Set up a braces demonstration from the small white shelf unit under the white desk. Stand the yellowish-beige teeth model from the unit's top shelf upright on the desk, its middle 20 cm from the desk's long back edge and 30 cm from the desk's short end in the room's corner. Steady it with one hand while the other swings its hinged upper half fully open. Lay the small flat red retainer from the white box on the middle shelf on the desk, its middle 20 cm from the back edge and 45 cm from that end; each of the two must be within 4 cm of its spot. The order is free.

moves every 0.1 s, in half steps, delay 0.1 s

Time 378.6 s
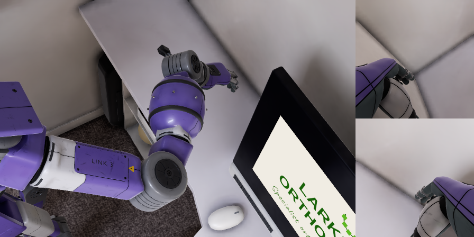C561 R536793431500600500586500551096t515488623i521606624m504606625r487607622e503736343 L450776523500600500414500449096t515512623i521394624m504394625r487393622e380761469

hold
Lm500502500
Li498500500m500519499r500511501
Li496500500m500544485r500542494
Li495500500m502555462r502564467
Lm502542456r503552448
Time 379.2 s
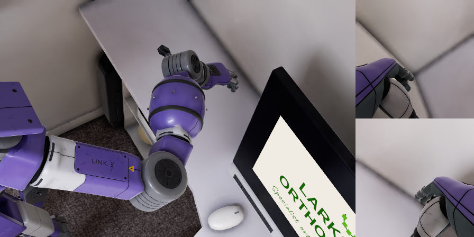C561 R536793431500600500586500551096t515488623i521606624m504606625r487607622e503736343 L450776523500600500414500449087t515512623i518395624m504427618r487422620e380761469

Li498500500m502519468r503525455
Lr501503475
Lm500501494r500500492
Li500501500m500500495r500499496
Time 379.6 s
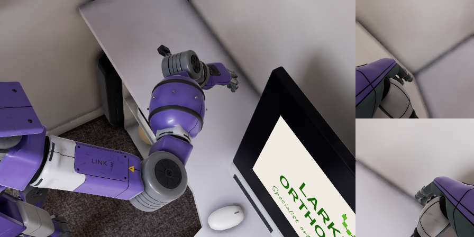C561 R536793431500600500586500551096t515488623i521606624m504606625r487607622e503736343 L450776523500600500414500449072t515512623i516395624m506457578r490460568e380761469

R498508498502498502500 L502504490502500498500t500494501i499506501
R497520491507494505500 L507512473505500495500t500489501i499511501
R497540483513488506500 L513522449508500491500t500488501i500515501
R496554475519482507500 L518530426513498486500t500487500i500514500
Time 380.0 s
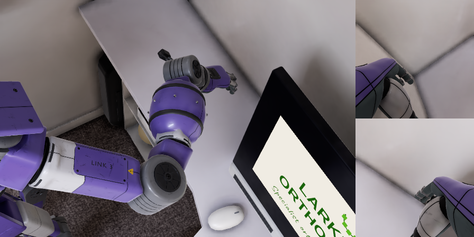C561 R536795430498600503584500554096t515488623i521606624m504606625r487607622e503736342 L451777520502600502414503449059t515504624i515404625m506457574r490460566e379762466

R495564469523478506500 L523538411517498485500t500487500i500513500
R494564464526478502500 L524540407517498483500t500487500i500512500
R491560460529480497500 L524538407517498481500t500487500i500512500
R487556457530482491500 L526538407518498479500t500489500i500505500e456514401
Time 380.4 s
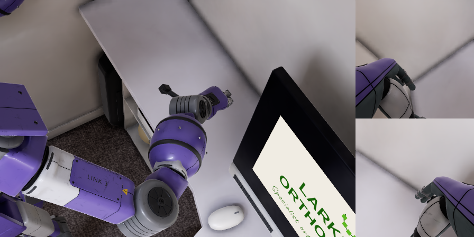C561 R534809424493598519575493565096t515488623i521606624m504606625r487607622e499740331 L457785502514598514416519449035t515489624i515421625m506457574r490460566e374770448

R481550454531486487500 L526538403518500477500t500497500i500505500e441500419
R475542453529488483500 L527538401518500475500t500492499i501511498m500500499r500500499e439492431
R467534456528490480500 L526538403515504472500t500501500i500502500m500500501r499500500e444488444
R459526455524494476500 L524540405511512473500t500495499i500505499m500500501e449484465
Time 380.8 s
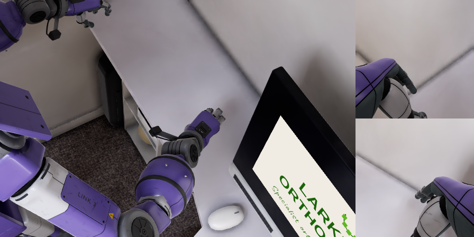C561 R530818415500592539566471569096t515488623i521606624m504606625r487607622e490747319 L463792483530592527422540452021t515480624i516430624m506457573r490460566e364771430

R448514457521500473500 L516544416505520481500t500500501i499496501r500500501e457484491
R436504459517508470500 L508548428498526488500
R423494463509514469500 L503544446495526495500
R414482469501522470500 L500532462494520499500
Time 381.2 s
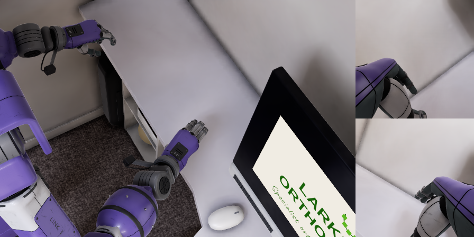C561 R519820407517584551559450563096t515488623i521606624m504606625r487607622e466761309 L467801465545586523421550465022t515479625i515428625m506457574r490460566e355768426

R414474480494526475500 L499518480496510499500
R419470486491526482500 L499508494498504500500
R434472493490524488500
R454480496491518492500
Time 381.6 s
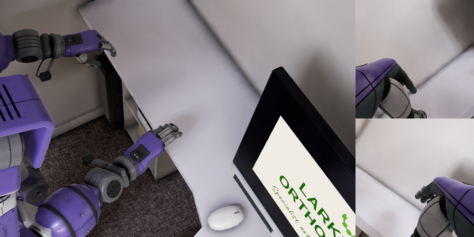C561 R503814402538582543560442555096t515488623i521606624m504606625r487607622e429768311 L467805461547587518419550469022t515479625i515427625m506457574r490460566e352767429

R476488500495510495500
L502500500
hold
hold
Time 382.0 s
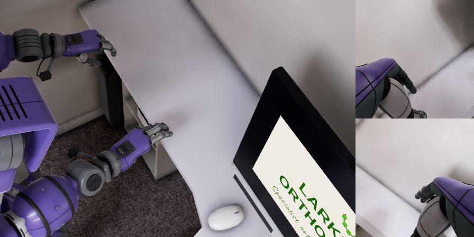C561 R498812401544582538562443553096t515488623i521606624m504606625r487607622e414768317 L467805461547587518419550469022t515479625i515427625m506457574r490460566e352767430

hold
Rm500498500
R500500500i498500500m500481499r500489501
Ri496500500m500456485r500458494
Ri495500500m502444462r502436467
Rm502458456r503448447
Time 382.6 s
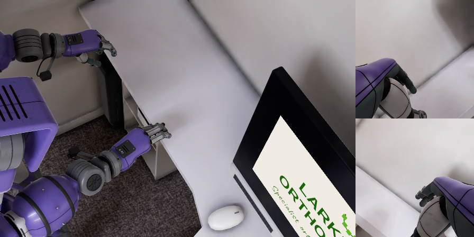C561 R498812401543582538562442553092t515488623i519606624m504585623r487591622e414768317 L467805462546587518419550469022t515479625i515427625m506457574r490460566e352767430

Ri498500500m502481468r502477457
Rr501496478
Rm500499494r500499493
Rm500500495r500500495
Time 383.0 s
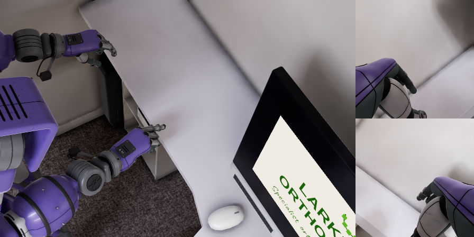C561 R498812401543582538562442553071t515488623i516605624m506543579r490540572e414768317 L467805462547587518419550469022t515479625i515427625m506457574r490460566e352767430

R498504500r500501496 L498504500
R498512500498500502500e500504500 L498510498e501504496
R496520497e498510502 L496520497500500502500e501510496
R496528497e497516504 L496528497e501518496
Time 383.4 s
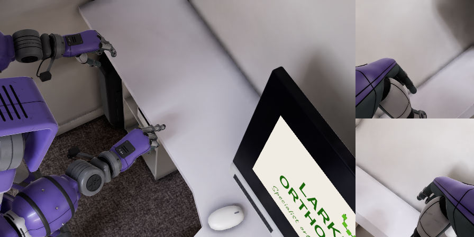C561 R498813401543582537562443554072t515488623i516606624m506543574r490540566e414768317 L467806461546587518419550469022t515479625i515427625m506457574r490460566e352767429

R498532498500500500500e495522505 L498532500e503524496
R498538500e497530506 L500538500498500500500e503532494
R500544500e497536506 L500544500e503538494
R500548500500500500500e499540508 L500548500500500500500e503540494
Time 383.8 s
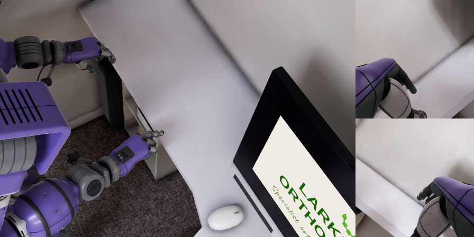C561 R497821401542583536563444554072t515488623i516606624m506543574r490540566e413772318 L466814461545587517418548469022t515479625i515427625m506457574r490460566e353772428

R500552500e498540510 L500554500e505540495
R500548500e499540508 L502550500e503540496
R502542502e499540506 L502542500e503540496
R502540500e499540504 L502538500e500540498
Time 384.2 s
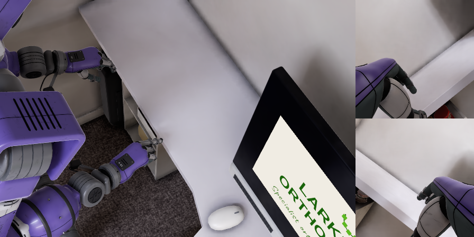C561 R497832401542583536563445554072t515488623i516606624m506543574r490540566e413781320 L466825461545588517418548469022t515479625i515427625m506457574r490460566e353780427

R500542500e500540502 L500540500e500540498
R502542500e500540502 L500542502e500540498
R502538502e500540502 L502538502e500540498
R502538500e500540502 L502540500e502540498
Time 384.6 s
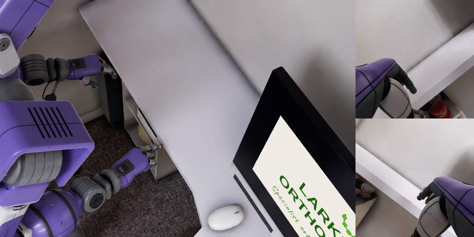C561 R497841401542583536563444554072t515488623i516606624m506543574r490540566e413789320 L466833461545588517418548469022t515479625i515427625m506457574r490460566e353789427

R500540500e500538502 L500540500e500540498
R500542500e500540502 L500542500e500538498
R502540500502500498500e500538502 L502540500500500498500e502538498
R502540500e500538502 L502540500e502538498
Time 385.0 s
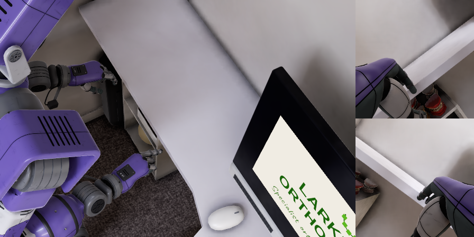C561 R497849401542583536563444554072t515488623i516606624m506543574r490540566e413797321 L466841461545588517418548469022t515479625i515427625m506457574r490460566e354797427

R500540500e500538502 L500540500e500538498
R500542502e499538504 L500542500e502538498
R500542502e501538504 L500542500e502538498
R502540500e502536502 L502540500e502536498
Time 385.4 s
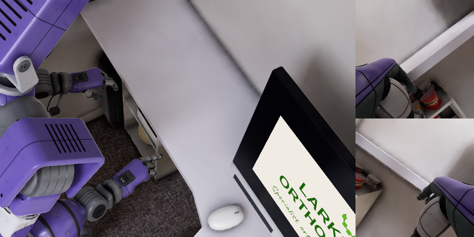C561 R497858401543583537563444554072t515488623i516606624m506543574r490540566e413805321 L466850461546587518419549469022t515479625i515427625m506457574r490460566e354805426

R502538500e500534502 L502538500e502536498
R500540500e500536502 L500540500e502536500
R500544500e499538504 L500542502e502538498
R500544500e501538504 L500544502e502538498
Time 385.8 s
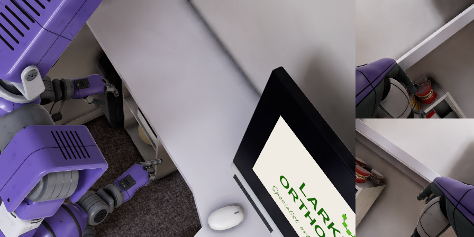C561 R498866401543583537563444554072t515488623i516606624m506543574r490540566e413813322 L467859461546587518419549469022t515479625i515427625m506457574r490460566e355813426

R500542500e502538502 L500544500e502538498
R500544500e501538504 L500546500e502538498
R502542500e501536504 L502540500e502536498
R502544500e501536504 L500542500e502536498
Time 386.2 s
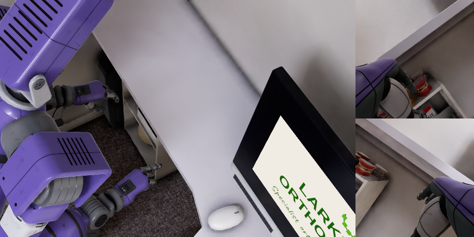C561 R498875401543582537563443554072t515488623i516606624m506543574r490540566e413821322 L467868461546587518419549469022t515479625i515427625m506457574r490460566e355821426

R500540500e502536502 L500540500e502534498
R500542500e499536504 L500544500e502536498
R500540500e499536504 L502540500e502536500
R500540500e500536502 L502538500e502536500
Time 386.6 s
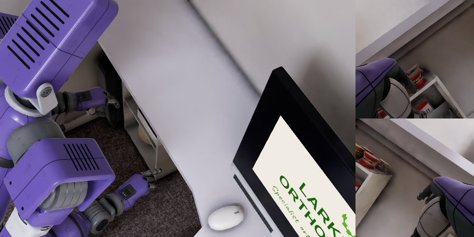C561 R498884401543582537563443554072t515488623i516606624m506543574r490540566e414828323 L467877461546587517419549469022t515479625i515427625m506457574r490460566e356828425

R500544500e501538504 L500542500e502538498
R502544500e501540504 L500544500502500498500e502538498
R502542500e502538502 L500542500e502538498
R500536500500500498500e500536500 L500538500500500500500e500536498
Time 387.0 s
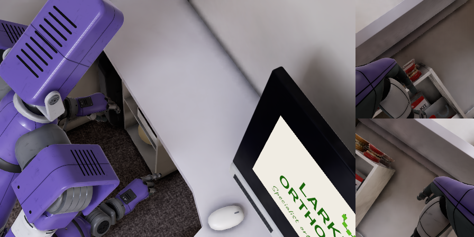C561 R498893401543583537563444554072t515488623i516606624m506543574r490540566e414836324 L467885461546587518419550469022t515479625i515427625m506457574r490460566e356836425

R500530500e500534498 L500530500e500536500
R500524500e500526498 L500524500e500528500
R500516500e500518500 L500516500e500518500
R500508500 L502508500
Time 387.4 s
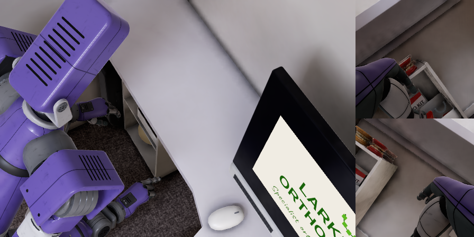C561 R498899401543582537562443554072t515488623i516606624m506543574r490540566e414843324 L467892461546587518419550469022t515479625i515427625m506457574r490460566e356843425

hold
hold
R500502500
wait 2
L506510501
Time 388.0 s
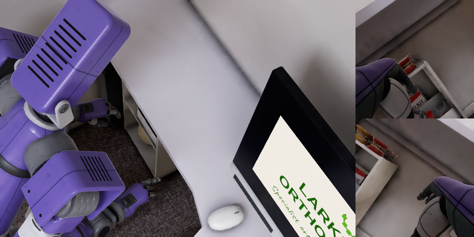C561 R498900401543582537562443554072t515488623i516606624m506543574r490540566e414844324 L467893461546587518419550469022t515479625i515427625m506457574r490460566e356844425

L515526505499502504500
L531548507498504510500
L545566510496504513500
L555578513496504513500
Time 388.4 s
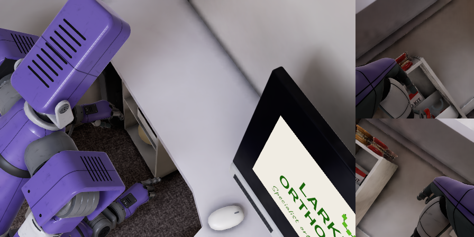C561 R498900401543582537562443554072t515488623i516606624m506543574r490540566e414844324 L470898462544588517417547470022t515479625i515427625m506457574r490460566e360848428

L560586514495506515500
L565576521497506516500
L574562531498506512500
L581552538498506510500
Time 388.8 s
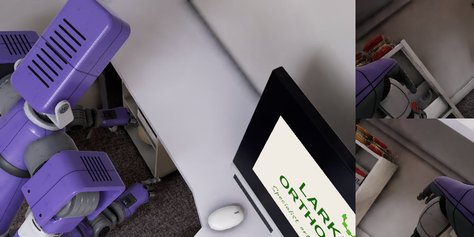C561 R498900401543582537562443554072t515488623i516606624m506543574r490540566e414844324 L483915465535593513411537472022t515479625i515427625m506457574r490460566e375858437

L588546543498506510500
L584542544499508508500
L576542541501510506500
L559538534501510506500
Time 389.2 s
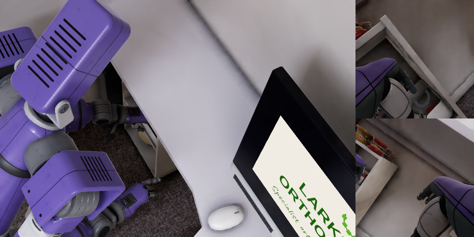C561 R498900401543582537562443554072t515488623i516606624m506543574r490540566e414844324 L500925474529595511408531476022t515479625i515427625m506457574r490460566e395863450

L541528523501508504500
L522516514502506502500
hold
hold
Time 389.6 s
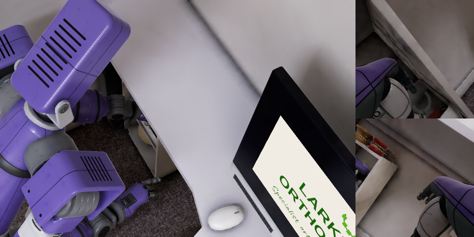C561 R498900401543582537562443554072t515488623i516606624m506543574r490540566e414844324 L509931480526596510406528482022t515479625i515427625m506457574r490460566e407862459

L500500500
hold
L502506500502500502500
L504514501505502507500
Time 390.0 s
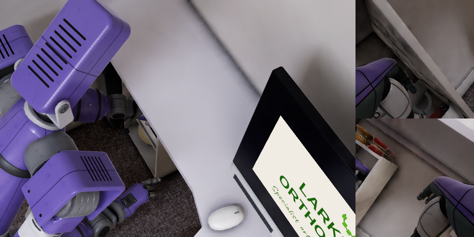C561 R498900401543582537562443554072t515488623i516606624m506543574r490540566e414844324 L510932480526596510406528483022t515479625i515427625m506457574r490460566e407862460

L508524501509504510500
L510530502512504512500
L506534501510504514500
L504532501504504513500
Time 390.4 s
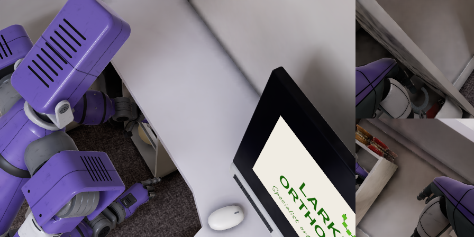C561 R498900401543582537562443554072t515488623i516606624m506543574r490540566e414844324 L511937480519597516403522486022t515479625i515427625m506457574r490460566e412862459

L498532500498504510500
L497530495494504509500
L489524494492506509500
L485516493492506509500t500501499
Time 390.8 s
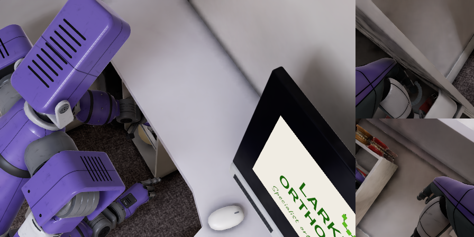C561 R498900401543582537562443554072t515488623i516606624m506543574r490540566e414844324 L511943480513598514402514489022t515479625i515427625m506457574r490460566e418861460

L483512495492504509500
L483510493492504509500
L488506496495504505500t500502500
L496502497
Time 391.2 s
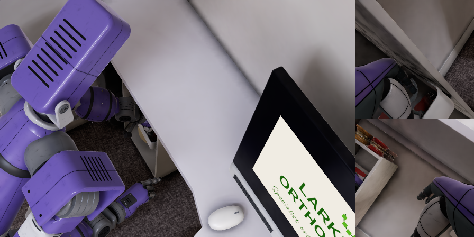C561 R498900401543582537562443554072t515488623i516606624m506543574r490540566e414844324 L507946478507599508401508492022t515479624i515427625m506457574r490460566e418859465

hold
hold
L498506498
L498512498500500502500
L498514498500502502500
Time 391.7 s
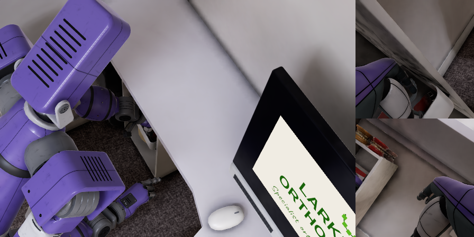C561 R498900401543582537562443554072t515488623i516606624m506543574r490540566e414844324 L507946478507599508401507493023t515480624i515427625m506457574r490460566e418859466

L498514500
L496514499500502502500
L498514500t501501501
hold
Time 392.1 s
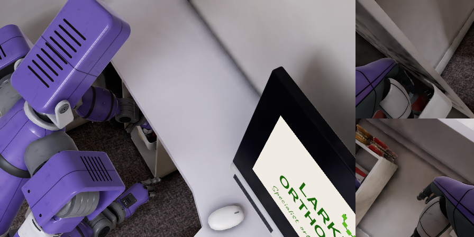C561 R498900401543582537562443554072t515488623i516606624m506543574r490540566e414844324 L506949478505600508400506494023t514480624i515427625m506457574r490460566e420859466

Lt501500501
hold
hold
Lt501499500
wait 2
L498508498
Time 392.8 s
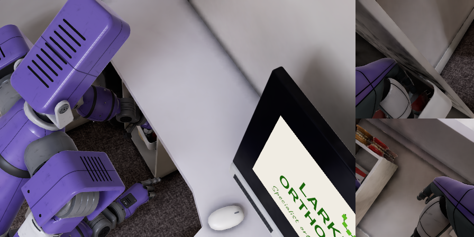C561 R498900401543582537562443554072t515488623i516606624m506543574r490540566e414844324 L506949478505600508400505494023t515480624i515427625m506457574r490460566e421858466

hold
L500506498502500502500
L500504500501500506500
L500502500
Lt502499501
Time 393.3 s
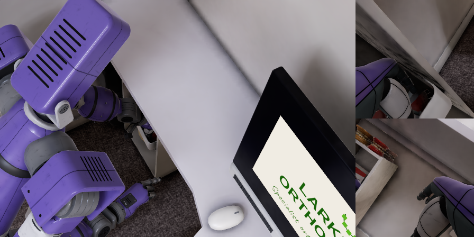C561 R498900401543582537562443554072t515488623i516606624m506543574r490540566e414844324 L506949478502600508400502494023t515480624i515427625m506457574r490460566e421859466

hold
hold
Lt501499500
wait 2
Lt500496500i500502500
Lt500494500i500505500
Lt500497500
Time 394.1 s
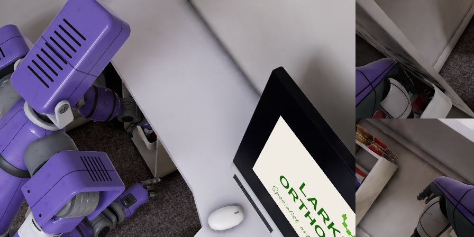C561 R498900401543582537562443554072t515488623i516606624m506543574r490540566e414844324 L506949478502600508400502494021t515478625i515428625m506457574r490460566e421858466

Lt500501500i500505500
Li500505500
Li500505500
Li500503500
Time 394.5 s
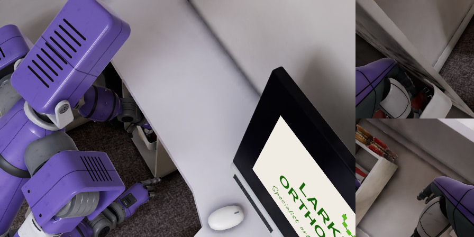C561 R498900401543582537562443554072t515488623i516606624m506543574r490540566e414844324 L506949478502600508400502494017t515477625i515433626m506457574r490460566e421858466

Lt501495499i500502499m500500499r500500499
Lm500500498r500500497
Lt501494499i500503499m500500497
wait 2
L502502500498494500500
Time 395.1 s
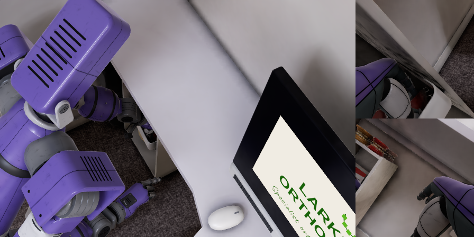C561 R498900401543582537562443554072t515488623i516606624m506543574r490540566e414844324 L506949478502600508400502494016t515476624i515434625m506457572r490460564e422858466

L502502500496488499500
L500502502494480499500
L497502504494472499500
L497502504494468499500
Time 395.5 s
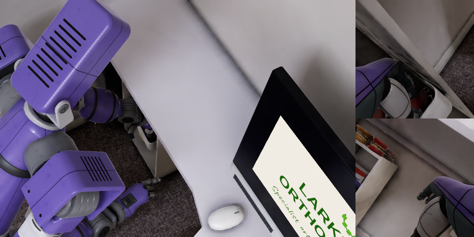C561 R498900401543582537562443554072t515488623i516606624m506543574r490540566e414844324 L506949478502600506401502486015t515475624i515434625m506457571r490460564e421859463

L497502506494466497500
L499502506492464497500
L499502506492464497500
L497502506494466497500
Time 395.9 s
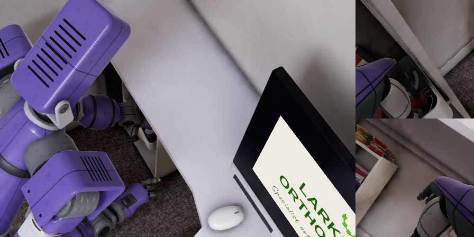C561 R498900401543582537562443554072t515488623i516606624m506543574r490540566e414844324 L506949479503600501407503463015t515475624i515434625m506457571r490460564e421862454

L497502504496466497500
L497502504496466497500
L497502504496464497500e515500460
L497502504496464497500
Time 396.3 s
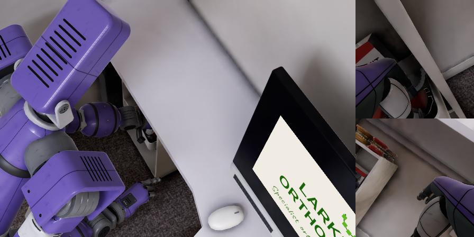C561 R498900401543582537562443554072t515488623i516606624m506543574r490540566e414844324 L506949479505600497419503441015t515475624i515434625m506457571r490460564e424863445

L497502504497464495500e514498476
L497502504497466495500
L497502504497466495500e513496484
L497502504496464497500e514496488
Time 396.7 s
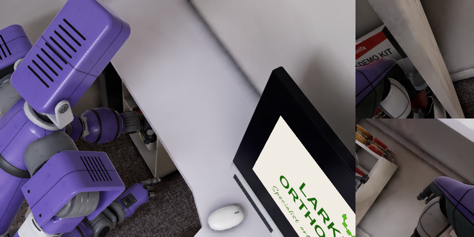C561 R498900401543582537562443554072t515488623i516606624m506543574r490540566e414844324 L506949480509600496436503423015t514475624i515434625m506457571r490460563e426863439

L497502506497464495500e513496494
L497502506499466496500e514496498
L497502506498470498500e512498504
L497502506498476498500
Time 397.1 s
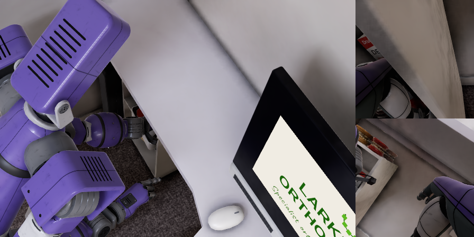C561 R498900401543582537562443554072t515488623i516606624m506543574r490540566e414844324 L506949480513599497457503410015t515475624i515434625m506457571r490460562e429862437

L497502506498484498500
Le505498509
L499504504498496500500t500497500i501504500m500500499r500499500
hold
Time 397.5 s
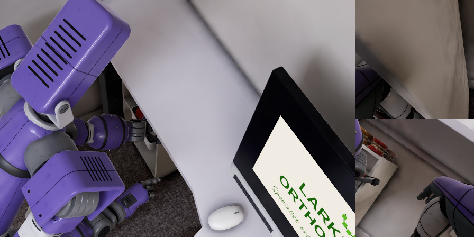C561 R498900401543582537562443554072t515488623i516606624m506543574r490540566e414844324 L505949480514599498469503405014t515475624i515434625m506457571r490460562e431862437

L499502504
hold
hold
L500500500500500500500
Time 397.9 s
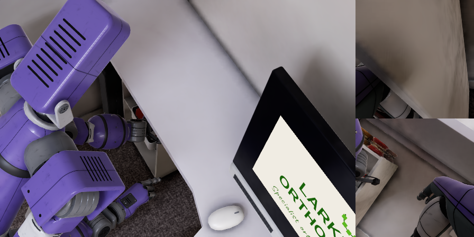C561 R498900401543582537562443554072t515488623i516606624m506543574r490540566e414844324 L505949480514599498470503405014t515475625i516434626m506457570r490460562e431861437

hold
hold
hold
L500500500500500500500
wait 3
Li500503499
Lt500499500i500501500
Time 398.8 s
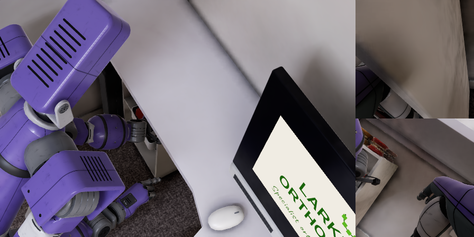C561 R498900401543582537562443554072t515488623i516606624m506543574r490540566e414844324 L505949480514599498470503405015t515475625i516434626m506457570r490459562e431861437

Lt500501500i500499500
hold
Lt500502500i500498500
Lt500503500i500497500
Lt500504500i500496500
Lt501507500i500492500m500500502r500500502
Lt500504500i499494500r500500503
Lt500501500m500500502
Lm500500502r500500504
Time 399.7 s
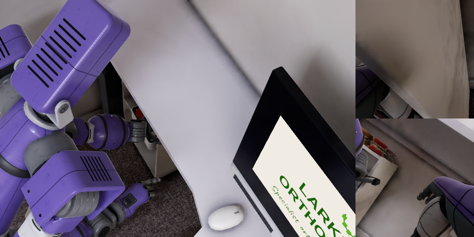C561 R498900401543582537562443554072t515488623i516606624m506543574r490540566e414844324 L505949480514599499470503405025t515481625i516426626m506457572r490460563e431861437

Lt500499500
Lr500499504
hold
hold
hold
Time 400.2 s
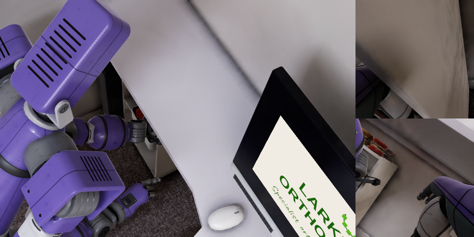C561 R498900401543582537562443554072t515488623i516606624m506543574r490540566e414844324 L505949479514599499470503405025t515481625i515425626m506457574r490460567e431861437

Lr500499501
L501492506500508500500
L503484509498518500500e475506514
L503482507500528502500e467508529
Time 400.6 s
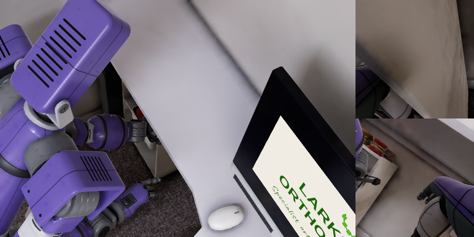C561 R498900401543582537562443554072t515488623i516606624m506543574r490540566e414844324 L506948479514599498467503406025t515481625i515425626m506457574r490460567e430862437

L503484507501534504500r500498501e462508542
L501492504501538504500r500498500e465506551
L500496502501540504500e471502550
L498500502503542507500
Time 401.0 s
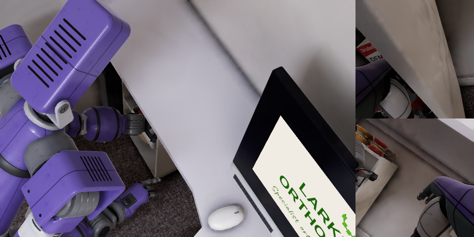C561 R498900401543582537562443554072t515488623i516606624m506543574r490540566e414844324 L506946480510599496445503416025t515481625i515425626m506457574r490459567e424863444

L500500500503542505500
L500500500503540505500r500501499
L500500500505540505500
L500500500506540503500i500501499
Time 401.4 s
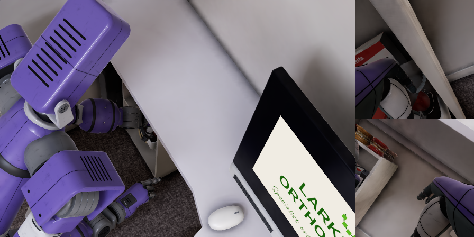C561 R498900401543582537562443554072t515488623i516606624m506543574r490540566e414844324 L506945480505600497424502436024t515480625i515425626m506457574r490459566e420862452

L500500500506540503500
L500500498506538503500
L502500498508540503500
L500500498508540503500
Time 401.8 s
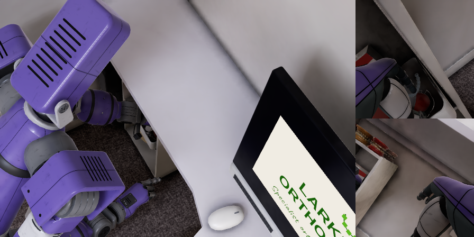C561 R498900401543582537562443554072t515488623i516606624m506543574r490540566e414844324 L506946480502600501408503460024t515480625i515426625m506457574r490459566e419860462

L498500498508538503500
L499500496506538503500
L499500494506538501500
L499498496508538501500
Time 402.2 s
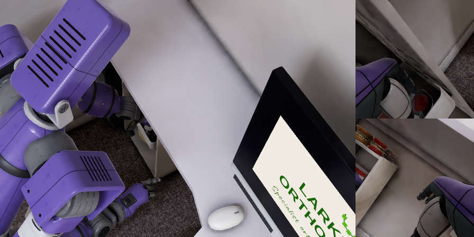C561 R498900401543582537562443554072t515488623i516606624m506543574r490540566e414844324 L506946479501600507401502488024t515480625i515426625m506457574r490459566e420856471

L497500493508534501500
L498500498506526501500
L498500498502518502500
hold
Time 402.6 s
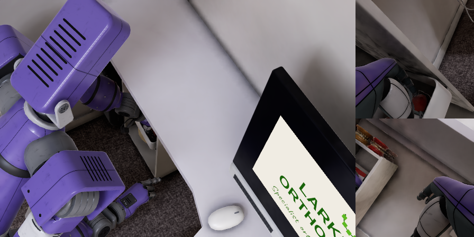C561 R498900401543582537562443554072t515488623i516606624m506543574r490540566e414844324 L506946479503599512401502510024t515480625i515426625m506457574r490459566e422852478

L500500500500504500500
hold
hold
L506502499498494500500t500503500i500497501
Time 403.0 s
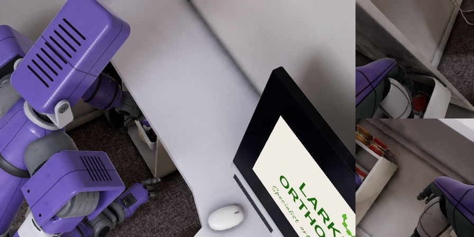C561 R498900401543582537562443554072t515488623i516606624m506543574r490540566e414844324 L506946479503599512401501513024t515480625i515426625m506457574r490459566e424850480

L511504498498488500500t500509500i500491501
L509506497t500509500i500491500
L502506498
L502504502
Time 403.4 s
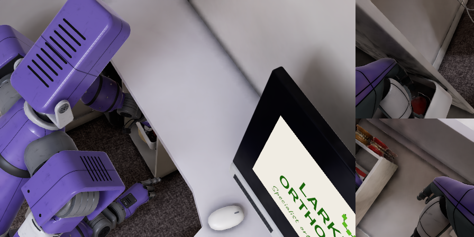C561 R498900401543582537562443554072t515488623i516606624m506543574r490540566e414844324 L507947478502599511400501508036t515488625i515418626m506457574r490459566e424852477

L500506500
L500506500
L500506498
hold
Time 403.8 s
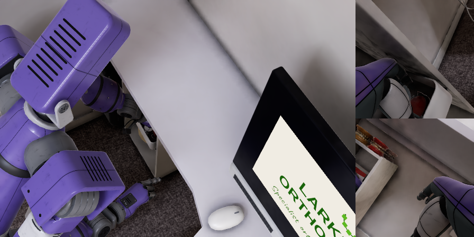C561 R498900401543582537562443554072t515488623i516606624m506543574r490540566e414844324 L507948479502599511400502508038t515489625i515417625m506457574r490459566e425852477

hold
hold
L500506500500498502500
L500510500
L500512500
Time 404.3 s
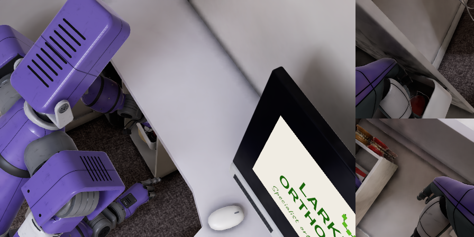C561 R498900401543582537562443554072t515488623i516606624m506543574r490540566e414844324 L507948478502599510400501507038t515489625i515417625m506457574r490459566e426852476

L500510500
L502508500
L500506500
hold
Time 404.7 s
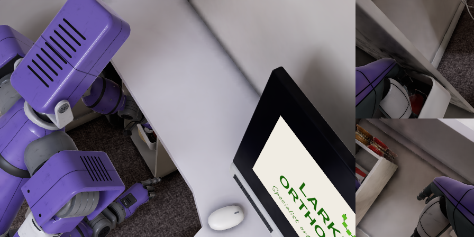C561 R498900401543582537562443554072t515488623i516606624m506543574r490540566e414844324 L507950478502599511400501507038t515490625i515417625m506457574r490459566e428852475

L500502500
hold
hold
L500500498496502499500t501500499
L500498498494504499500
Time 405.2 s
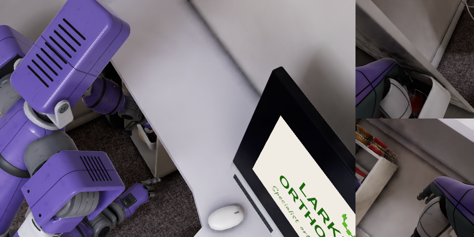C561 R498900401543582537562443554072t515488623i516606624m506543574r490540566e414844324 L507950478501599510400501507038t514490625i515417625m506457574r490459566e429852475

L498498498492506499500
L498498500492506499500t500501500
L498500502494502499500
hold
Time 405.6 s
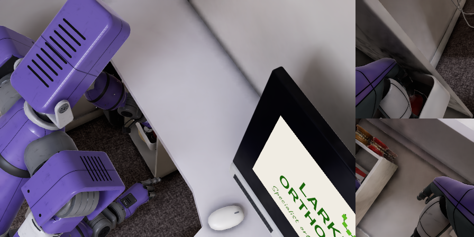C561 R498900401543582537562443554072t515488623i516606624m506543574r490540566e414844324 L507950478503600505401502511038t515490624i515417625m506457574r490459566e432849479

L498500500500500500500t500500501
hold
hold
L501500496496500499500
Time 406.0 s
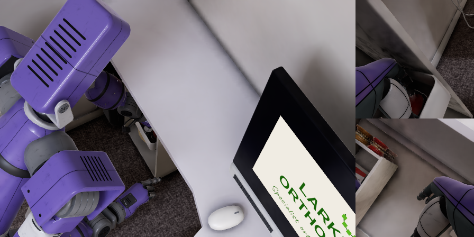C561 R498900401543582537562443554072t515488623i516606624m506543574r490540566e414844324 L507950478503600504401502511039t515490625i515417625m506457574r490459566e432848479

L501502496494500501500
L501502496494500501500
L500500498494500501500
L498500500i500501500
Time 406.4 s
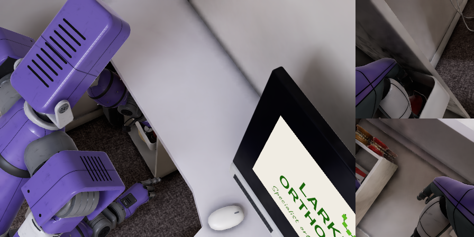C561 R498900401543582537562443554072t515488623i516606624m506543574r490540566e414844324 L507950477502600501401502511039t514491625i515417625m506457574r490459566e435846481

Lt501495500i501507500m500500499r500500499
Lt500499500i500499500m500500501r500501500
Li500498500
Lr500500501
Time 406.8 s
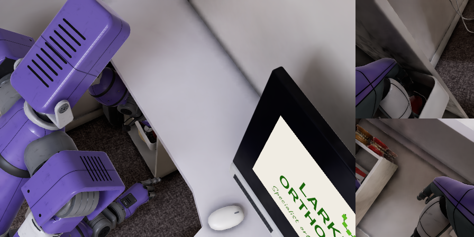C561 R498900401543582537562443554072t515488623i516606624m506543574r490540566e414844324 L507950477502600499401502511036t515488625i515419625m506457574r490460566e437844482

Lt500499500i500504500
Lt500496500
Li500505500
Lt500496500i500505500
Lt500500499i500501500
Lt500495499i500505499m500500498r500500498
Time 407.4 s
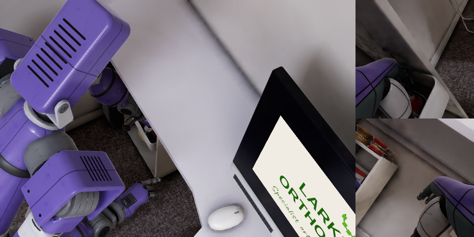C561 R498900401543582537562443554072t515488623i516606624m506543574r490540566e414844324 L507950477502600500401502511033t515487625i515421625m506457575r490460566e437844482

L500502500t500494499i500506499m500500497r500500497
Lt501492500i501507500m500500497
Li501506500m500500497r500500497
Lm500500497r500500497
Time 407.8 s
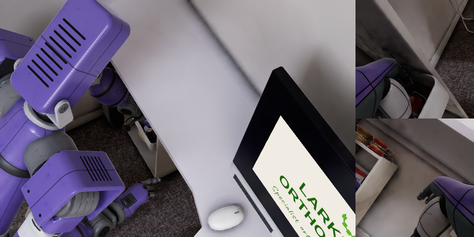C561 R498900401543582537562443554072t515488623i516606624m506543574r490540566e414844324 L507950477502600499401502510032t515487624i515423625m506457572r490460564e438844482

Lm500500497
Lt500493499m500500497r500500497
hold
Lm500499497r500499498
hold
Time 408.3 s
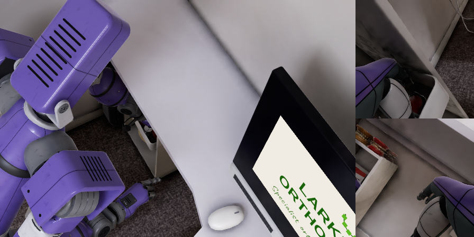C561 R498900401543582537562443554072t515488623i516606624m506543574r490540566e414844324 L507950477502600499401502510032t515487624i515423626m506457567r490460559e438844482

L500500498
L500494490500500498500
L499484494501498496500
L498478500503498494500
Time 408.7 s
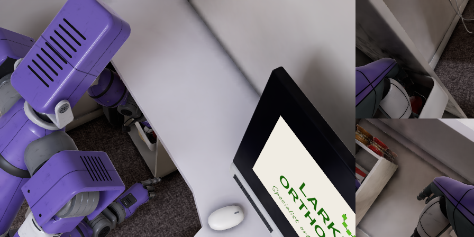C561 R498900401543582537562443554072t515488623i516606624m506543574r490540566e414844324 L507950476503600499401503510032t515487624i515423626m506456565r490459559e435845481

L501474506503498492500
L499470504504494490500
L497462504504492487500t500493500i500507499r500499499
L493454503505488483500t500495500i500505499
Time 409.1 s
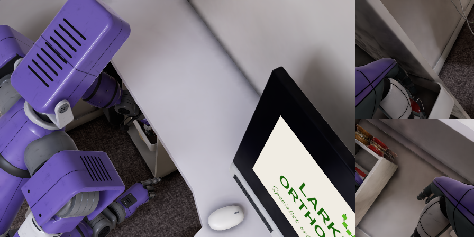C561 R498900401543582537562443554072t515488623i516606624m506543574r490540566e414844324 L507944477509600502401508507024t515481624i516428625m506456565r490459559e424850481

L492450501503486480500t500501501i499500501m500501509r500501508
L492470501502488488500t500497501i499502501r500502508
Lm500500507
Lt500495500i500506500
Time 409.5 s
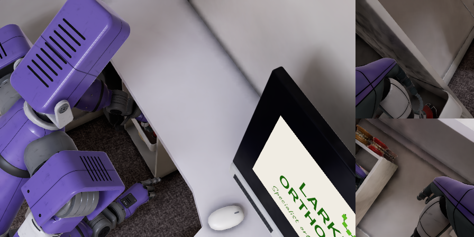C561 R498900401543582537562443554072t515488623i516606624m506543574r490540566e414844324 L506936477518598505402518500019t515478625i515431626m506457573r490460565e409855475

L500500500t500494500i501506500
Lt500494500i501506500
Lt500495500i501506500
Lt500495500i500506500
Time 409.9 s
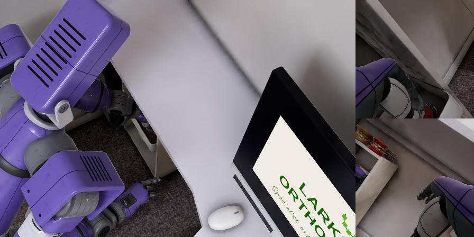C561 R498900401543582537562443554072t515488623i516606624m506543574r490540566e414844324 L506936477518598505402518499009t515471625i516438626m506457574r490460566e409855475

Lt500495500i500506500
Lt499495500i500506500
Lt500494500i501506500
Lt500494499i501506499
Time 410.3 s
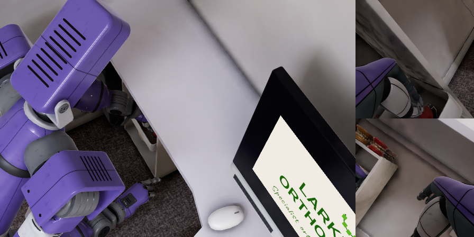C561 R498900401543582537562443554072t515488623i516606624m506543574r490540566e414844324 L506936477518598505402518499000t515465625i516444626m506456574r490460566e409855475

Lt500501500i500497500
L501506504500494502500t500509500i499488500
L503512509499488504500t500513500i499484500
L504518511499482508500i499488500
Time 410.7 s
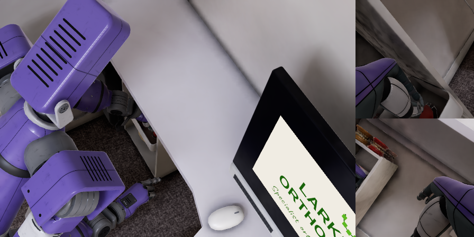C561 R498900401543582537562443554072t515488623i516606624m506543574r490540566e414844324 L506937478517598506402517497004t515467625i516441626m506456574r490460566e409855474

L504524515498478510500
L504526513498478510500i499498500
L504526511499482508500
L503526507499488508500
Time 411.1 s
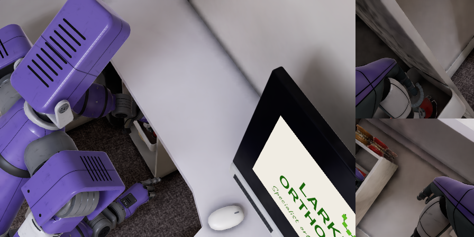C561 R498900401543582537562443554072t515488623i516606624m506543574r490540566e414844324 L506941480510599506402511482016t515475624i515432626m506456574r490460566e413859468

L503526505499494508500
L502524500
L500520500500500502500
L500516500
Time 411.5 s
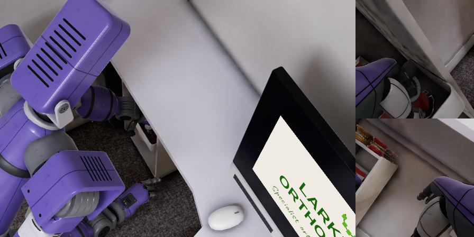C561 R498900401543582537562443554072t515488623i516606624m506543574r490540566e414844324 L507947481506600505403507478016t515475624i515432626m506456574r490460566e419859465

L500514500
hold
hold
Lt500499500i500501500
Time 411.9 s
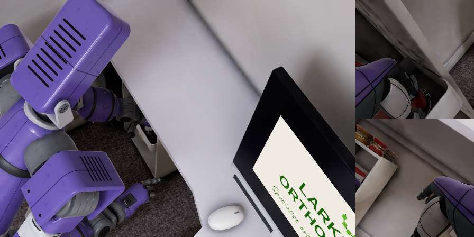C561 R498900401543582537562443554072t515488623i516606624m506543574r490540566e414844324 L507949481505600505403506478016t515475624i515432626m506456574r490460566e421859464

L500502500t500495500
hold
Lt500499500i500503500
Lt500498499i500504499m500500499r500500499
Lm500500497r500500498
Lr500500497
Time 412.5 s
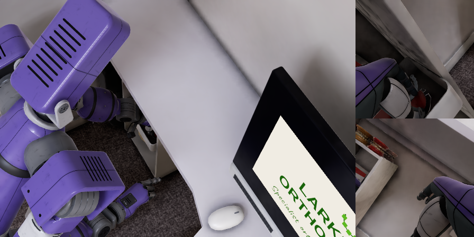C561 R498900401543582537562443554072t515488623i516606624m506543574r490540566e414844324 L507949481506600505403507478014t515474625i515433626m506456574r490460566e421859464

hold
Lm500500499
Lm500500499
L500502500500496500500
L498502500498490500500
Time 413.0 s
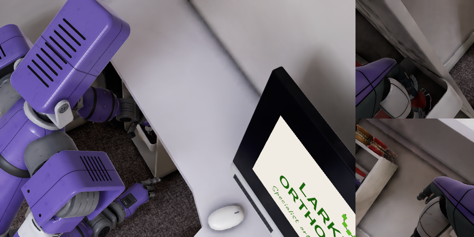C561 R498900401543582537562443554072t515488623i516606624m506543574r490540566e414844324 L507949481505600505403506478014t515473624i515434625m506456571r490460563e421859464

L498502498498482500500
L498502498498474502500
L498502498500470502500
L496502497500466500500
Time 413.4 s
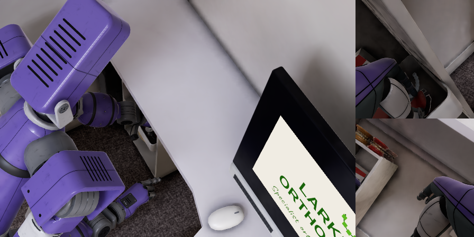C561 R498900401543582537562443554072t515488623i516606624m506543574r490540566e414844324 L507949481504600504407506464014t515473624i515434625m506456571r490460563e421861458

L494502497500464500500
L494502497500464500500
L494504497500466500500e515502456
L497502495500466500500e515500470
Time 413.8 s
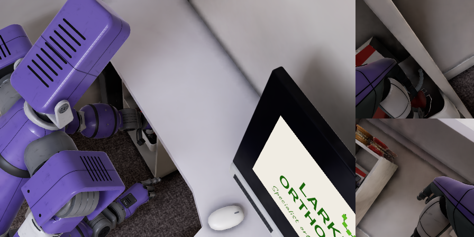C561 R498900401543582537562443554072t515488623i516606624m506543574r490540566e414844324 L506949480504600505418506443013t515473624i515434625m506456571r490460563e423863445

L496502497498464500500
L496502497498464500500e518496479
L498502498500466500500e518496491
L500502500500468500500
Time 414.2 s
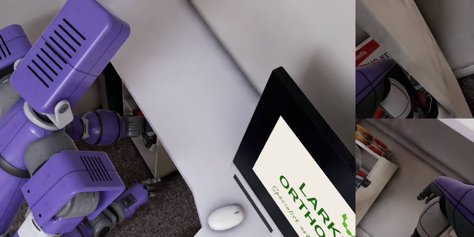C561 R498900401543582537562443554072t515488623i516606624m506543574r490540566e414844324 L505949480503600504435505424013t514473624i515434625m506456571r490460563e426863440

L500502500500474500500e516496501
L498502500500480500500
L498502502500488498500
L500502502
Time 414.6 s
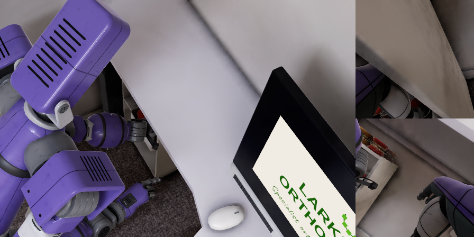C561 R498900401543582537562443554072t515488623i516606624m506543574r490540566e414844324 L505949480502600505449505414013t514473624i515435625m506456571r490460563e429862439

hold
hold
Lr500499500
L500498502t501499500e496500512
L500494500500502500500t501502500i500498500m500500502r500500502e489502514
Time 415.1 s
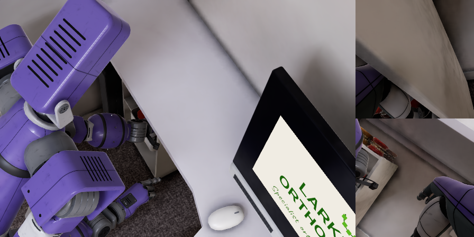C561 R498900401543582537562443554072t515488623i516606624m506543574r490540566e414844324 L505949480503600505450506414013t514473624i515435625m506456571r490460562e430862439

L500490500500508500500t500505500i500494500r500500502e482504513
L503486494498516500500i500493500m500500502r500500503e474506512
L503486494500524500500m500500502r500500502e469506517
L501490494500532500500e468504523
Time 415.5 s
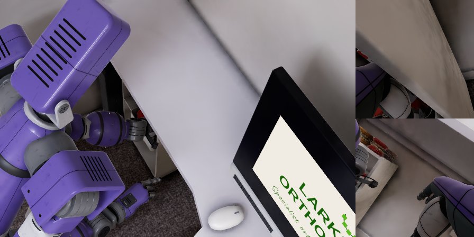C561 R498900401543582537562443554072t515488623i516606624m506543574r490540566e414844324 L505947479503600505445506417019t515477624i515430625m507456572r490459564e426863442

L500494498500538502500
L500496500502540502500
L500500500502540502500
L500500500502540502500
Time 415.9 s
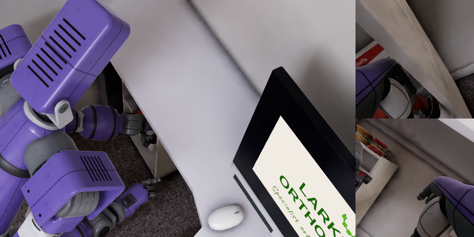C561 R498900401543582537562443554072t515488623i516606624m506543574r490540566e414844324 L505945479503600505426505433021t515478624i515428625m507456574r490460566e420863448

L500500502502540502500
L500500500500540502500
L500500500500540502500
L502500500500540502500
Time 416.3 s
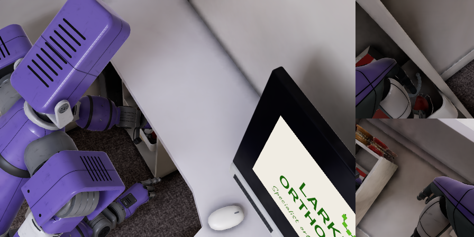C561 R498900401543582537562443554072t515488623i516606624m506543574r490540566e414844324 L505945478503600505409505458021t515478624i515428625m507456574r490460566e417861458

L500500500500540502500
L498500498502538502500
L497500495502538502500
L499500496500536502500
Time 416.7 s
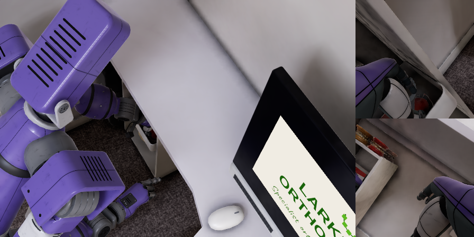C561 R498900401543582537562443554072t515488623i516606624m506543574r490540566e414844324 L505945478503600506401503486021t515478624i515428625m507456574r490460566e418857470

L498500500500528502500
L498500500500518502500
hold
hold
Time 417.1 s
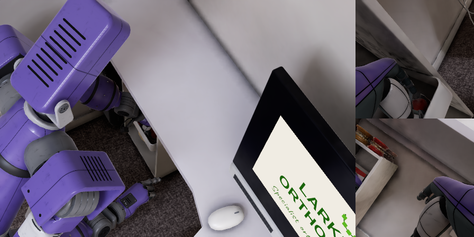C561 R498900401543582537562443554072t515488623i516606624m506543574r490540566e414844324 L505946478503600506400502506021t515478624i515428625m507456574r490460566e422851479

hold
hold
L501502506498510500500t501496500i500503500
L497504516498518500500
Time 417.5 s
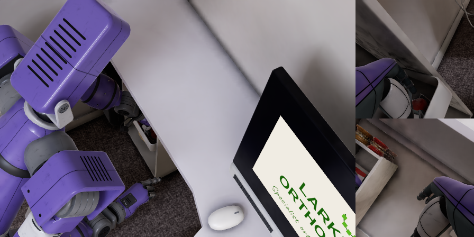C561 R498900401543582537562443554072t515488623i516606624m506543574r490540566e414844324 L505946477502600506400502508021t515478624i515428625m507456574r490460566e422851480

L497504520500514500500i500503500
L498506510t500497500i500503500
L500508500t500497500i500503500
L500508500i500503500
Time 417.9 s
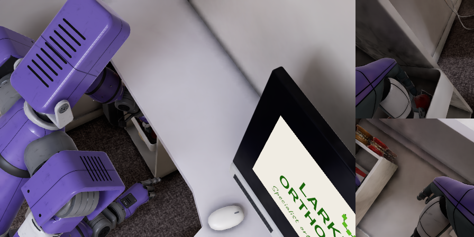C561 R498900401543582537562443554072t515488623i516606624m506543574r490540566e414844324 L504947480503600505401502516014t515473624i515432625m507456574r490460566e428846485

L500508498t500497500i500503500
L500508500t500501500i500499500
Lt500499500i500501500m500500499r500500499
Li500502500m500500498r500500498
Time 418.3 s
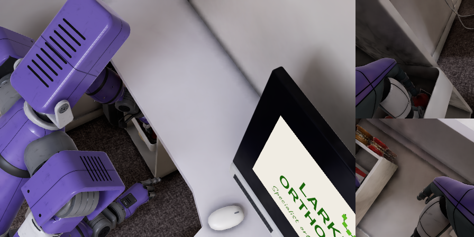C561 R498900401543582537562443554072t515488623i516606624m506543574r490540566e414844324 L505948480503600505401502516011t516471624i515433625m507456574r490460566e431845484

Lm500500497r500500497
hold
Lt500498500
L500504500500498500500
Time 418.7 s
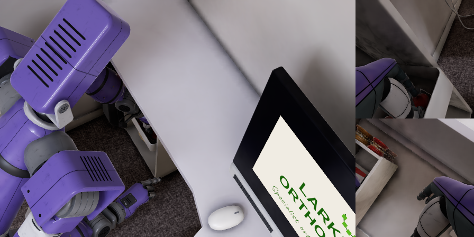C561 R498900401543582537562443554072t515488623i516606624m506543574r490540566e414844324 L505948480503600505401502516011t515471624i515434625m507456571r490460563e431845484

L502504502500494500500m500500499
L504502503500492500500
L506502503502492500500t500498500i500502500
L506502503502492500500
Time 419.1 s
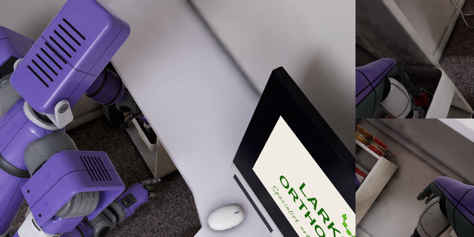C561 R498900401543582537562443554072t515488623i516606624m506543574r490540566e414844324 L505948481503600505401502512010t515470624i515436625m507456570r490460563e430847483

L503502505502494500500t500498500
Lt500497500i500502500
hold
L500502500
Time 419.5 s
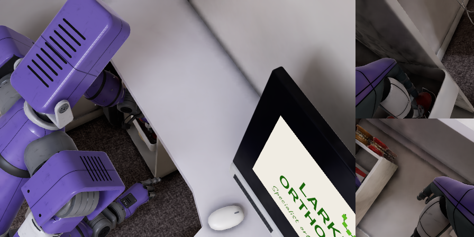C561 R498900401543582537562443554072t515488623i516606624m506543574r490540566e414844324 L506948481502600506400502509007t515469625i515437625m507456570r490460563e428849481

Lt500499499
Lm500500501
L500498500t500505500i500496500r500500501
L500494500t500514501i500486500m499500502r500500502
L499494494500506500500t500520501i500481500m499500502r500500503
L496496487498512500500t500516500i500484500m500500502
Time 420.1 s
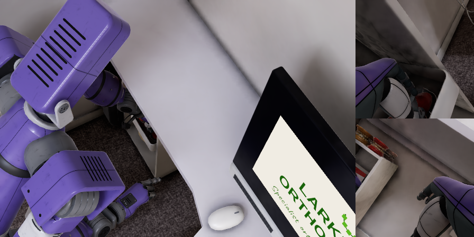C561 R498900401543582537562443554072t515488623i516606624m506543574r490540566e414844324 L506947481502600506400502509019t515477625i516429626m506456572r490460564e428849481

L496498487m500500502
L496500489m500500502
L498500489498500500500
L499500494t500501500
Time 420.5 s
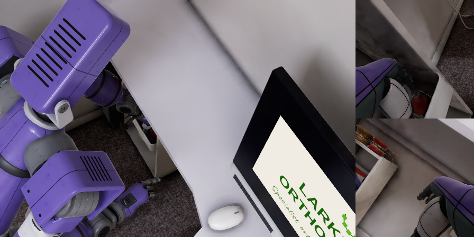C561 R498900401543582537562443554072t515488623i516606624m506543574r490540566e414844324 L505947479503600505401502514037t515489624i515417625m506457574r490460566e428848482

L498500498498500502500
L498500500496500501500
hold
L500502500
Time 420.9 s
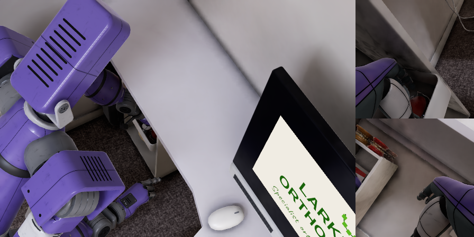C561 R498900401543582537562443554072t515488623i516606624m506543574r490540566e414844324 L505947478502600503401502514038t515490624i515417625m506456574r490460566e428847483

L500504498
hold
hold
hold
L501506494498502502500
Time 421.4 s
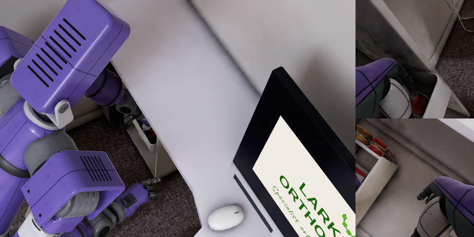C561 R498900401543582537562443554072t515488623i516606624m506543574r490540566e414844324 L505948478502600503401502514038t515490624i515417625m506456574r490460566e429847483

L501510492496504501500
L501512492494502501500
L500510502
L499506508
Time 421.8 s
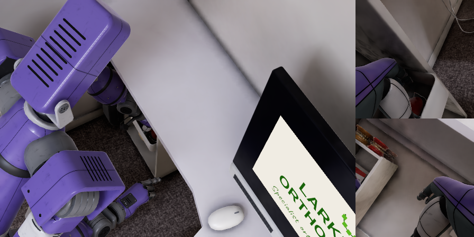C561 R498900401543582537562443554072t515488623i516606624m506543574r490540566e414844324 L505949476502600500401502516038t515490624i515417625m506456574r490460566e436843484

L499504506498500502500
hold
L500502500
hold
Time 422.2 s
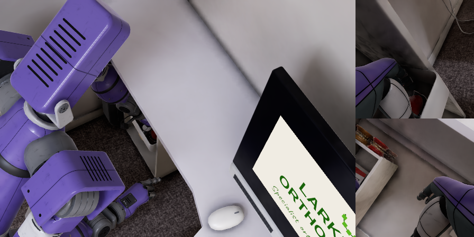C561 R498900401543582537562443554072t515488623i516606624m506543574r490540566e414844324 L506950477501600498401502515038t515490624i515417625m506456574r490460566e442840483

hold
L501500496
hold
L501500496
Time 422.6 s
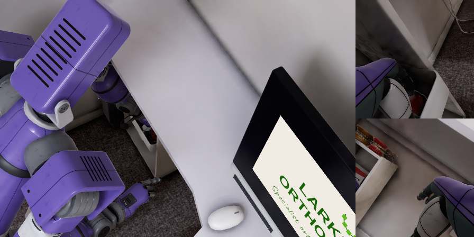C561 R498900401543582537562443554072t515488623i516606624m506543574r490540566e414844324 L505950477501600499401501515038t515490624i515417625m506456574r490460566e442840483

hold
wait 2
Lt500495500i500505500
hold
Lt500495500
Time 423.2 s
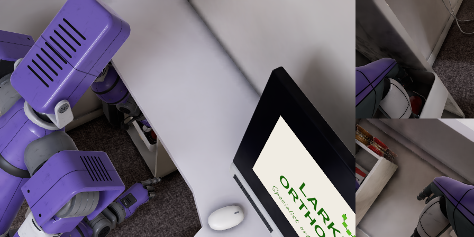C561 R498900401543582537562443554072t515488623i516606624m506543574r490540566e414844324 L505950477501600499401501515037t515489624i515418626m506456574r490460566e442840483

Lt500501500
Lt500497500i500504500m500500499
L500502500t500494499i500507499m500500497r500500497
Li500506499
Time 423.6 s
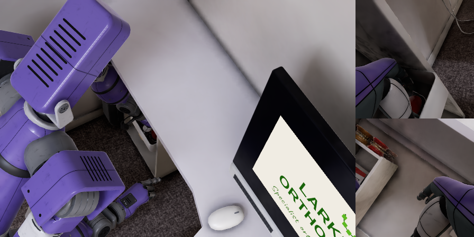C561 R498900401543582537562443554072t515488623i516606624m506543574r490540566e414844324 L505950477501600499401501515033t515487624i515421626m506456574r490460566e442840483

L500502500t500492499i500506499m500500497r500500497
Lm500500497r500500497
Lm500500497
Lm500500497r500500497
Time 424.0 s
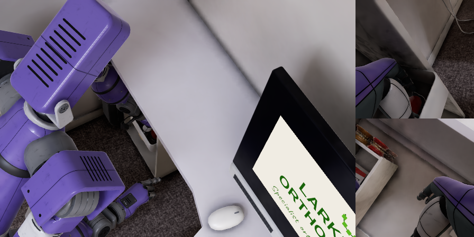C561 R498900401543582537562443554072t515488623i516606624m506543574r490540566e414844324 L505951477501600499401501515032t515486624i515423625m506456570r490460562e443840483

Lm500500497r500499498
hold
L500500500t500496500i500503500m500500499
Lt501500500i500501500m500500502r500501501
Lt500501500i500499500m500500502
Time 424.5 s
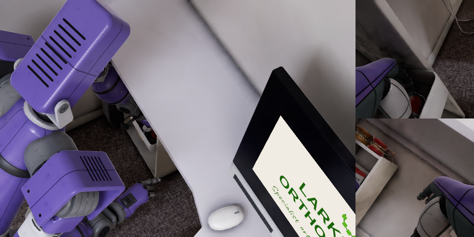C561 R498900401543582537562443554072t515488623i516606624m506543574r490540566e414844324 L505951477501600499401501515032t515486624i515423625m506456567r490459559e443840483

Lt500502500i500498500
Lt500502500i500498500
Lt500503500i500498500
Lt500503500i500498500
Lt500503500
hold
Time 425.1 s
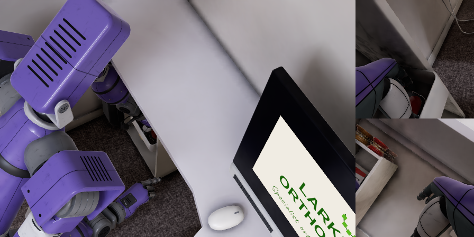C561 R498900401543582537562443554072t515488623i516606624m506543574r490540566e414844324 L505951477501600499401501515038t515490624i515419625m506456568r490460560e442840483

hold
L501502496500498500500
L500500498500494500500
L501500496500490498500e446534495
L500500502500488498500t500499500i500499500m500500501r500500501e434546485
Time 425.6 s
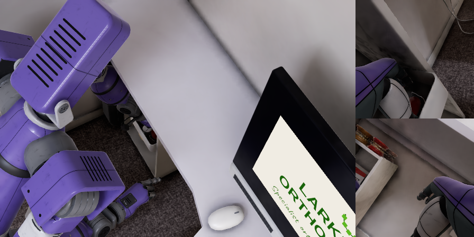C561 R498900401543582537562443554072t515488623i516606624m506543574r490540566e414844324 L506951476501600499401501513039t515492624i515419625m506456568r490460560e441841483

L494500509502490500500t500498500m500500502r500500502
L496500512t500498500
hold
Lm500500501r500500501
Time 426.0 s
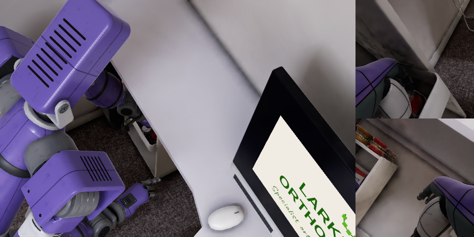C561 R498900401543582537562443554072t515488623i516606624m506543574r490540566e414844324 L505951477501600499400501507038t515490624i515418625m506456570r490460562e431848480

Lm500500502r500500502
Lm500500503r500500503
hold
L500500498r500500502
hold
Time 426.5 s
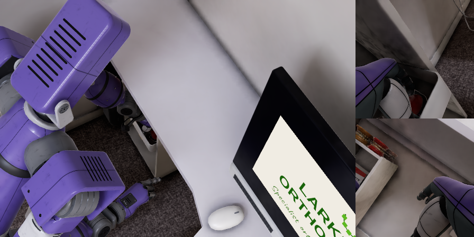C561 R498900401543582537562443554072t515488623i516606624m506543574r490540566e414844324 L505951478501600499400501507037t515489624i515418625m506456573r490460565e431848481

Lm500500501
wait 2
Lt500495500i500505500
hold
Lt500495500i500505500
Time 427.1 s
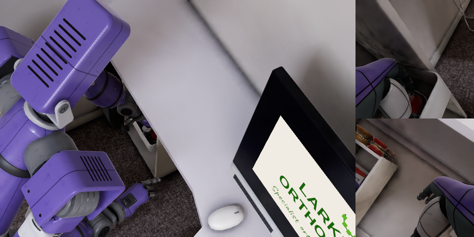C561 R498900401543582537562443554072t515488623i516606624m506543574r490540566e414844324 L505951477501600499400501507034t515488624i515420625m506456574r490460566e431848480

L502500500t500499500i501502500
Lt500495500i501506500m500500498r500500499
Lt500494500m500500497r500500497
L500502500t500492499i500507499m500500497
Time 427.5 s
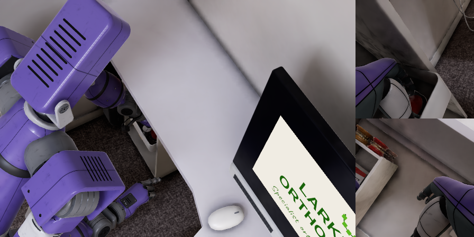C561 R498900401543582537562443554072t515488623i516606624m506543574r490540566e414844324 L505950477501600499400501507033t515487624i515422625m506456573r490460565e431848480

Lm500500497r500500497
Lm500500497r500500497
L500500500m500500497
Lm500500497r500499497
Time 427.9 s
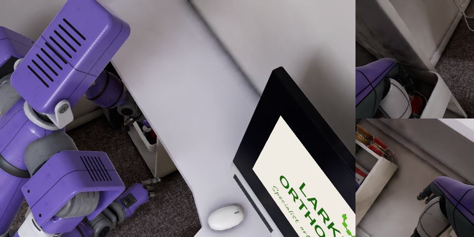C561 R498900401543582537562443554072t515488623i516606624m506543574r490540566e414844324 L505951477501600499400501507032t515487624i515422625m506456569r490460561e432848480

hold
Lm500499498
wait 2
L500496498
L498492498
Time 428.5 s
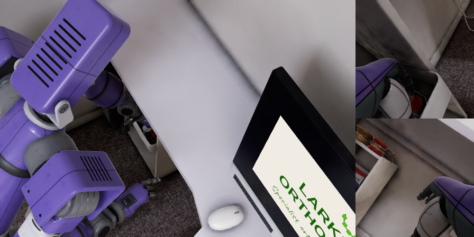C561 R498900401543582537562443554072t515488623i516606624m506543574r490540566e414844324 L505951477501600499400501507033t515486624i515422625m506455566r490459559e432848480

L498488500
L498488502500500498500
L500484500503502496500
L500482498503502494500
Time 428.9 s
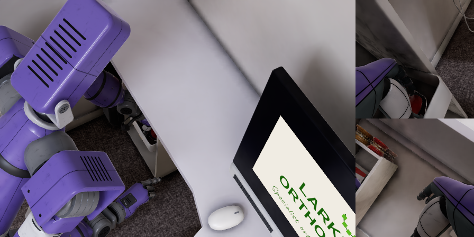C561 R498900401543582537562443554072t515488623i516606624m506543574r490540566e414844324 L505948477502600499400502507033t515486624i515422625m506455566r490459559e428849481

L500476498503498492500
L498472500503496492500
L498464502504494488500
L498458502505490483500
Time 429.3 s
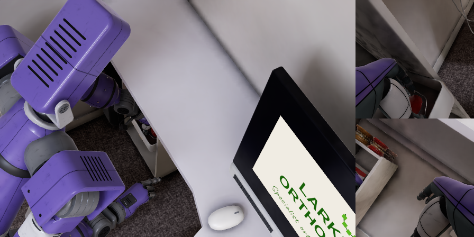C561 R498900401543582537562443554072t515488623i516606624m506543574r490540566e414844324 L505944477506600502400506507033t515486624i515422625m506455566r490459559e420851480

L490458496505486483500
L481460491505482483500
L470462485503476480500
L459464479503472480500
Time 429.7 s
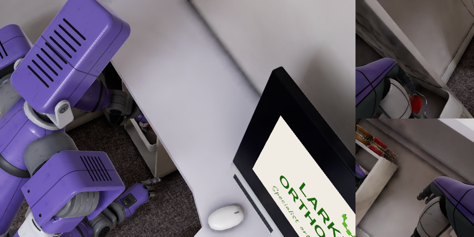C561 R498900401543582537562443554072t515488623i516606624m506543574r490540566e414844324 L504935477518598506402518498033t515486624i515422625m506455566r490459559e406856474

L451462467503472484500
L444462456502474488500
L442462450502476490500t502493500m500500499r500499499
L445464452502478490500
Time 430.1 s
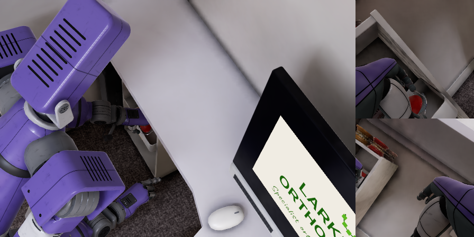C561 R498900401543582537562443554072t515488623i516606624m506543574r490540566e414844324 L494926471527596512406529480033t515486624i515422625m506455566r490459559e389861452

L456472460501482492500
L472482471501486494500
L487492484t499493500
hold
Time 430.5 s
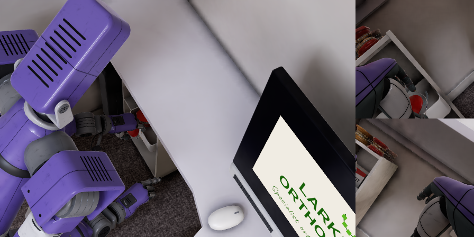C561 R498900401543582537562443554072t515488623i516606624m506543574r490540566e414844324 L485920463530594517412534468033t516486624i515422625m506455565r490458558e380860431

L500500498
hold
hold
R500490500e500492500 L502490500e500492498
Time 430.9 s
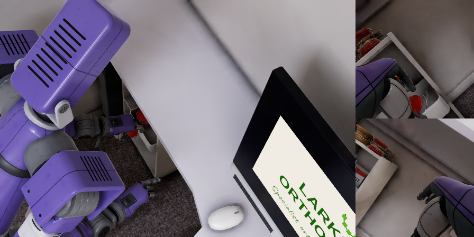C561 R498900401543582537562443554072t515488623i516606624m506543574r490540566e414844324 L485920463530594517412535467033t515486625i515422625m506455565r490458558e380859429

R502476500e500480498 L502476500e501478496
R502460500e500468498 L502460500e501464492
R500450500500500498500e499462496 L500450500500500500500e499458492
R500446500e497460495 L500446500e499456494
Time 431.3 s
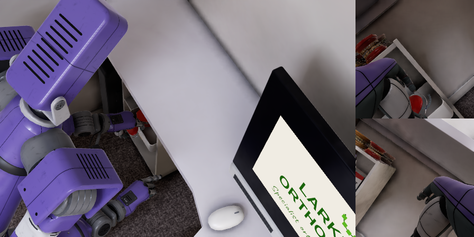C561 R499894401544582537562443554072t515488623i516606624m506543574r490540566e414840323 L485913463531594517412535467033t515486625i515422625m506455565r490458558e380855428

R500452500500500500500e499462496 L500452500e499458496
R500456502e500464498 L502456500e501458496
R500460500e498464500 L500460500e501460496
R500460500e498464500 L500460500e501460496
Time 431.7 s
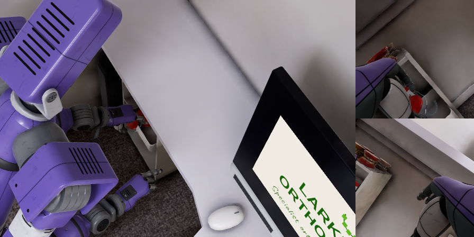C561 R498884402544582538562442554072t515488623i516606624m506543574r490540566e413832322 L485903463531594517412535467033t515486625i515422625m506455565r490458558e380846427

R500458500e498462498 L500458500e501460496
R500460500e498464498 L500460500e501460496
R500464500e500464500 L498464500e501460496
R498476500500500502500e500468502 L496476499e503464494
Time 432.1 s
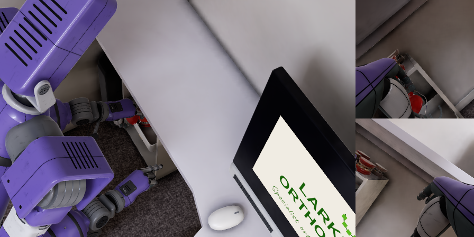C561 R499875401544582538562442553072t515488623i516606624m506543574r490540566e413824322 L485894463531594517412535467033t515486625i515422625m506455565r490458558e380838427

hold
L498500498
R500500498
hold
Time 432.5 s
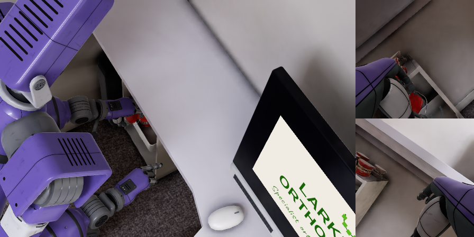C561 R498873401543582537562443554072t515488623i516606624m506543574r490540566e413820322 L485893462531594517412535467033t515486625i515422625m506455565r490458558e381833426

hold
L496484489499502506500
L490468474496506513500
L485450457493510519500e473494528
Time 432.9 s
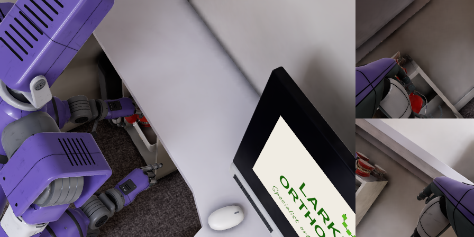C561 R498873401543582537562443554072t515488623i516606624m506543574r490540566e413820322 L484891461528595516411532468033t515486625i515422625m506455565r490458558e380833425

L481438444492512521500e469492550
L477432431497508518500e471490542
L478434425505504509500e475490518
L484434424508502501500e481494495
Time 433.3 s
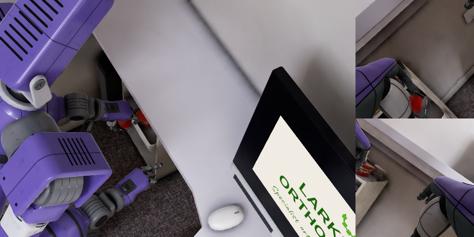C561 R498873401543582537562443554072t515488623i516606624m506543574r490540566e413820322 L479878448517598512406519473033t515486625i515422625m506455565r490458558e374832432

L492430426509500497500e493498495
L501428431509500497500e507502493
L509424435509500497500e525508498
L515422438506500499500e545516510
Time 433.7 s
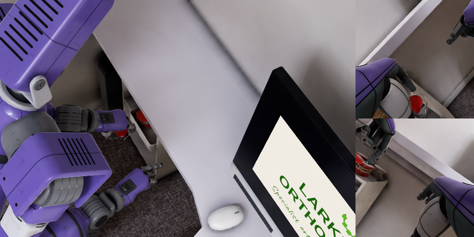C561 R498873401543582537562443554072t515488623i516606624m506543574r490540566e413820322 L478863433518597519406522474033t515486625i515422625m506455565r490458558e372831431

L520422442504500499500e563522513
L527418450504500499500e571520488
L534416453e578516458
L541418462500502502500
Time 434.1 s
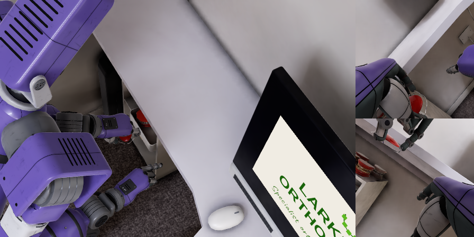C561 R498873401543582537562443554072t515488623i516606624m506543574r490540566e413820322 L483846422519596522406525475033t515486625i515422625m506455565r490458558e384835431

L547418471500504502500e604508463
L557418485497506504500e632504502
L565426501497508506500e646494537
L574436520495510507500e646480561
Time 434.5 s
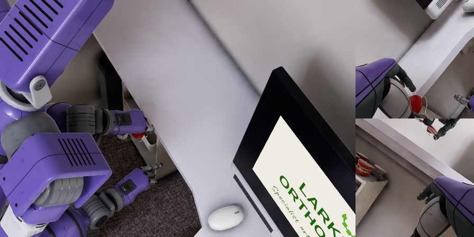C561 R498873401543582537562443554072t515488623i516606624m506543574r490540566e413820322 L494829417518596521405523477033t515486625i515422625m506455565r490458558e405836425

L575452539492510509500e627470576
L576466557490510511500e604462592
L573482571488512512500e580458605
L568496578488512510500e551456610
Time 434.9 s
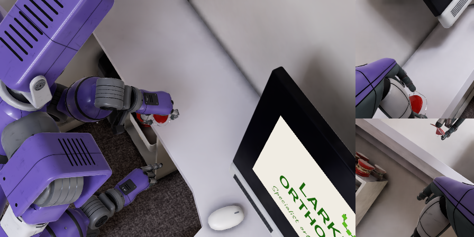C561 R498873401543582537562443554072t515488623i516606624m506543574r490540566e413820322 L509820426512598515402515484033t515486625i515422625m506455565r490458558e433830440

L561506581488512510500e530454612
L557516585488510510500e514450612
L553524584488510510500e503448602
L542526574488508508500e498462571
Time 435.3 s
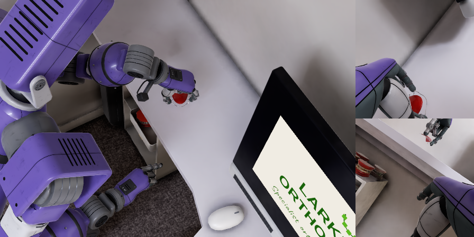C561 R498873401543582537562443554072t515488623i516606624m506543574r490540566e413820322 L521822443504600506401505491033t515486625i515422625m506455565r490458558e441820463

L532526560491506505500
L518532536495504503500
L509536518
L501536504
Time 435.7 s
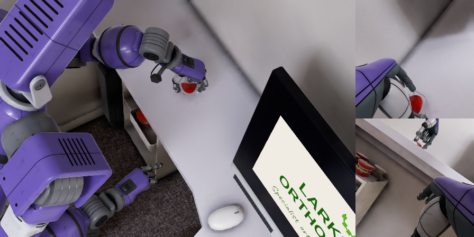C561 R498873401543582537562443554072t515488623i516606624m506543574r490540566e413820322 L527828453500600500400500495033t515486625i515422625m506455565r490458558e441815473

L500532502
L500520500
hold
hold
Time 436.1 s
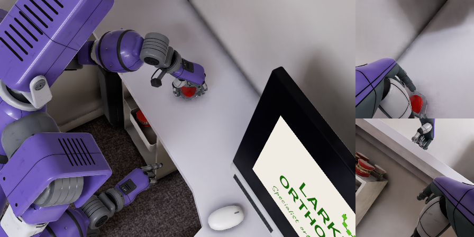C561 R498873401543582537562443554072t515488623i516606624m506543574r490540566e413820322 L527833454500600501400500495033t515486625i515422625m506455565r490458558e438817472

hold
L500502500
L500506500
L500508500
L500510500
L500510500
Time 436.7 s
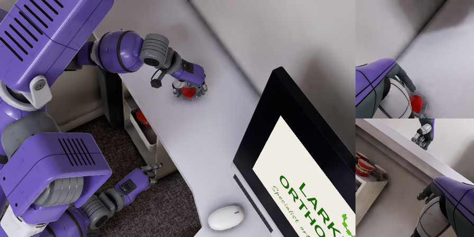C561 R498873401543582537562443554072t515488623i516606624m506543574r490540566e413820322 L527834453501600501400501495033t515486625i515422625m506455565r490458558e438817472

L500510500
L500510500
L500510500
L500500500
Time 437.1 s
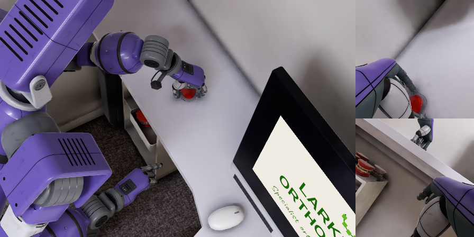C561 R498873401543582537562443554072t515488623i516606624m506543574r490540566e413820322 L527836453501600501400501495033t515486625i515422625m506455565r490458558e437818472

hold
hold
hold
hold
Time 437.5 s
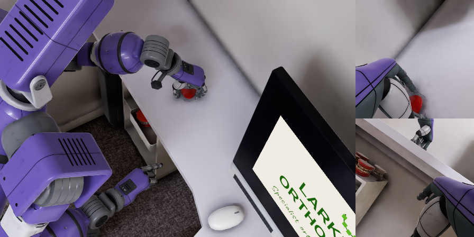C561 R498873401543582537562443554072t515488623i516606624m506543574r490540566e413820322 L527836454500600501400500495033t515486625i515422625m506455565r490458558e437818472

hold
Lt500496500i500503500
Lt500499500i500500501
Lt500501500i500499500
Lt500502500i500499500
Lt500503500i500498499
Lt500503500i500497500
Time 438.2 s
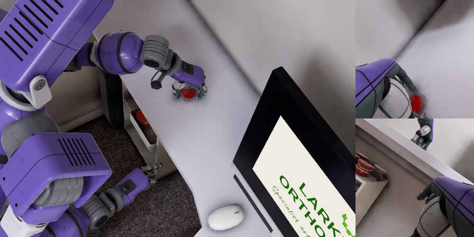C561 R498873401543582537562443554072t515488623i516606624m506543574r490540566e413820322 L527836453501600501400501495036t515488625i514420625m506455565r490458558e437818472

Lt500505500i500495500m500501503r500501503
Lm500501505r500501505
Lm500500506r500502506
Lt500500499m500500506r500501505
Lt500499500
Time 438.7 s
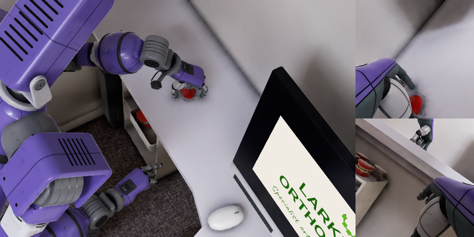C561 R498873401543582537562443554072t515488623i516606624m506543574r490540566e413820322 L527836454500600501400501495042t515493625i514415625m506456570r490459562e437818472

Lr500500502
Lm500500501
Li501499500
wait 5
Re505500495
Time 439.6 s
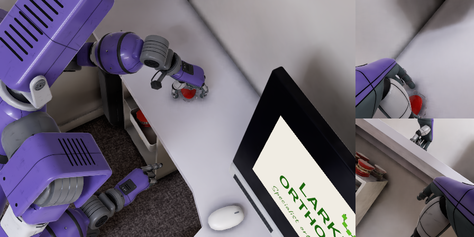C561 R498873401543582537562443554072t515488623i516606624m506543574r490540566e413820322 L527836453501600501400501495042t515492625i515414625m506456574r490460566e437818472

hold
Re507500493
hold
Re508500491
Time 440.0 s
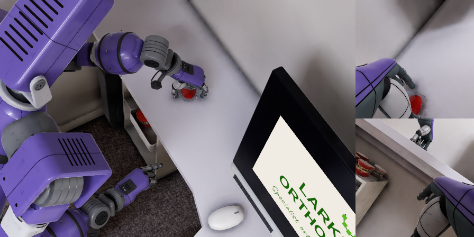C561 R498873401543582537562443554072t515488623i516606624m506543574r490540566e414820321 L527836453501600501400501495042t515492625i515414625m506456574r490460566e437818472

hold
R497500504498498498500t500504501i500496501e512502488 L500494500
R493498517497494495500t500510501i500491501e516504490 L500478500
R486496532491490490500t500511501i500489501 L500462500
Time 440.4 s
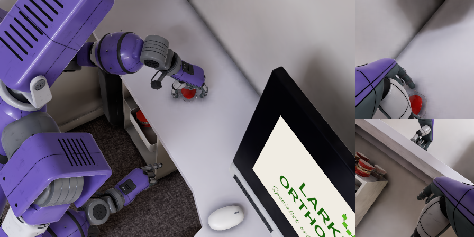C561 R498873401543582537562443554070t515488623i516604624m506543574r490540566e416821319 L527835454500600501400500495042t515492625i515414625m506456574r490460566e437818472

R478496549486484487500t500511500 L498454502
R471494562483480483500t500505500i500494500 L489450506502496500500
R470492568483478481500t500503500i500495500 L473448514502486502500
R468492570481476481500t500502500i500497500 L457446525502480502500
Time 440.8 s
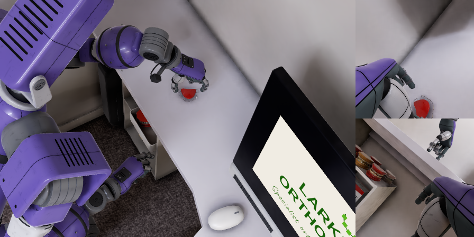C561 R494872411547581535550443565051t515502624i516593625m506543574r490540566e422823318 L526826454501600501400501494042t515492625i515414625m506456574r490460566e440815473

R468494570481476481500i499499500 L445448535500480502500
R468494570481476481500 L440450545496482499500
R468492570481476481500 L434456554490484496500
R470494568483476481500 L432462557489488494500
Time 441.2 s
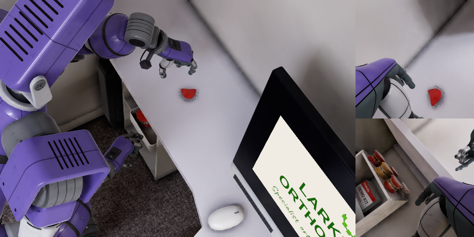C561 R488870426553578532530447579048t515503624i515590625m506543574r490540566e432828321 L516815461500600501402501480042t515492625i515414625m506456574r490460566e437814478

R473496564483476481500 L429470559491490490500
R475498563483476479500e553520535 L427476559496488487500
R479498555485476479500 L431480551500486488500
R481500554487476480500 L436482544504486490500
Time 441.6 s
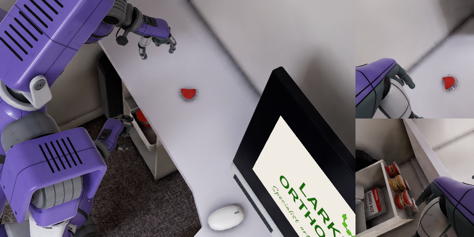C561 R482869439560574532508455589048t515503624i515590625m506543574r490540566e442833329 L501808472508600495404506472042t515492625i515414625m506456574r490460566e424815484

R481500554487476480500 L450488530507488493500
R481500554486474477500 L468492519507492495500
R481500552486474477500 L486496510502496498500
R481502552488474478500
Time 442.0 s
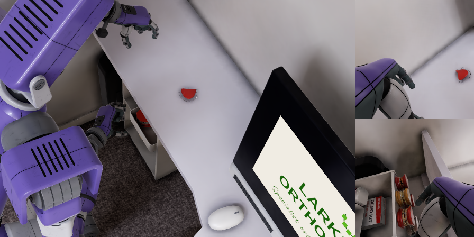C561 R478869451565567536485465593048t515503624i515590625m506543574r490540566e451835337 L491805479515599500408514464042t515492625i515414625m506456574r490460566e413816486

R481502552488476478500
R485502552488476478500
R489504555488478476500
R495508556492480474500
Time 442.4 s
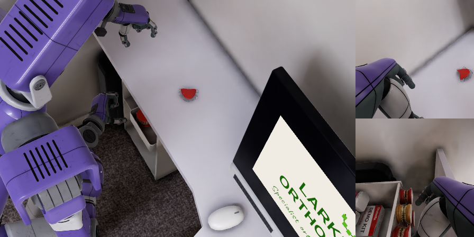C561 R474869462569559542464478591048t515503624i515590625m506543574r490540566e459836346 L490805480515599500408514463042t515492625i515414625m506456574r490460566e412816486

R499512557494482473500
R503514555497482471500e515496553
R507514554499484469500e509494552
R506514548500486474500e505494545
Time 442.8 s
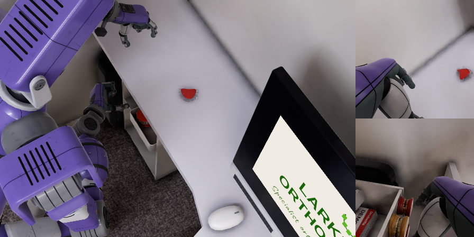C561 R474871474574546549449492586048t515503624i515590625m506543574r490540566e463836358 L490805480515599500408513463042t515492625i515414625m506456574r490460566e413816486

R504510535499490482500
R503506521500494490500
hold
R500502502500500498500
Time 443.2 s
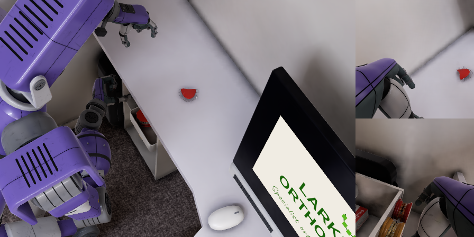C561 R475872482576535555442500581048t515503624i515590625m506543574r490540566e463835365 L490805480515599500408513463042t515492625i515414625m506456574r490460566e413816486

R500500500
hold
hold
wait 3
R514506511503500496500
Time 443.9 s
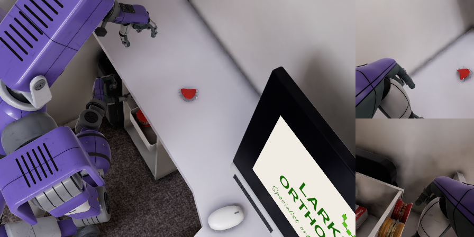C561 R475873482577534555442500581048t515503624i515590625m506543574r490540566e463835366 L490805480515599500408513463042t515492625i515414625m506456574r490460566e413816486

R529514519506500491500e504494525
R538520529508500487500e524488538
R542520529508502487500e544480550
R540512529508502491500e547476548
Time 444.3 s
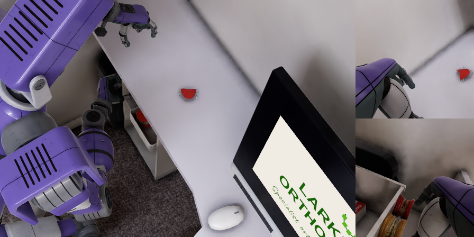C561 R480875486578528556442500581048t515503624i515590625m506543574r490540566e464833370 L490805480515599500408513463042t515492625i515414625m506456574r490460566e413816486

R535506522e538476539
R531504521e531478534 L498500500
R529504521e527478533
R527504519
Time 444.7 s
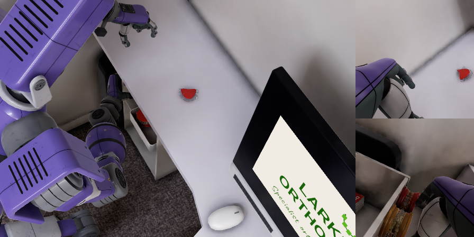C561 R487876491580522556443500582048t515503624i515590625m506543574r490540566e472829379 L490805480515599500408513463042t515492625i515414625m506456574r490460566e412816486

R527504519
R525504518
R524502516
R514500511
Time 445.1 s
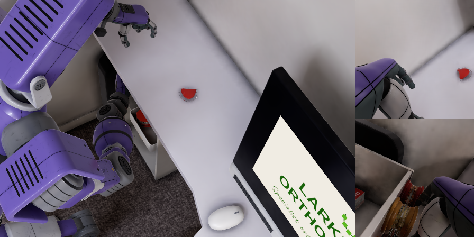C561 R493877495580523556443500582048t515504624i515590625m506543574r490540566e475825385 L490805480515599500408513463042t515492625i515414625m506456574r490460566e412816486

hold
hold
Rt499503500i500496500
Rt499505500i500494500
Rt500505500i500499500
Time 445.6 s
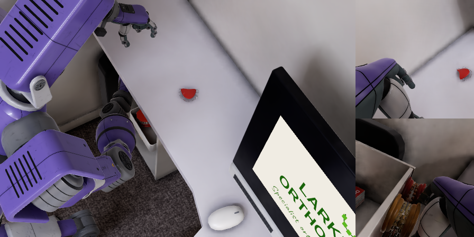C561 R495877497580523556443500582047t515504624i515589625m506543574r490540566e475824387 L490805480515599500408513463042t515492625i515414625m506456574r490460566e412816486

Rt500505500
Rt501500500i500499500
Rt501505500i501492500r500500499
Rt501510500i501486500m500500497r500500497
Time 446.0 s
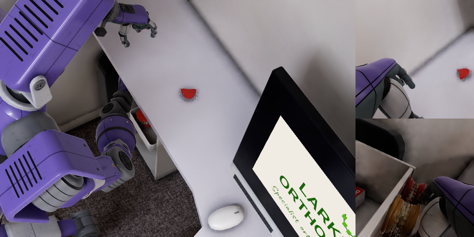C561 R495877497580523556443500582042t515509624i515588625m506543574r490540566e475824387 L490805480515599500408513463042t515492625i515414625m506456574r490460566e412816486

Rt501515499i502484499
Ri501486499m500500497r500500497
Rt501516499i501485499m500500497r500500497
Rm500500497
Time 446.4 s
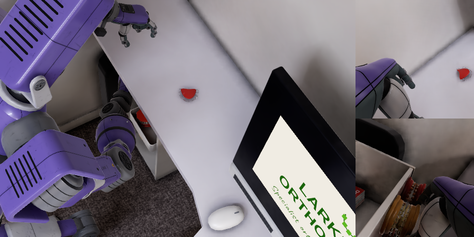C561 R495877497580523556443500582039t515510624i515584625m506543571r490540563e475824387 L490805480515599500408513463042t515492625i515414625m506456574r490460566e412816486

Rm500500497r500500497
Rm500500497r500501497
hold
R500498500m500500497r500501497
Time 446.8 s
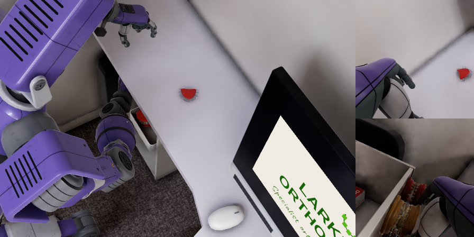C561 R495877496580523556443500582039t515510625i515584625m506543567r490541559e475824387 L490805480515599500408513463042t515492625i515414625m506456574r490460566e412816486

R500492500
R500488500
R498484500m500501498r500501499e512498492
R498488498e515496494
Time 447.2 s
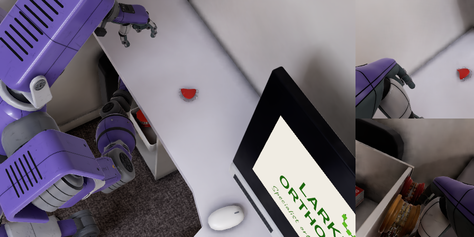C561 R495876496580523556443500582039t516510625i515584625m506544565r490542556e476824386 L490805480515599500408513463042t515492625i515414625m506456574r490460566e412816486

R498490500e512496498
Re506498499
R500498500
hold
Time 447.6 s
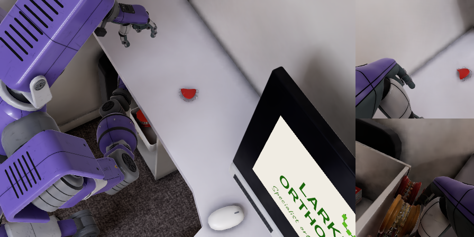C561 R494874496580523556443500582039t516510625i515584625m506545563r490543556e478824386 L490805480515599500408513463042t515492625i515414625m506456574r490460566e412816486

hold
hold
Lt515492501i500490499m500500505r500500501
Lt543470494i503472494m499490532r500501516
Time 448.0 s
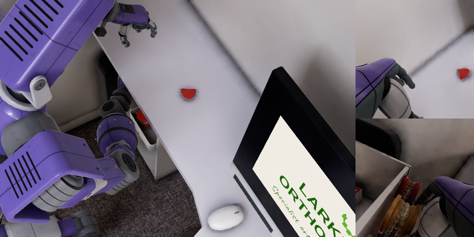C561 R495874496580523556443500582039t516510625i515584625m506545563r490543556e478824385 L490805480515599500408513463042t515492625i515414625m506456574r490460566e412816486

Lt555446477i507456483m497447551r497475548
Lt538429460i508460479m498402530r493424547
Lt503431454i509471479m500402495r493402518
Lt486454468i505484486r496423488
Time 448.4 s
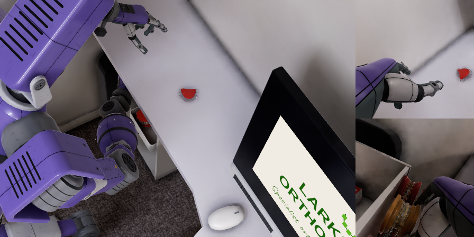C561 R495874496580523556443500582039t516510625i515584625m506545563r490543556e478824386 L490805480515599500408513463038t572443606i521373611m504408627r487437614e412816486

Lt483477484i503492492r499465482
Lt490494498m500494494r500490491
R498498498 Lt495498500r500494494
R486498489
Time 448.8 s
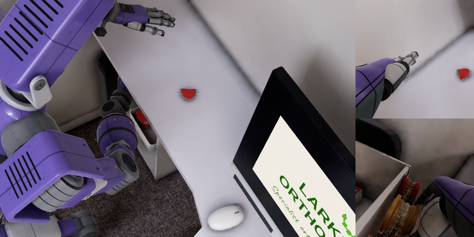C561 R495874496580523556443500582039t516510625i515584625m506545563r490543556e478824385 L490805480515599500408513463030t558397574i526357597m505348603r483360602e412816486

R469496479
R456496470t499516499 L500500500
R453496468500500498500
R443496462
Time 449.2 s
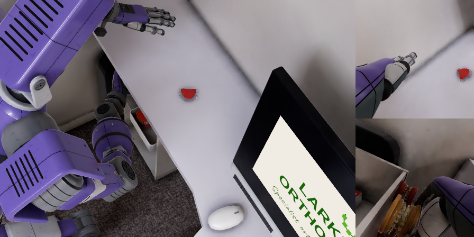C561 R489874492580523556443500582039t516510625i515584625m506545563r490543556e477827380 L490805480515599499408513463030t556396574i527357597m504346602r483356598e412816486

R436496457
R426496447 L500500500
R424490443
R435468440500498502500e492514440
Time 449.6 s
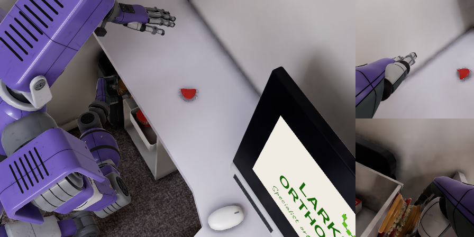C561 R476873483580523556443500582039t515510625i515584625m506545563r490543556e473831371 L490805480515599499408513463030t556396574i527357597m504346602r483356598e412816486

R450442437499498506500e509508435
R464424435499498506500
R474416439499498504500
R483410446500498502500
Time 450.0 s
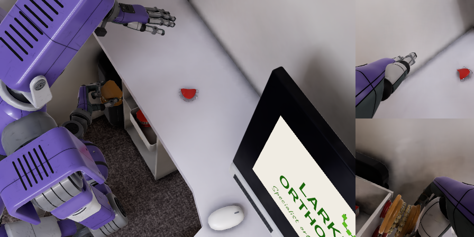C561 R464863470578526557441499581039t515510625i515584625m506545563r490543556e473834357 L490805480515599499408513463030t556396574i527357597m504346602r483356598e412816486

R488408449500498502500e527492462
R495404457500498502500e533488475
R504400464500498502500e535486488
R516398474500498502500
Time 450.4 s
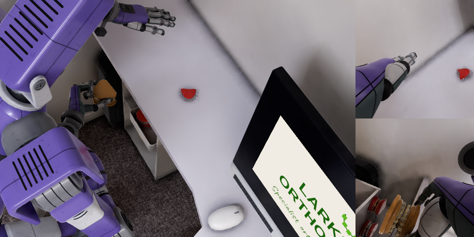C561 R462844459576528558440499580039t515510625i515584625m506545563r490543556e478832349 L490805480515599499408513463030t556396574i527357597m504346602r483356598e412816486

R529402483498498502500
R545410499498498502500
R556420516498496502500e565466535
R568440532498496502500e569458536
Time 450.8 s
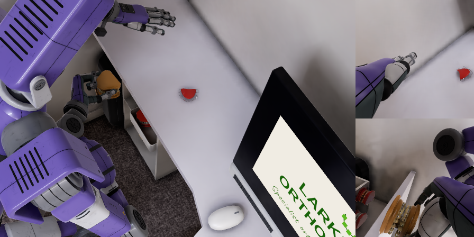C561 R467824455575530559438499579039t515510625i515584625m506545563r490543556e487828350 L490805480515599500408513463030t556396574i527357597m504346602r483356598e412816486

R578462542498496502500e566454529
R581482550497498504500e557456522
R584496555497498504500e551456521
R581504560498496502500
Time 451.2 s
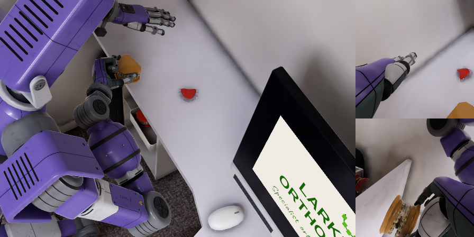C561 R482815464573533560436500577039t515510625i515584625m506545563r490543556e501819357 L490805480515599500408513463030t556396574i527357597m504346602r483356598e412816486

R579510564498496502500
R574512565498496502500
R571512561
R549514545500498502500
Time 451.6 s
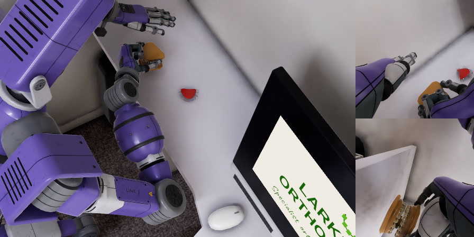C561 R499817477571535561434500575039t515510625i515584625m506545563r490543556e508811362 L490805480515599500408513463030t556396574i527357597m504346602r483356598e412816486

R528516527
R511520516500498500500
R501522508
R497524504
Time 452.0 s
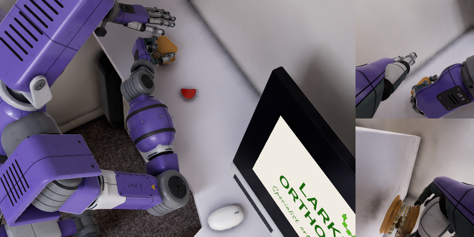C561 R506820484570536562434500575039t515510625i515584625m506545563r490543556e510809366 L490805480515599500408513463030t556396574i527357597m504346602r483356598e412816486

R495522503
R498514502
hold
R500500500
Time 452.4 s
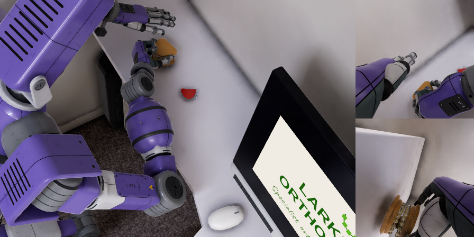C561 R506825485570536562433500575039t515510625i515584625m506545563r490543556e508811366 L490805480515599500408513463030t556396574i527357597m504346602r483356598e412816486

hold
Rt501515499
R500502500
R500506500
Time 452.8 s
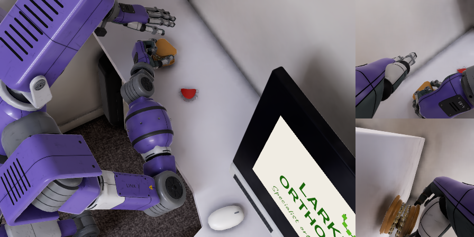C561 R506825485570536562433500575039t515510625i515584625m506545563r490543556e508811366 L490805480515599500408513463030t556396574i527357597m504346602r483356598e412816486

R500510500
R500510498
R500508498
R500510500
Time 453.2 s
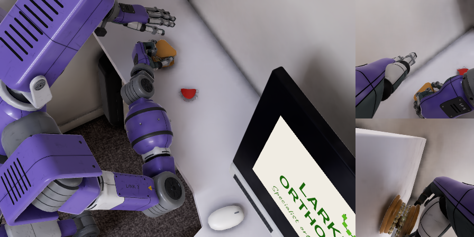C561 R506826485570536562433500574039t516510625i515584625m506545563r490543556e507812366 L490805480515599500408513463030t556396574i527357597m504346602r483356598e412816486

R500510500
R500510500
R500498500
hold
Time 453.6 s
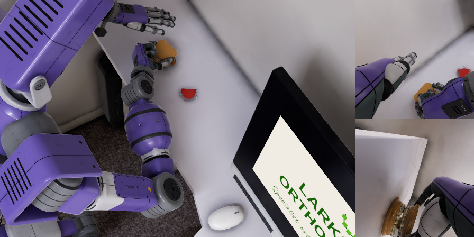C561 R506828485570535562433500574039t514510625i515584625m506545563r490543556e506813366 L490805480515599500408513463030t556396574i527357597m504346602r483356598e412816486

hold
hold
hold
hold
R500498500498500502500 L502508511499498496500
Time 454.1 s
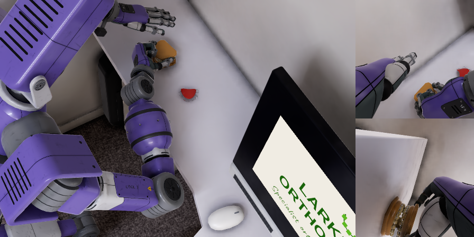C561 R506827485570536562433500575039t515510625i515584625m506545563r490543556e507812366 L490805480515599500408513463030t556396574i527357597m504346602r483356598e412816486

R500498500495500503500 L503514521495494491500
R500498500495500505500 L501522529494490487500
R500498500497500506500 L499526532494490485500
R500500500497500506500 L492536537494488485500
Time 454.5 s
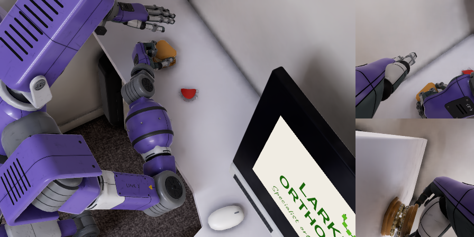C561 R506827485569539561433500575039t515510625i515584625m506545563r490543556e508811366 L491808484520598498410518459030t556396574i527357597m504346602r483356598e407818484

R500500500495500505500 L485544544494484485500
R500500500495500505500 L472554546498482486500
R500498500495500503500 L462560546502482488500
R500498500495500503500 L450566542504482490500
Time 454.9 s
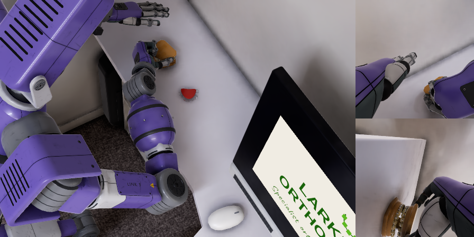C561 R506827485567543560433500574039t515510625i515584625m506545563r490543556e509809367 L488817492531595497417525450030t556396574i527357597m504346602r483356598e394823477

R500500500495500505500 L441570535507484495500
R502500500497500506500 L440570516510490500500
R502500500497500504500 L446564497514498502500
R500500500498500502500 L457558479515506505500
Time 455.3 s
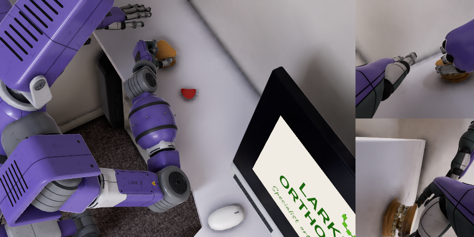C561 R506827485566547559433500574039t515510625i515584625m506545563r490543556e510807368 L477831499535594505424531443030t556396574i527357597m504347602r483356598e376826465

R500500500498500502500 L468552460513510506500
L487540445511516506500
L498532439511520506500
L508524439509520506500
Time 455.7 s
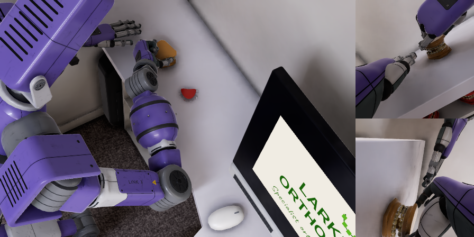C561 R506827485565548558433500574039t515510625i515584625m506545563r490543556e511807368 L470842492532594512419534452030t556396574i527357597m504347602r483356598e365824455

L514518440507520505500
L517512446505518505500
L518508452504516503500
L524506467
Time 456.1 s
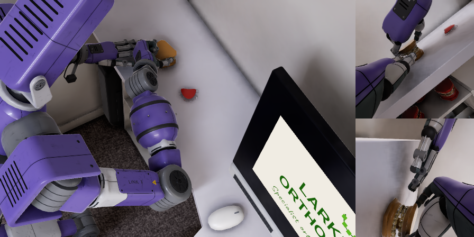C561 R506827485565548558433500574039t515510625i515584625m506545563r490543556e511807368 L472846480531594513412533466030t556396574i527357597m504347602r483356598e364825452

L527506484
L519504497
hold
L500500500
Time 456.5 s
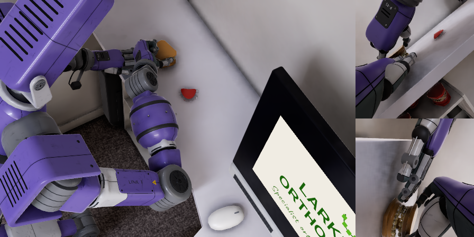C561 R506827485565548558433500574039t515510625i515584625m506545563r490543556e511807368 L477847475531594513411533469030t556396574i527357597m504347602r483356598e368827451

hold
hold
L504502501
L508504499
L508506499
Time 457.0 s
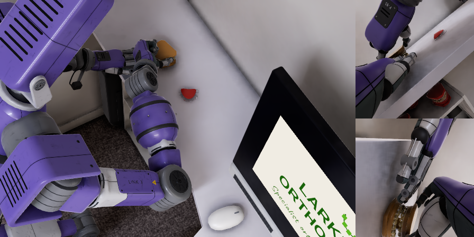C561 R506827485565548558433500574039t515510625i515584625m506545563r490543556e511807368 L477847475531594513411533469030t556396574i527357597m504347602r483356598e369827451

L506508499
L504506499
L502506498
L500508500
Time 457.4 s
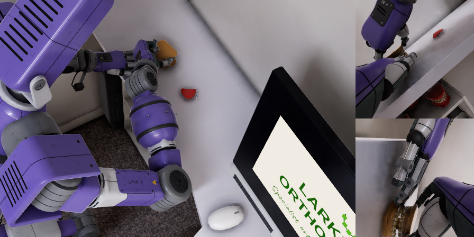C561 R506827485565548558433500574039t515510625i515584625m506545563r490543556e511807368 L478848475531594513411534469030t556396574i527357597m504346601r483356598e370828451

L500510500
L502508500m501501501
L502508500
L500508500m501502503
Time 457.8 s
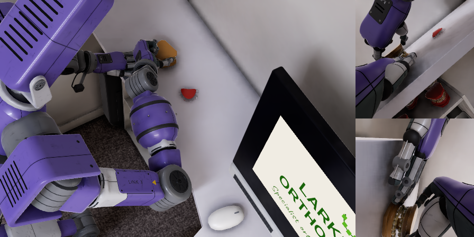C561 R506827485565548558433500574039t515510625i515583625m506545563r490543556e511807368 L479850475532594513411534469030t556396574i527357597m504345600r483356598e369828450

hold
Lm501503504
Lm501504505
hold
R500496502497500504500t501514498i501487499 Lm502505505
R502494502493500507500t501513498
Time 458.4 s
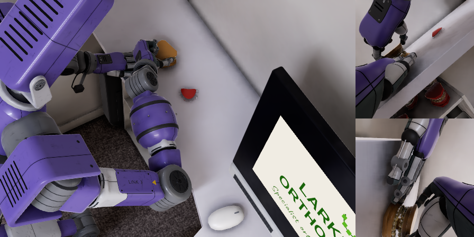C561 R506827485565548558433500574039t515510625i515583625m506545563r490543556e511807368 L478850475532594513411535469031t556396574i527357597m504345600r483356598e369828450

R504492503490500511500t501513499i501488499 Lm502505505
R505490505490500512500 Lm502505506
R507488505488500512500
R507488505486500514500
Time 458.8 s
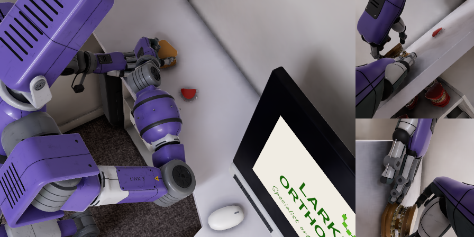C561 R506826485562556555433500574039t515510624i515583625m506545563r490543556e513802371 L479850475532594513412535469030t556396574i527357597m504345600r483356598e369828450

R509488508485500518500 Lm501506507
R511488510483500519500
R512486510482500521500
R512488510480500523500 Lm501506507
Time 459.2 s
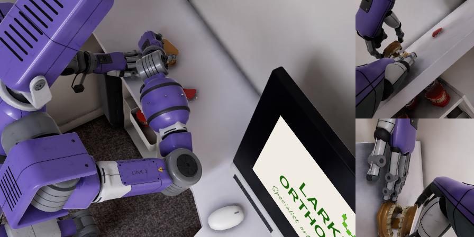C561 R508824486555569548433501574039t516509625i515583625m506545563r490543556e517795375 L479850475532594513412535469030t556396574i527357597m504345600r483356598e369828450

R514488513480500523500
R516488513478500523500
R514490513480500523500 Lm501507507
R514492513480500523500
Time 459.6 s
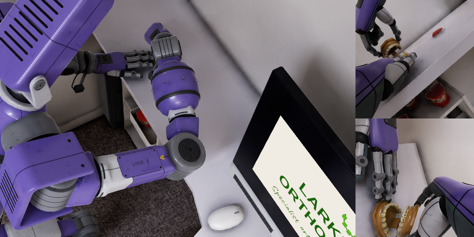C561 R510823488542583537433501574039t516510625i515583625m506545563r490543556e518787382 L479850475532594513412535469030t556396574i527357597m504345601r483356598e369828450

R514494513480502523500 Lm501507507
R514496514480500521500 Lm501507507
R512496512485500518500 Lm501507508
R511498510487500516500 Lm501508508
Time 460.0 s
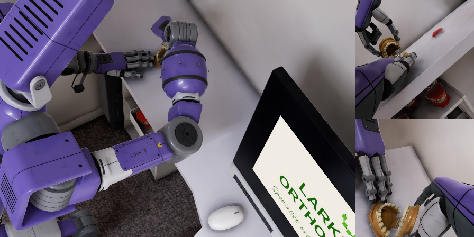C561 R513822491528593524433501574039t516510625i515583625m506545563r490543556e515782390 L479850475532594513412535469030t556396574i527357597m504346601r483356598e369828450

R511500508487500514500e486476532
R509500510488500510500e485474528
R511500508490502509500e487476528 Lm501508508
R509500508492502509500e486480526 Lm501508509
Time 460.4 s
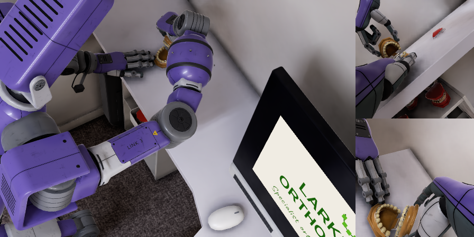C561 R514822492518597515432501574039t516510625i516583625m506545563r490543556e512777397 L479850475532594513412535469030t556396574i527357597m504346601r483356598e369828450

Lm501508509
R502500502498500502500 Lm501504504
Lm501504504
Lm501503503
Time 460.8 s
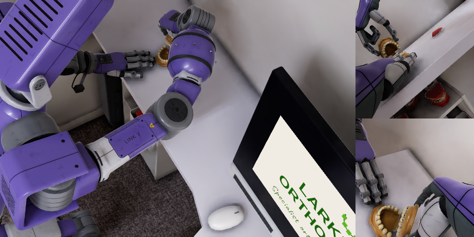C561 R515822493513598511433501574039t516510625i516583625m506545563r490543556e510775401 L479850475532594513411534469028t556396574i527357597m505349605r483356598e369828450

Rt500510499i500491499
Rt500504500i500497500 Lm501503503
Rt500499500i500501500 Lm501502503
Rt500499500i500501500 Lm501502502
Rt500498500i500502500
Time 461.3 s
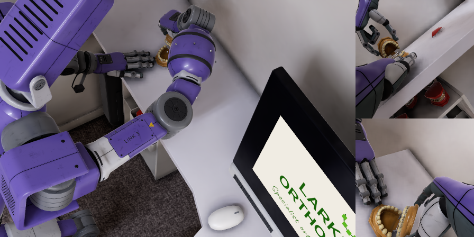C561 R515822493514598511433501574041t515508625i516584625m506545563r490543556e510775401 L478850475531594513411534469029t556396574i527357597m505348604r483356598e369828450

Rt500498500i500502500 Lm500502502
Rt500495500i500505500m500500501r500500501 Lm500502502
Ri500505500m500499505r500499505 Lm500502502
Rm500500506 Lm500502501
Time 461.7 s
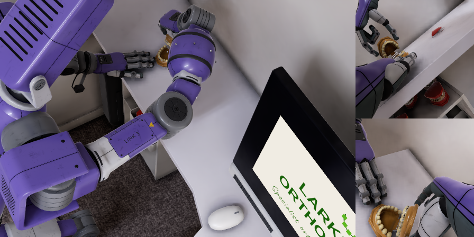C561 R515822493514598511433501574047t516505625i515588625m506544563r490543556e510775401 L478850475531594513411534469029t556396574i527357597m505348603r483356598e369828450

Rm500500506r500499505
Rm500500506r500499505 Lm500501501
Rm500499505r500499505 Lm500503503
hold
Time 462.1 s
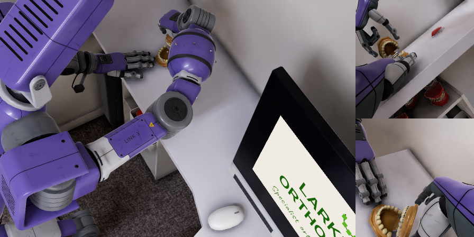C561 R515822493514598511433501574049t515503625i515591625m506544572r490541563e510775401 L478850475531594513411534469029t556396574i527357597m505347602r483356598e369828450

Lm500502503
Lm500503503
Lm500502503
R498486498 Lm500501501
R495470495e515474494
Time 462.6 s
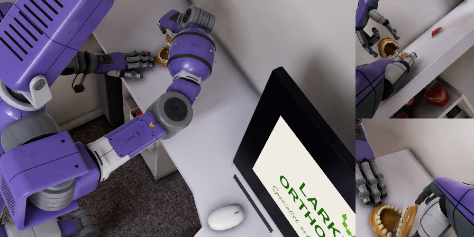C561 R515822493514598511433501574049t515503625i515591625m506543574r490541566e510775401 L479850475531594513411534469029t556396574i527357597m505348603r483356598e369828450

R489452492e523456486 L498498498m500500501
R482442487e526450480 L496492497
R469442479 L496486499500498500500m499500500
R454450470 L495480503501496496500m500500499
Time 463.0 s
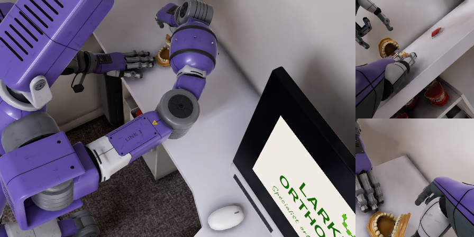C561 R512811491514598511433501574049t515503625i515591625m506543574r490541566e514767398 L478849475531594513411533469029t556396574i527357597m504347603r483356598e369828450

R449458465 L496476510503492494500m500500499
R453462468 L495474517503486492500m500501500
R464470476 L495472530504480490500m500497496
R474480484 L494472536506476489500
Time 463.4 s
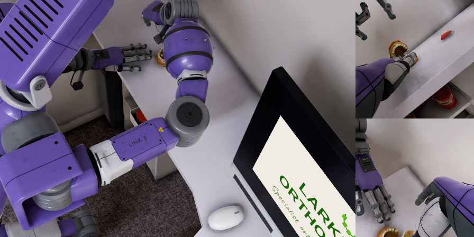C561 R502802484514598511433501574049t515503625i515591625m506543574r490541566e519763391 L477844478534593517415538463027t556396574i527357597m504352608r483356598e369828447

R488490490 L494474537506474491500
L492476535505476493500
R500500500 L493480531505480493500m500496495
L492486525505484495500
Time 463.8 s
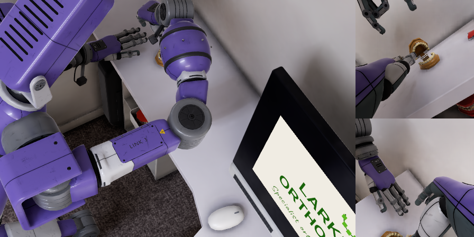C561 R500801482514598511433501574049t515503625i515591625m506543574r490541566e520762389 L476839486536589526426545450028t556396574i527357597m504350607r483356598e372831440

L496492513
L499496506500496500500
L500500500m500501500
Lm500497496
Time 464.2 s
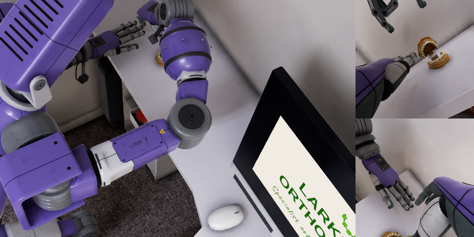C561 R500801482514598511433501574049t515503625i515591625m506543574r490541566e520762389 L475837488536589529429546447028t556396574i527357597m504350606r483356598e374832437

hold
hold
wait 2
Lm500501500
Lm500497496
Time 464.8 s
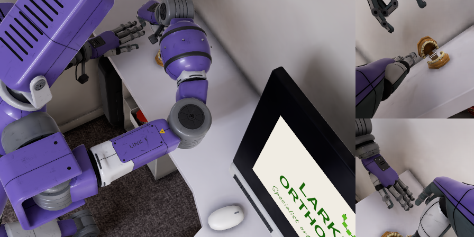C561 R500801482514598511433501574049t515503625i515591625m506543574r490541566e520762389 L475837488536589529429546447028t556396574i527357597m504350606r483356598e374832437

hold
hold
hold
hold
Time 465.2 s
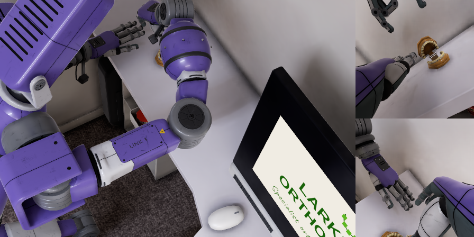C561 R500801482514598511433501574049t515503625i515591625m506543574r490541566e520762389 L475837488536589529429546447028t556396574i527357597m504350607r483356598e374832437

hold
hold
hold
hold
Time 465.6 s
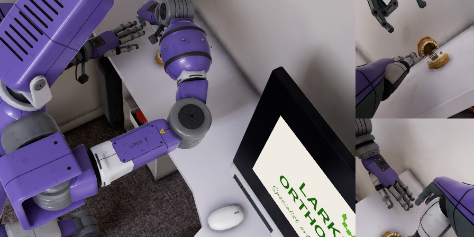C561 R500801482514598511433501574049t515503625i515591625m506543574r490541566e520762389 L475837488536589529429546447028t556396574i527357597m504350606r483356598e374832437

done
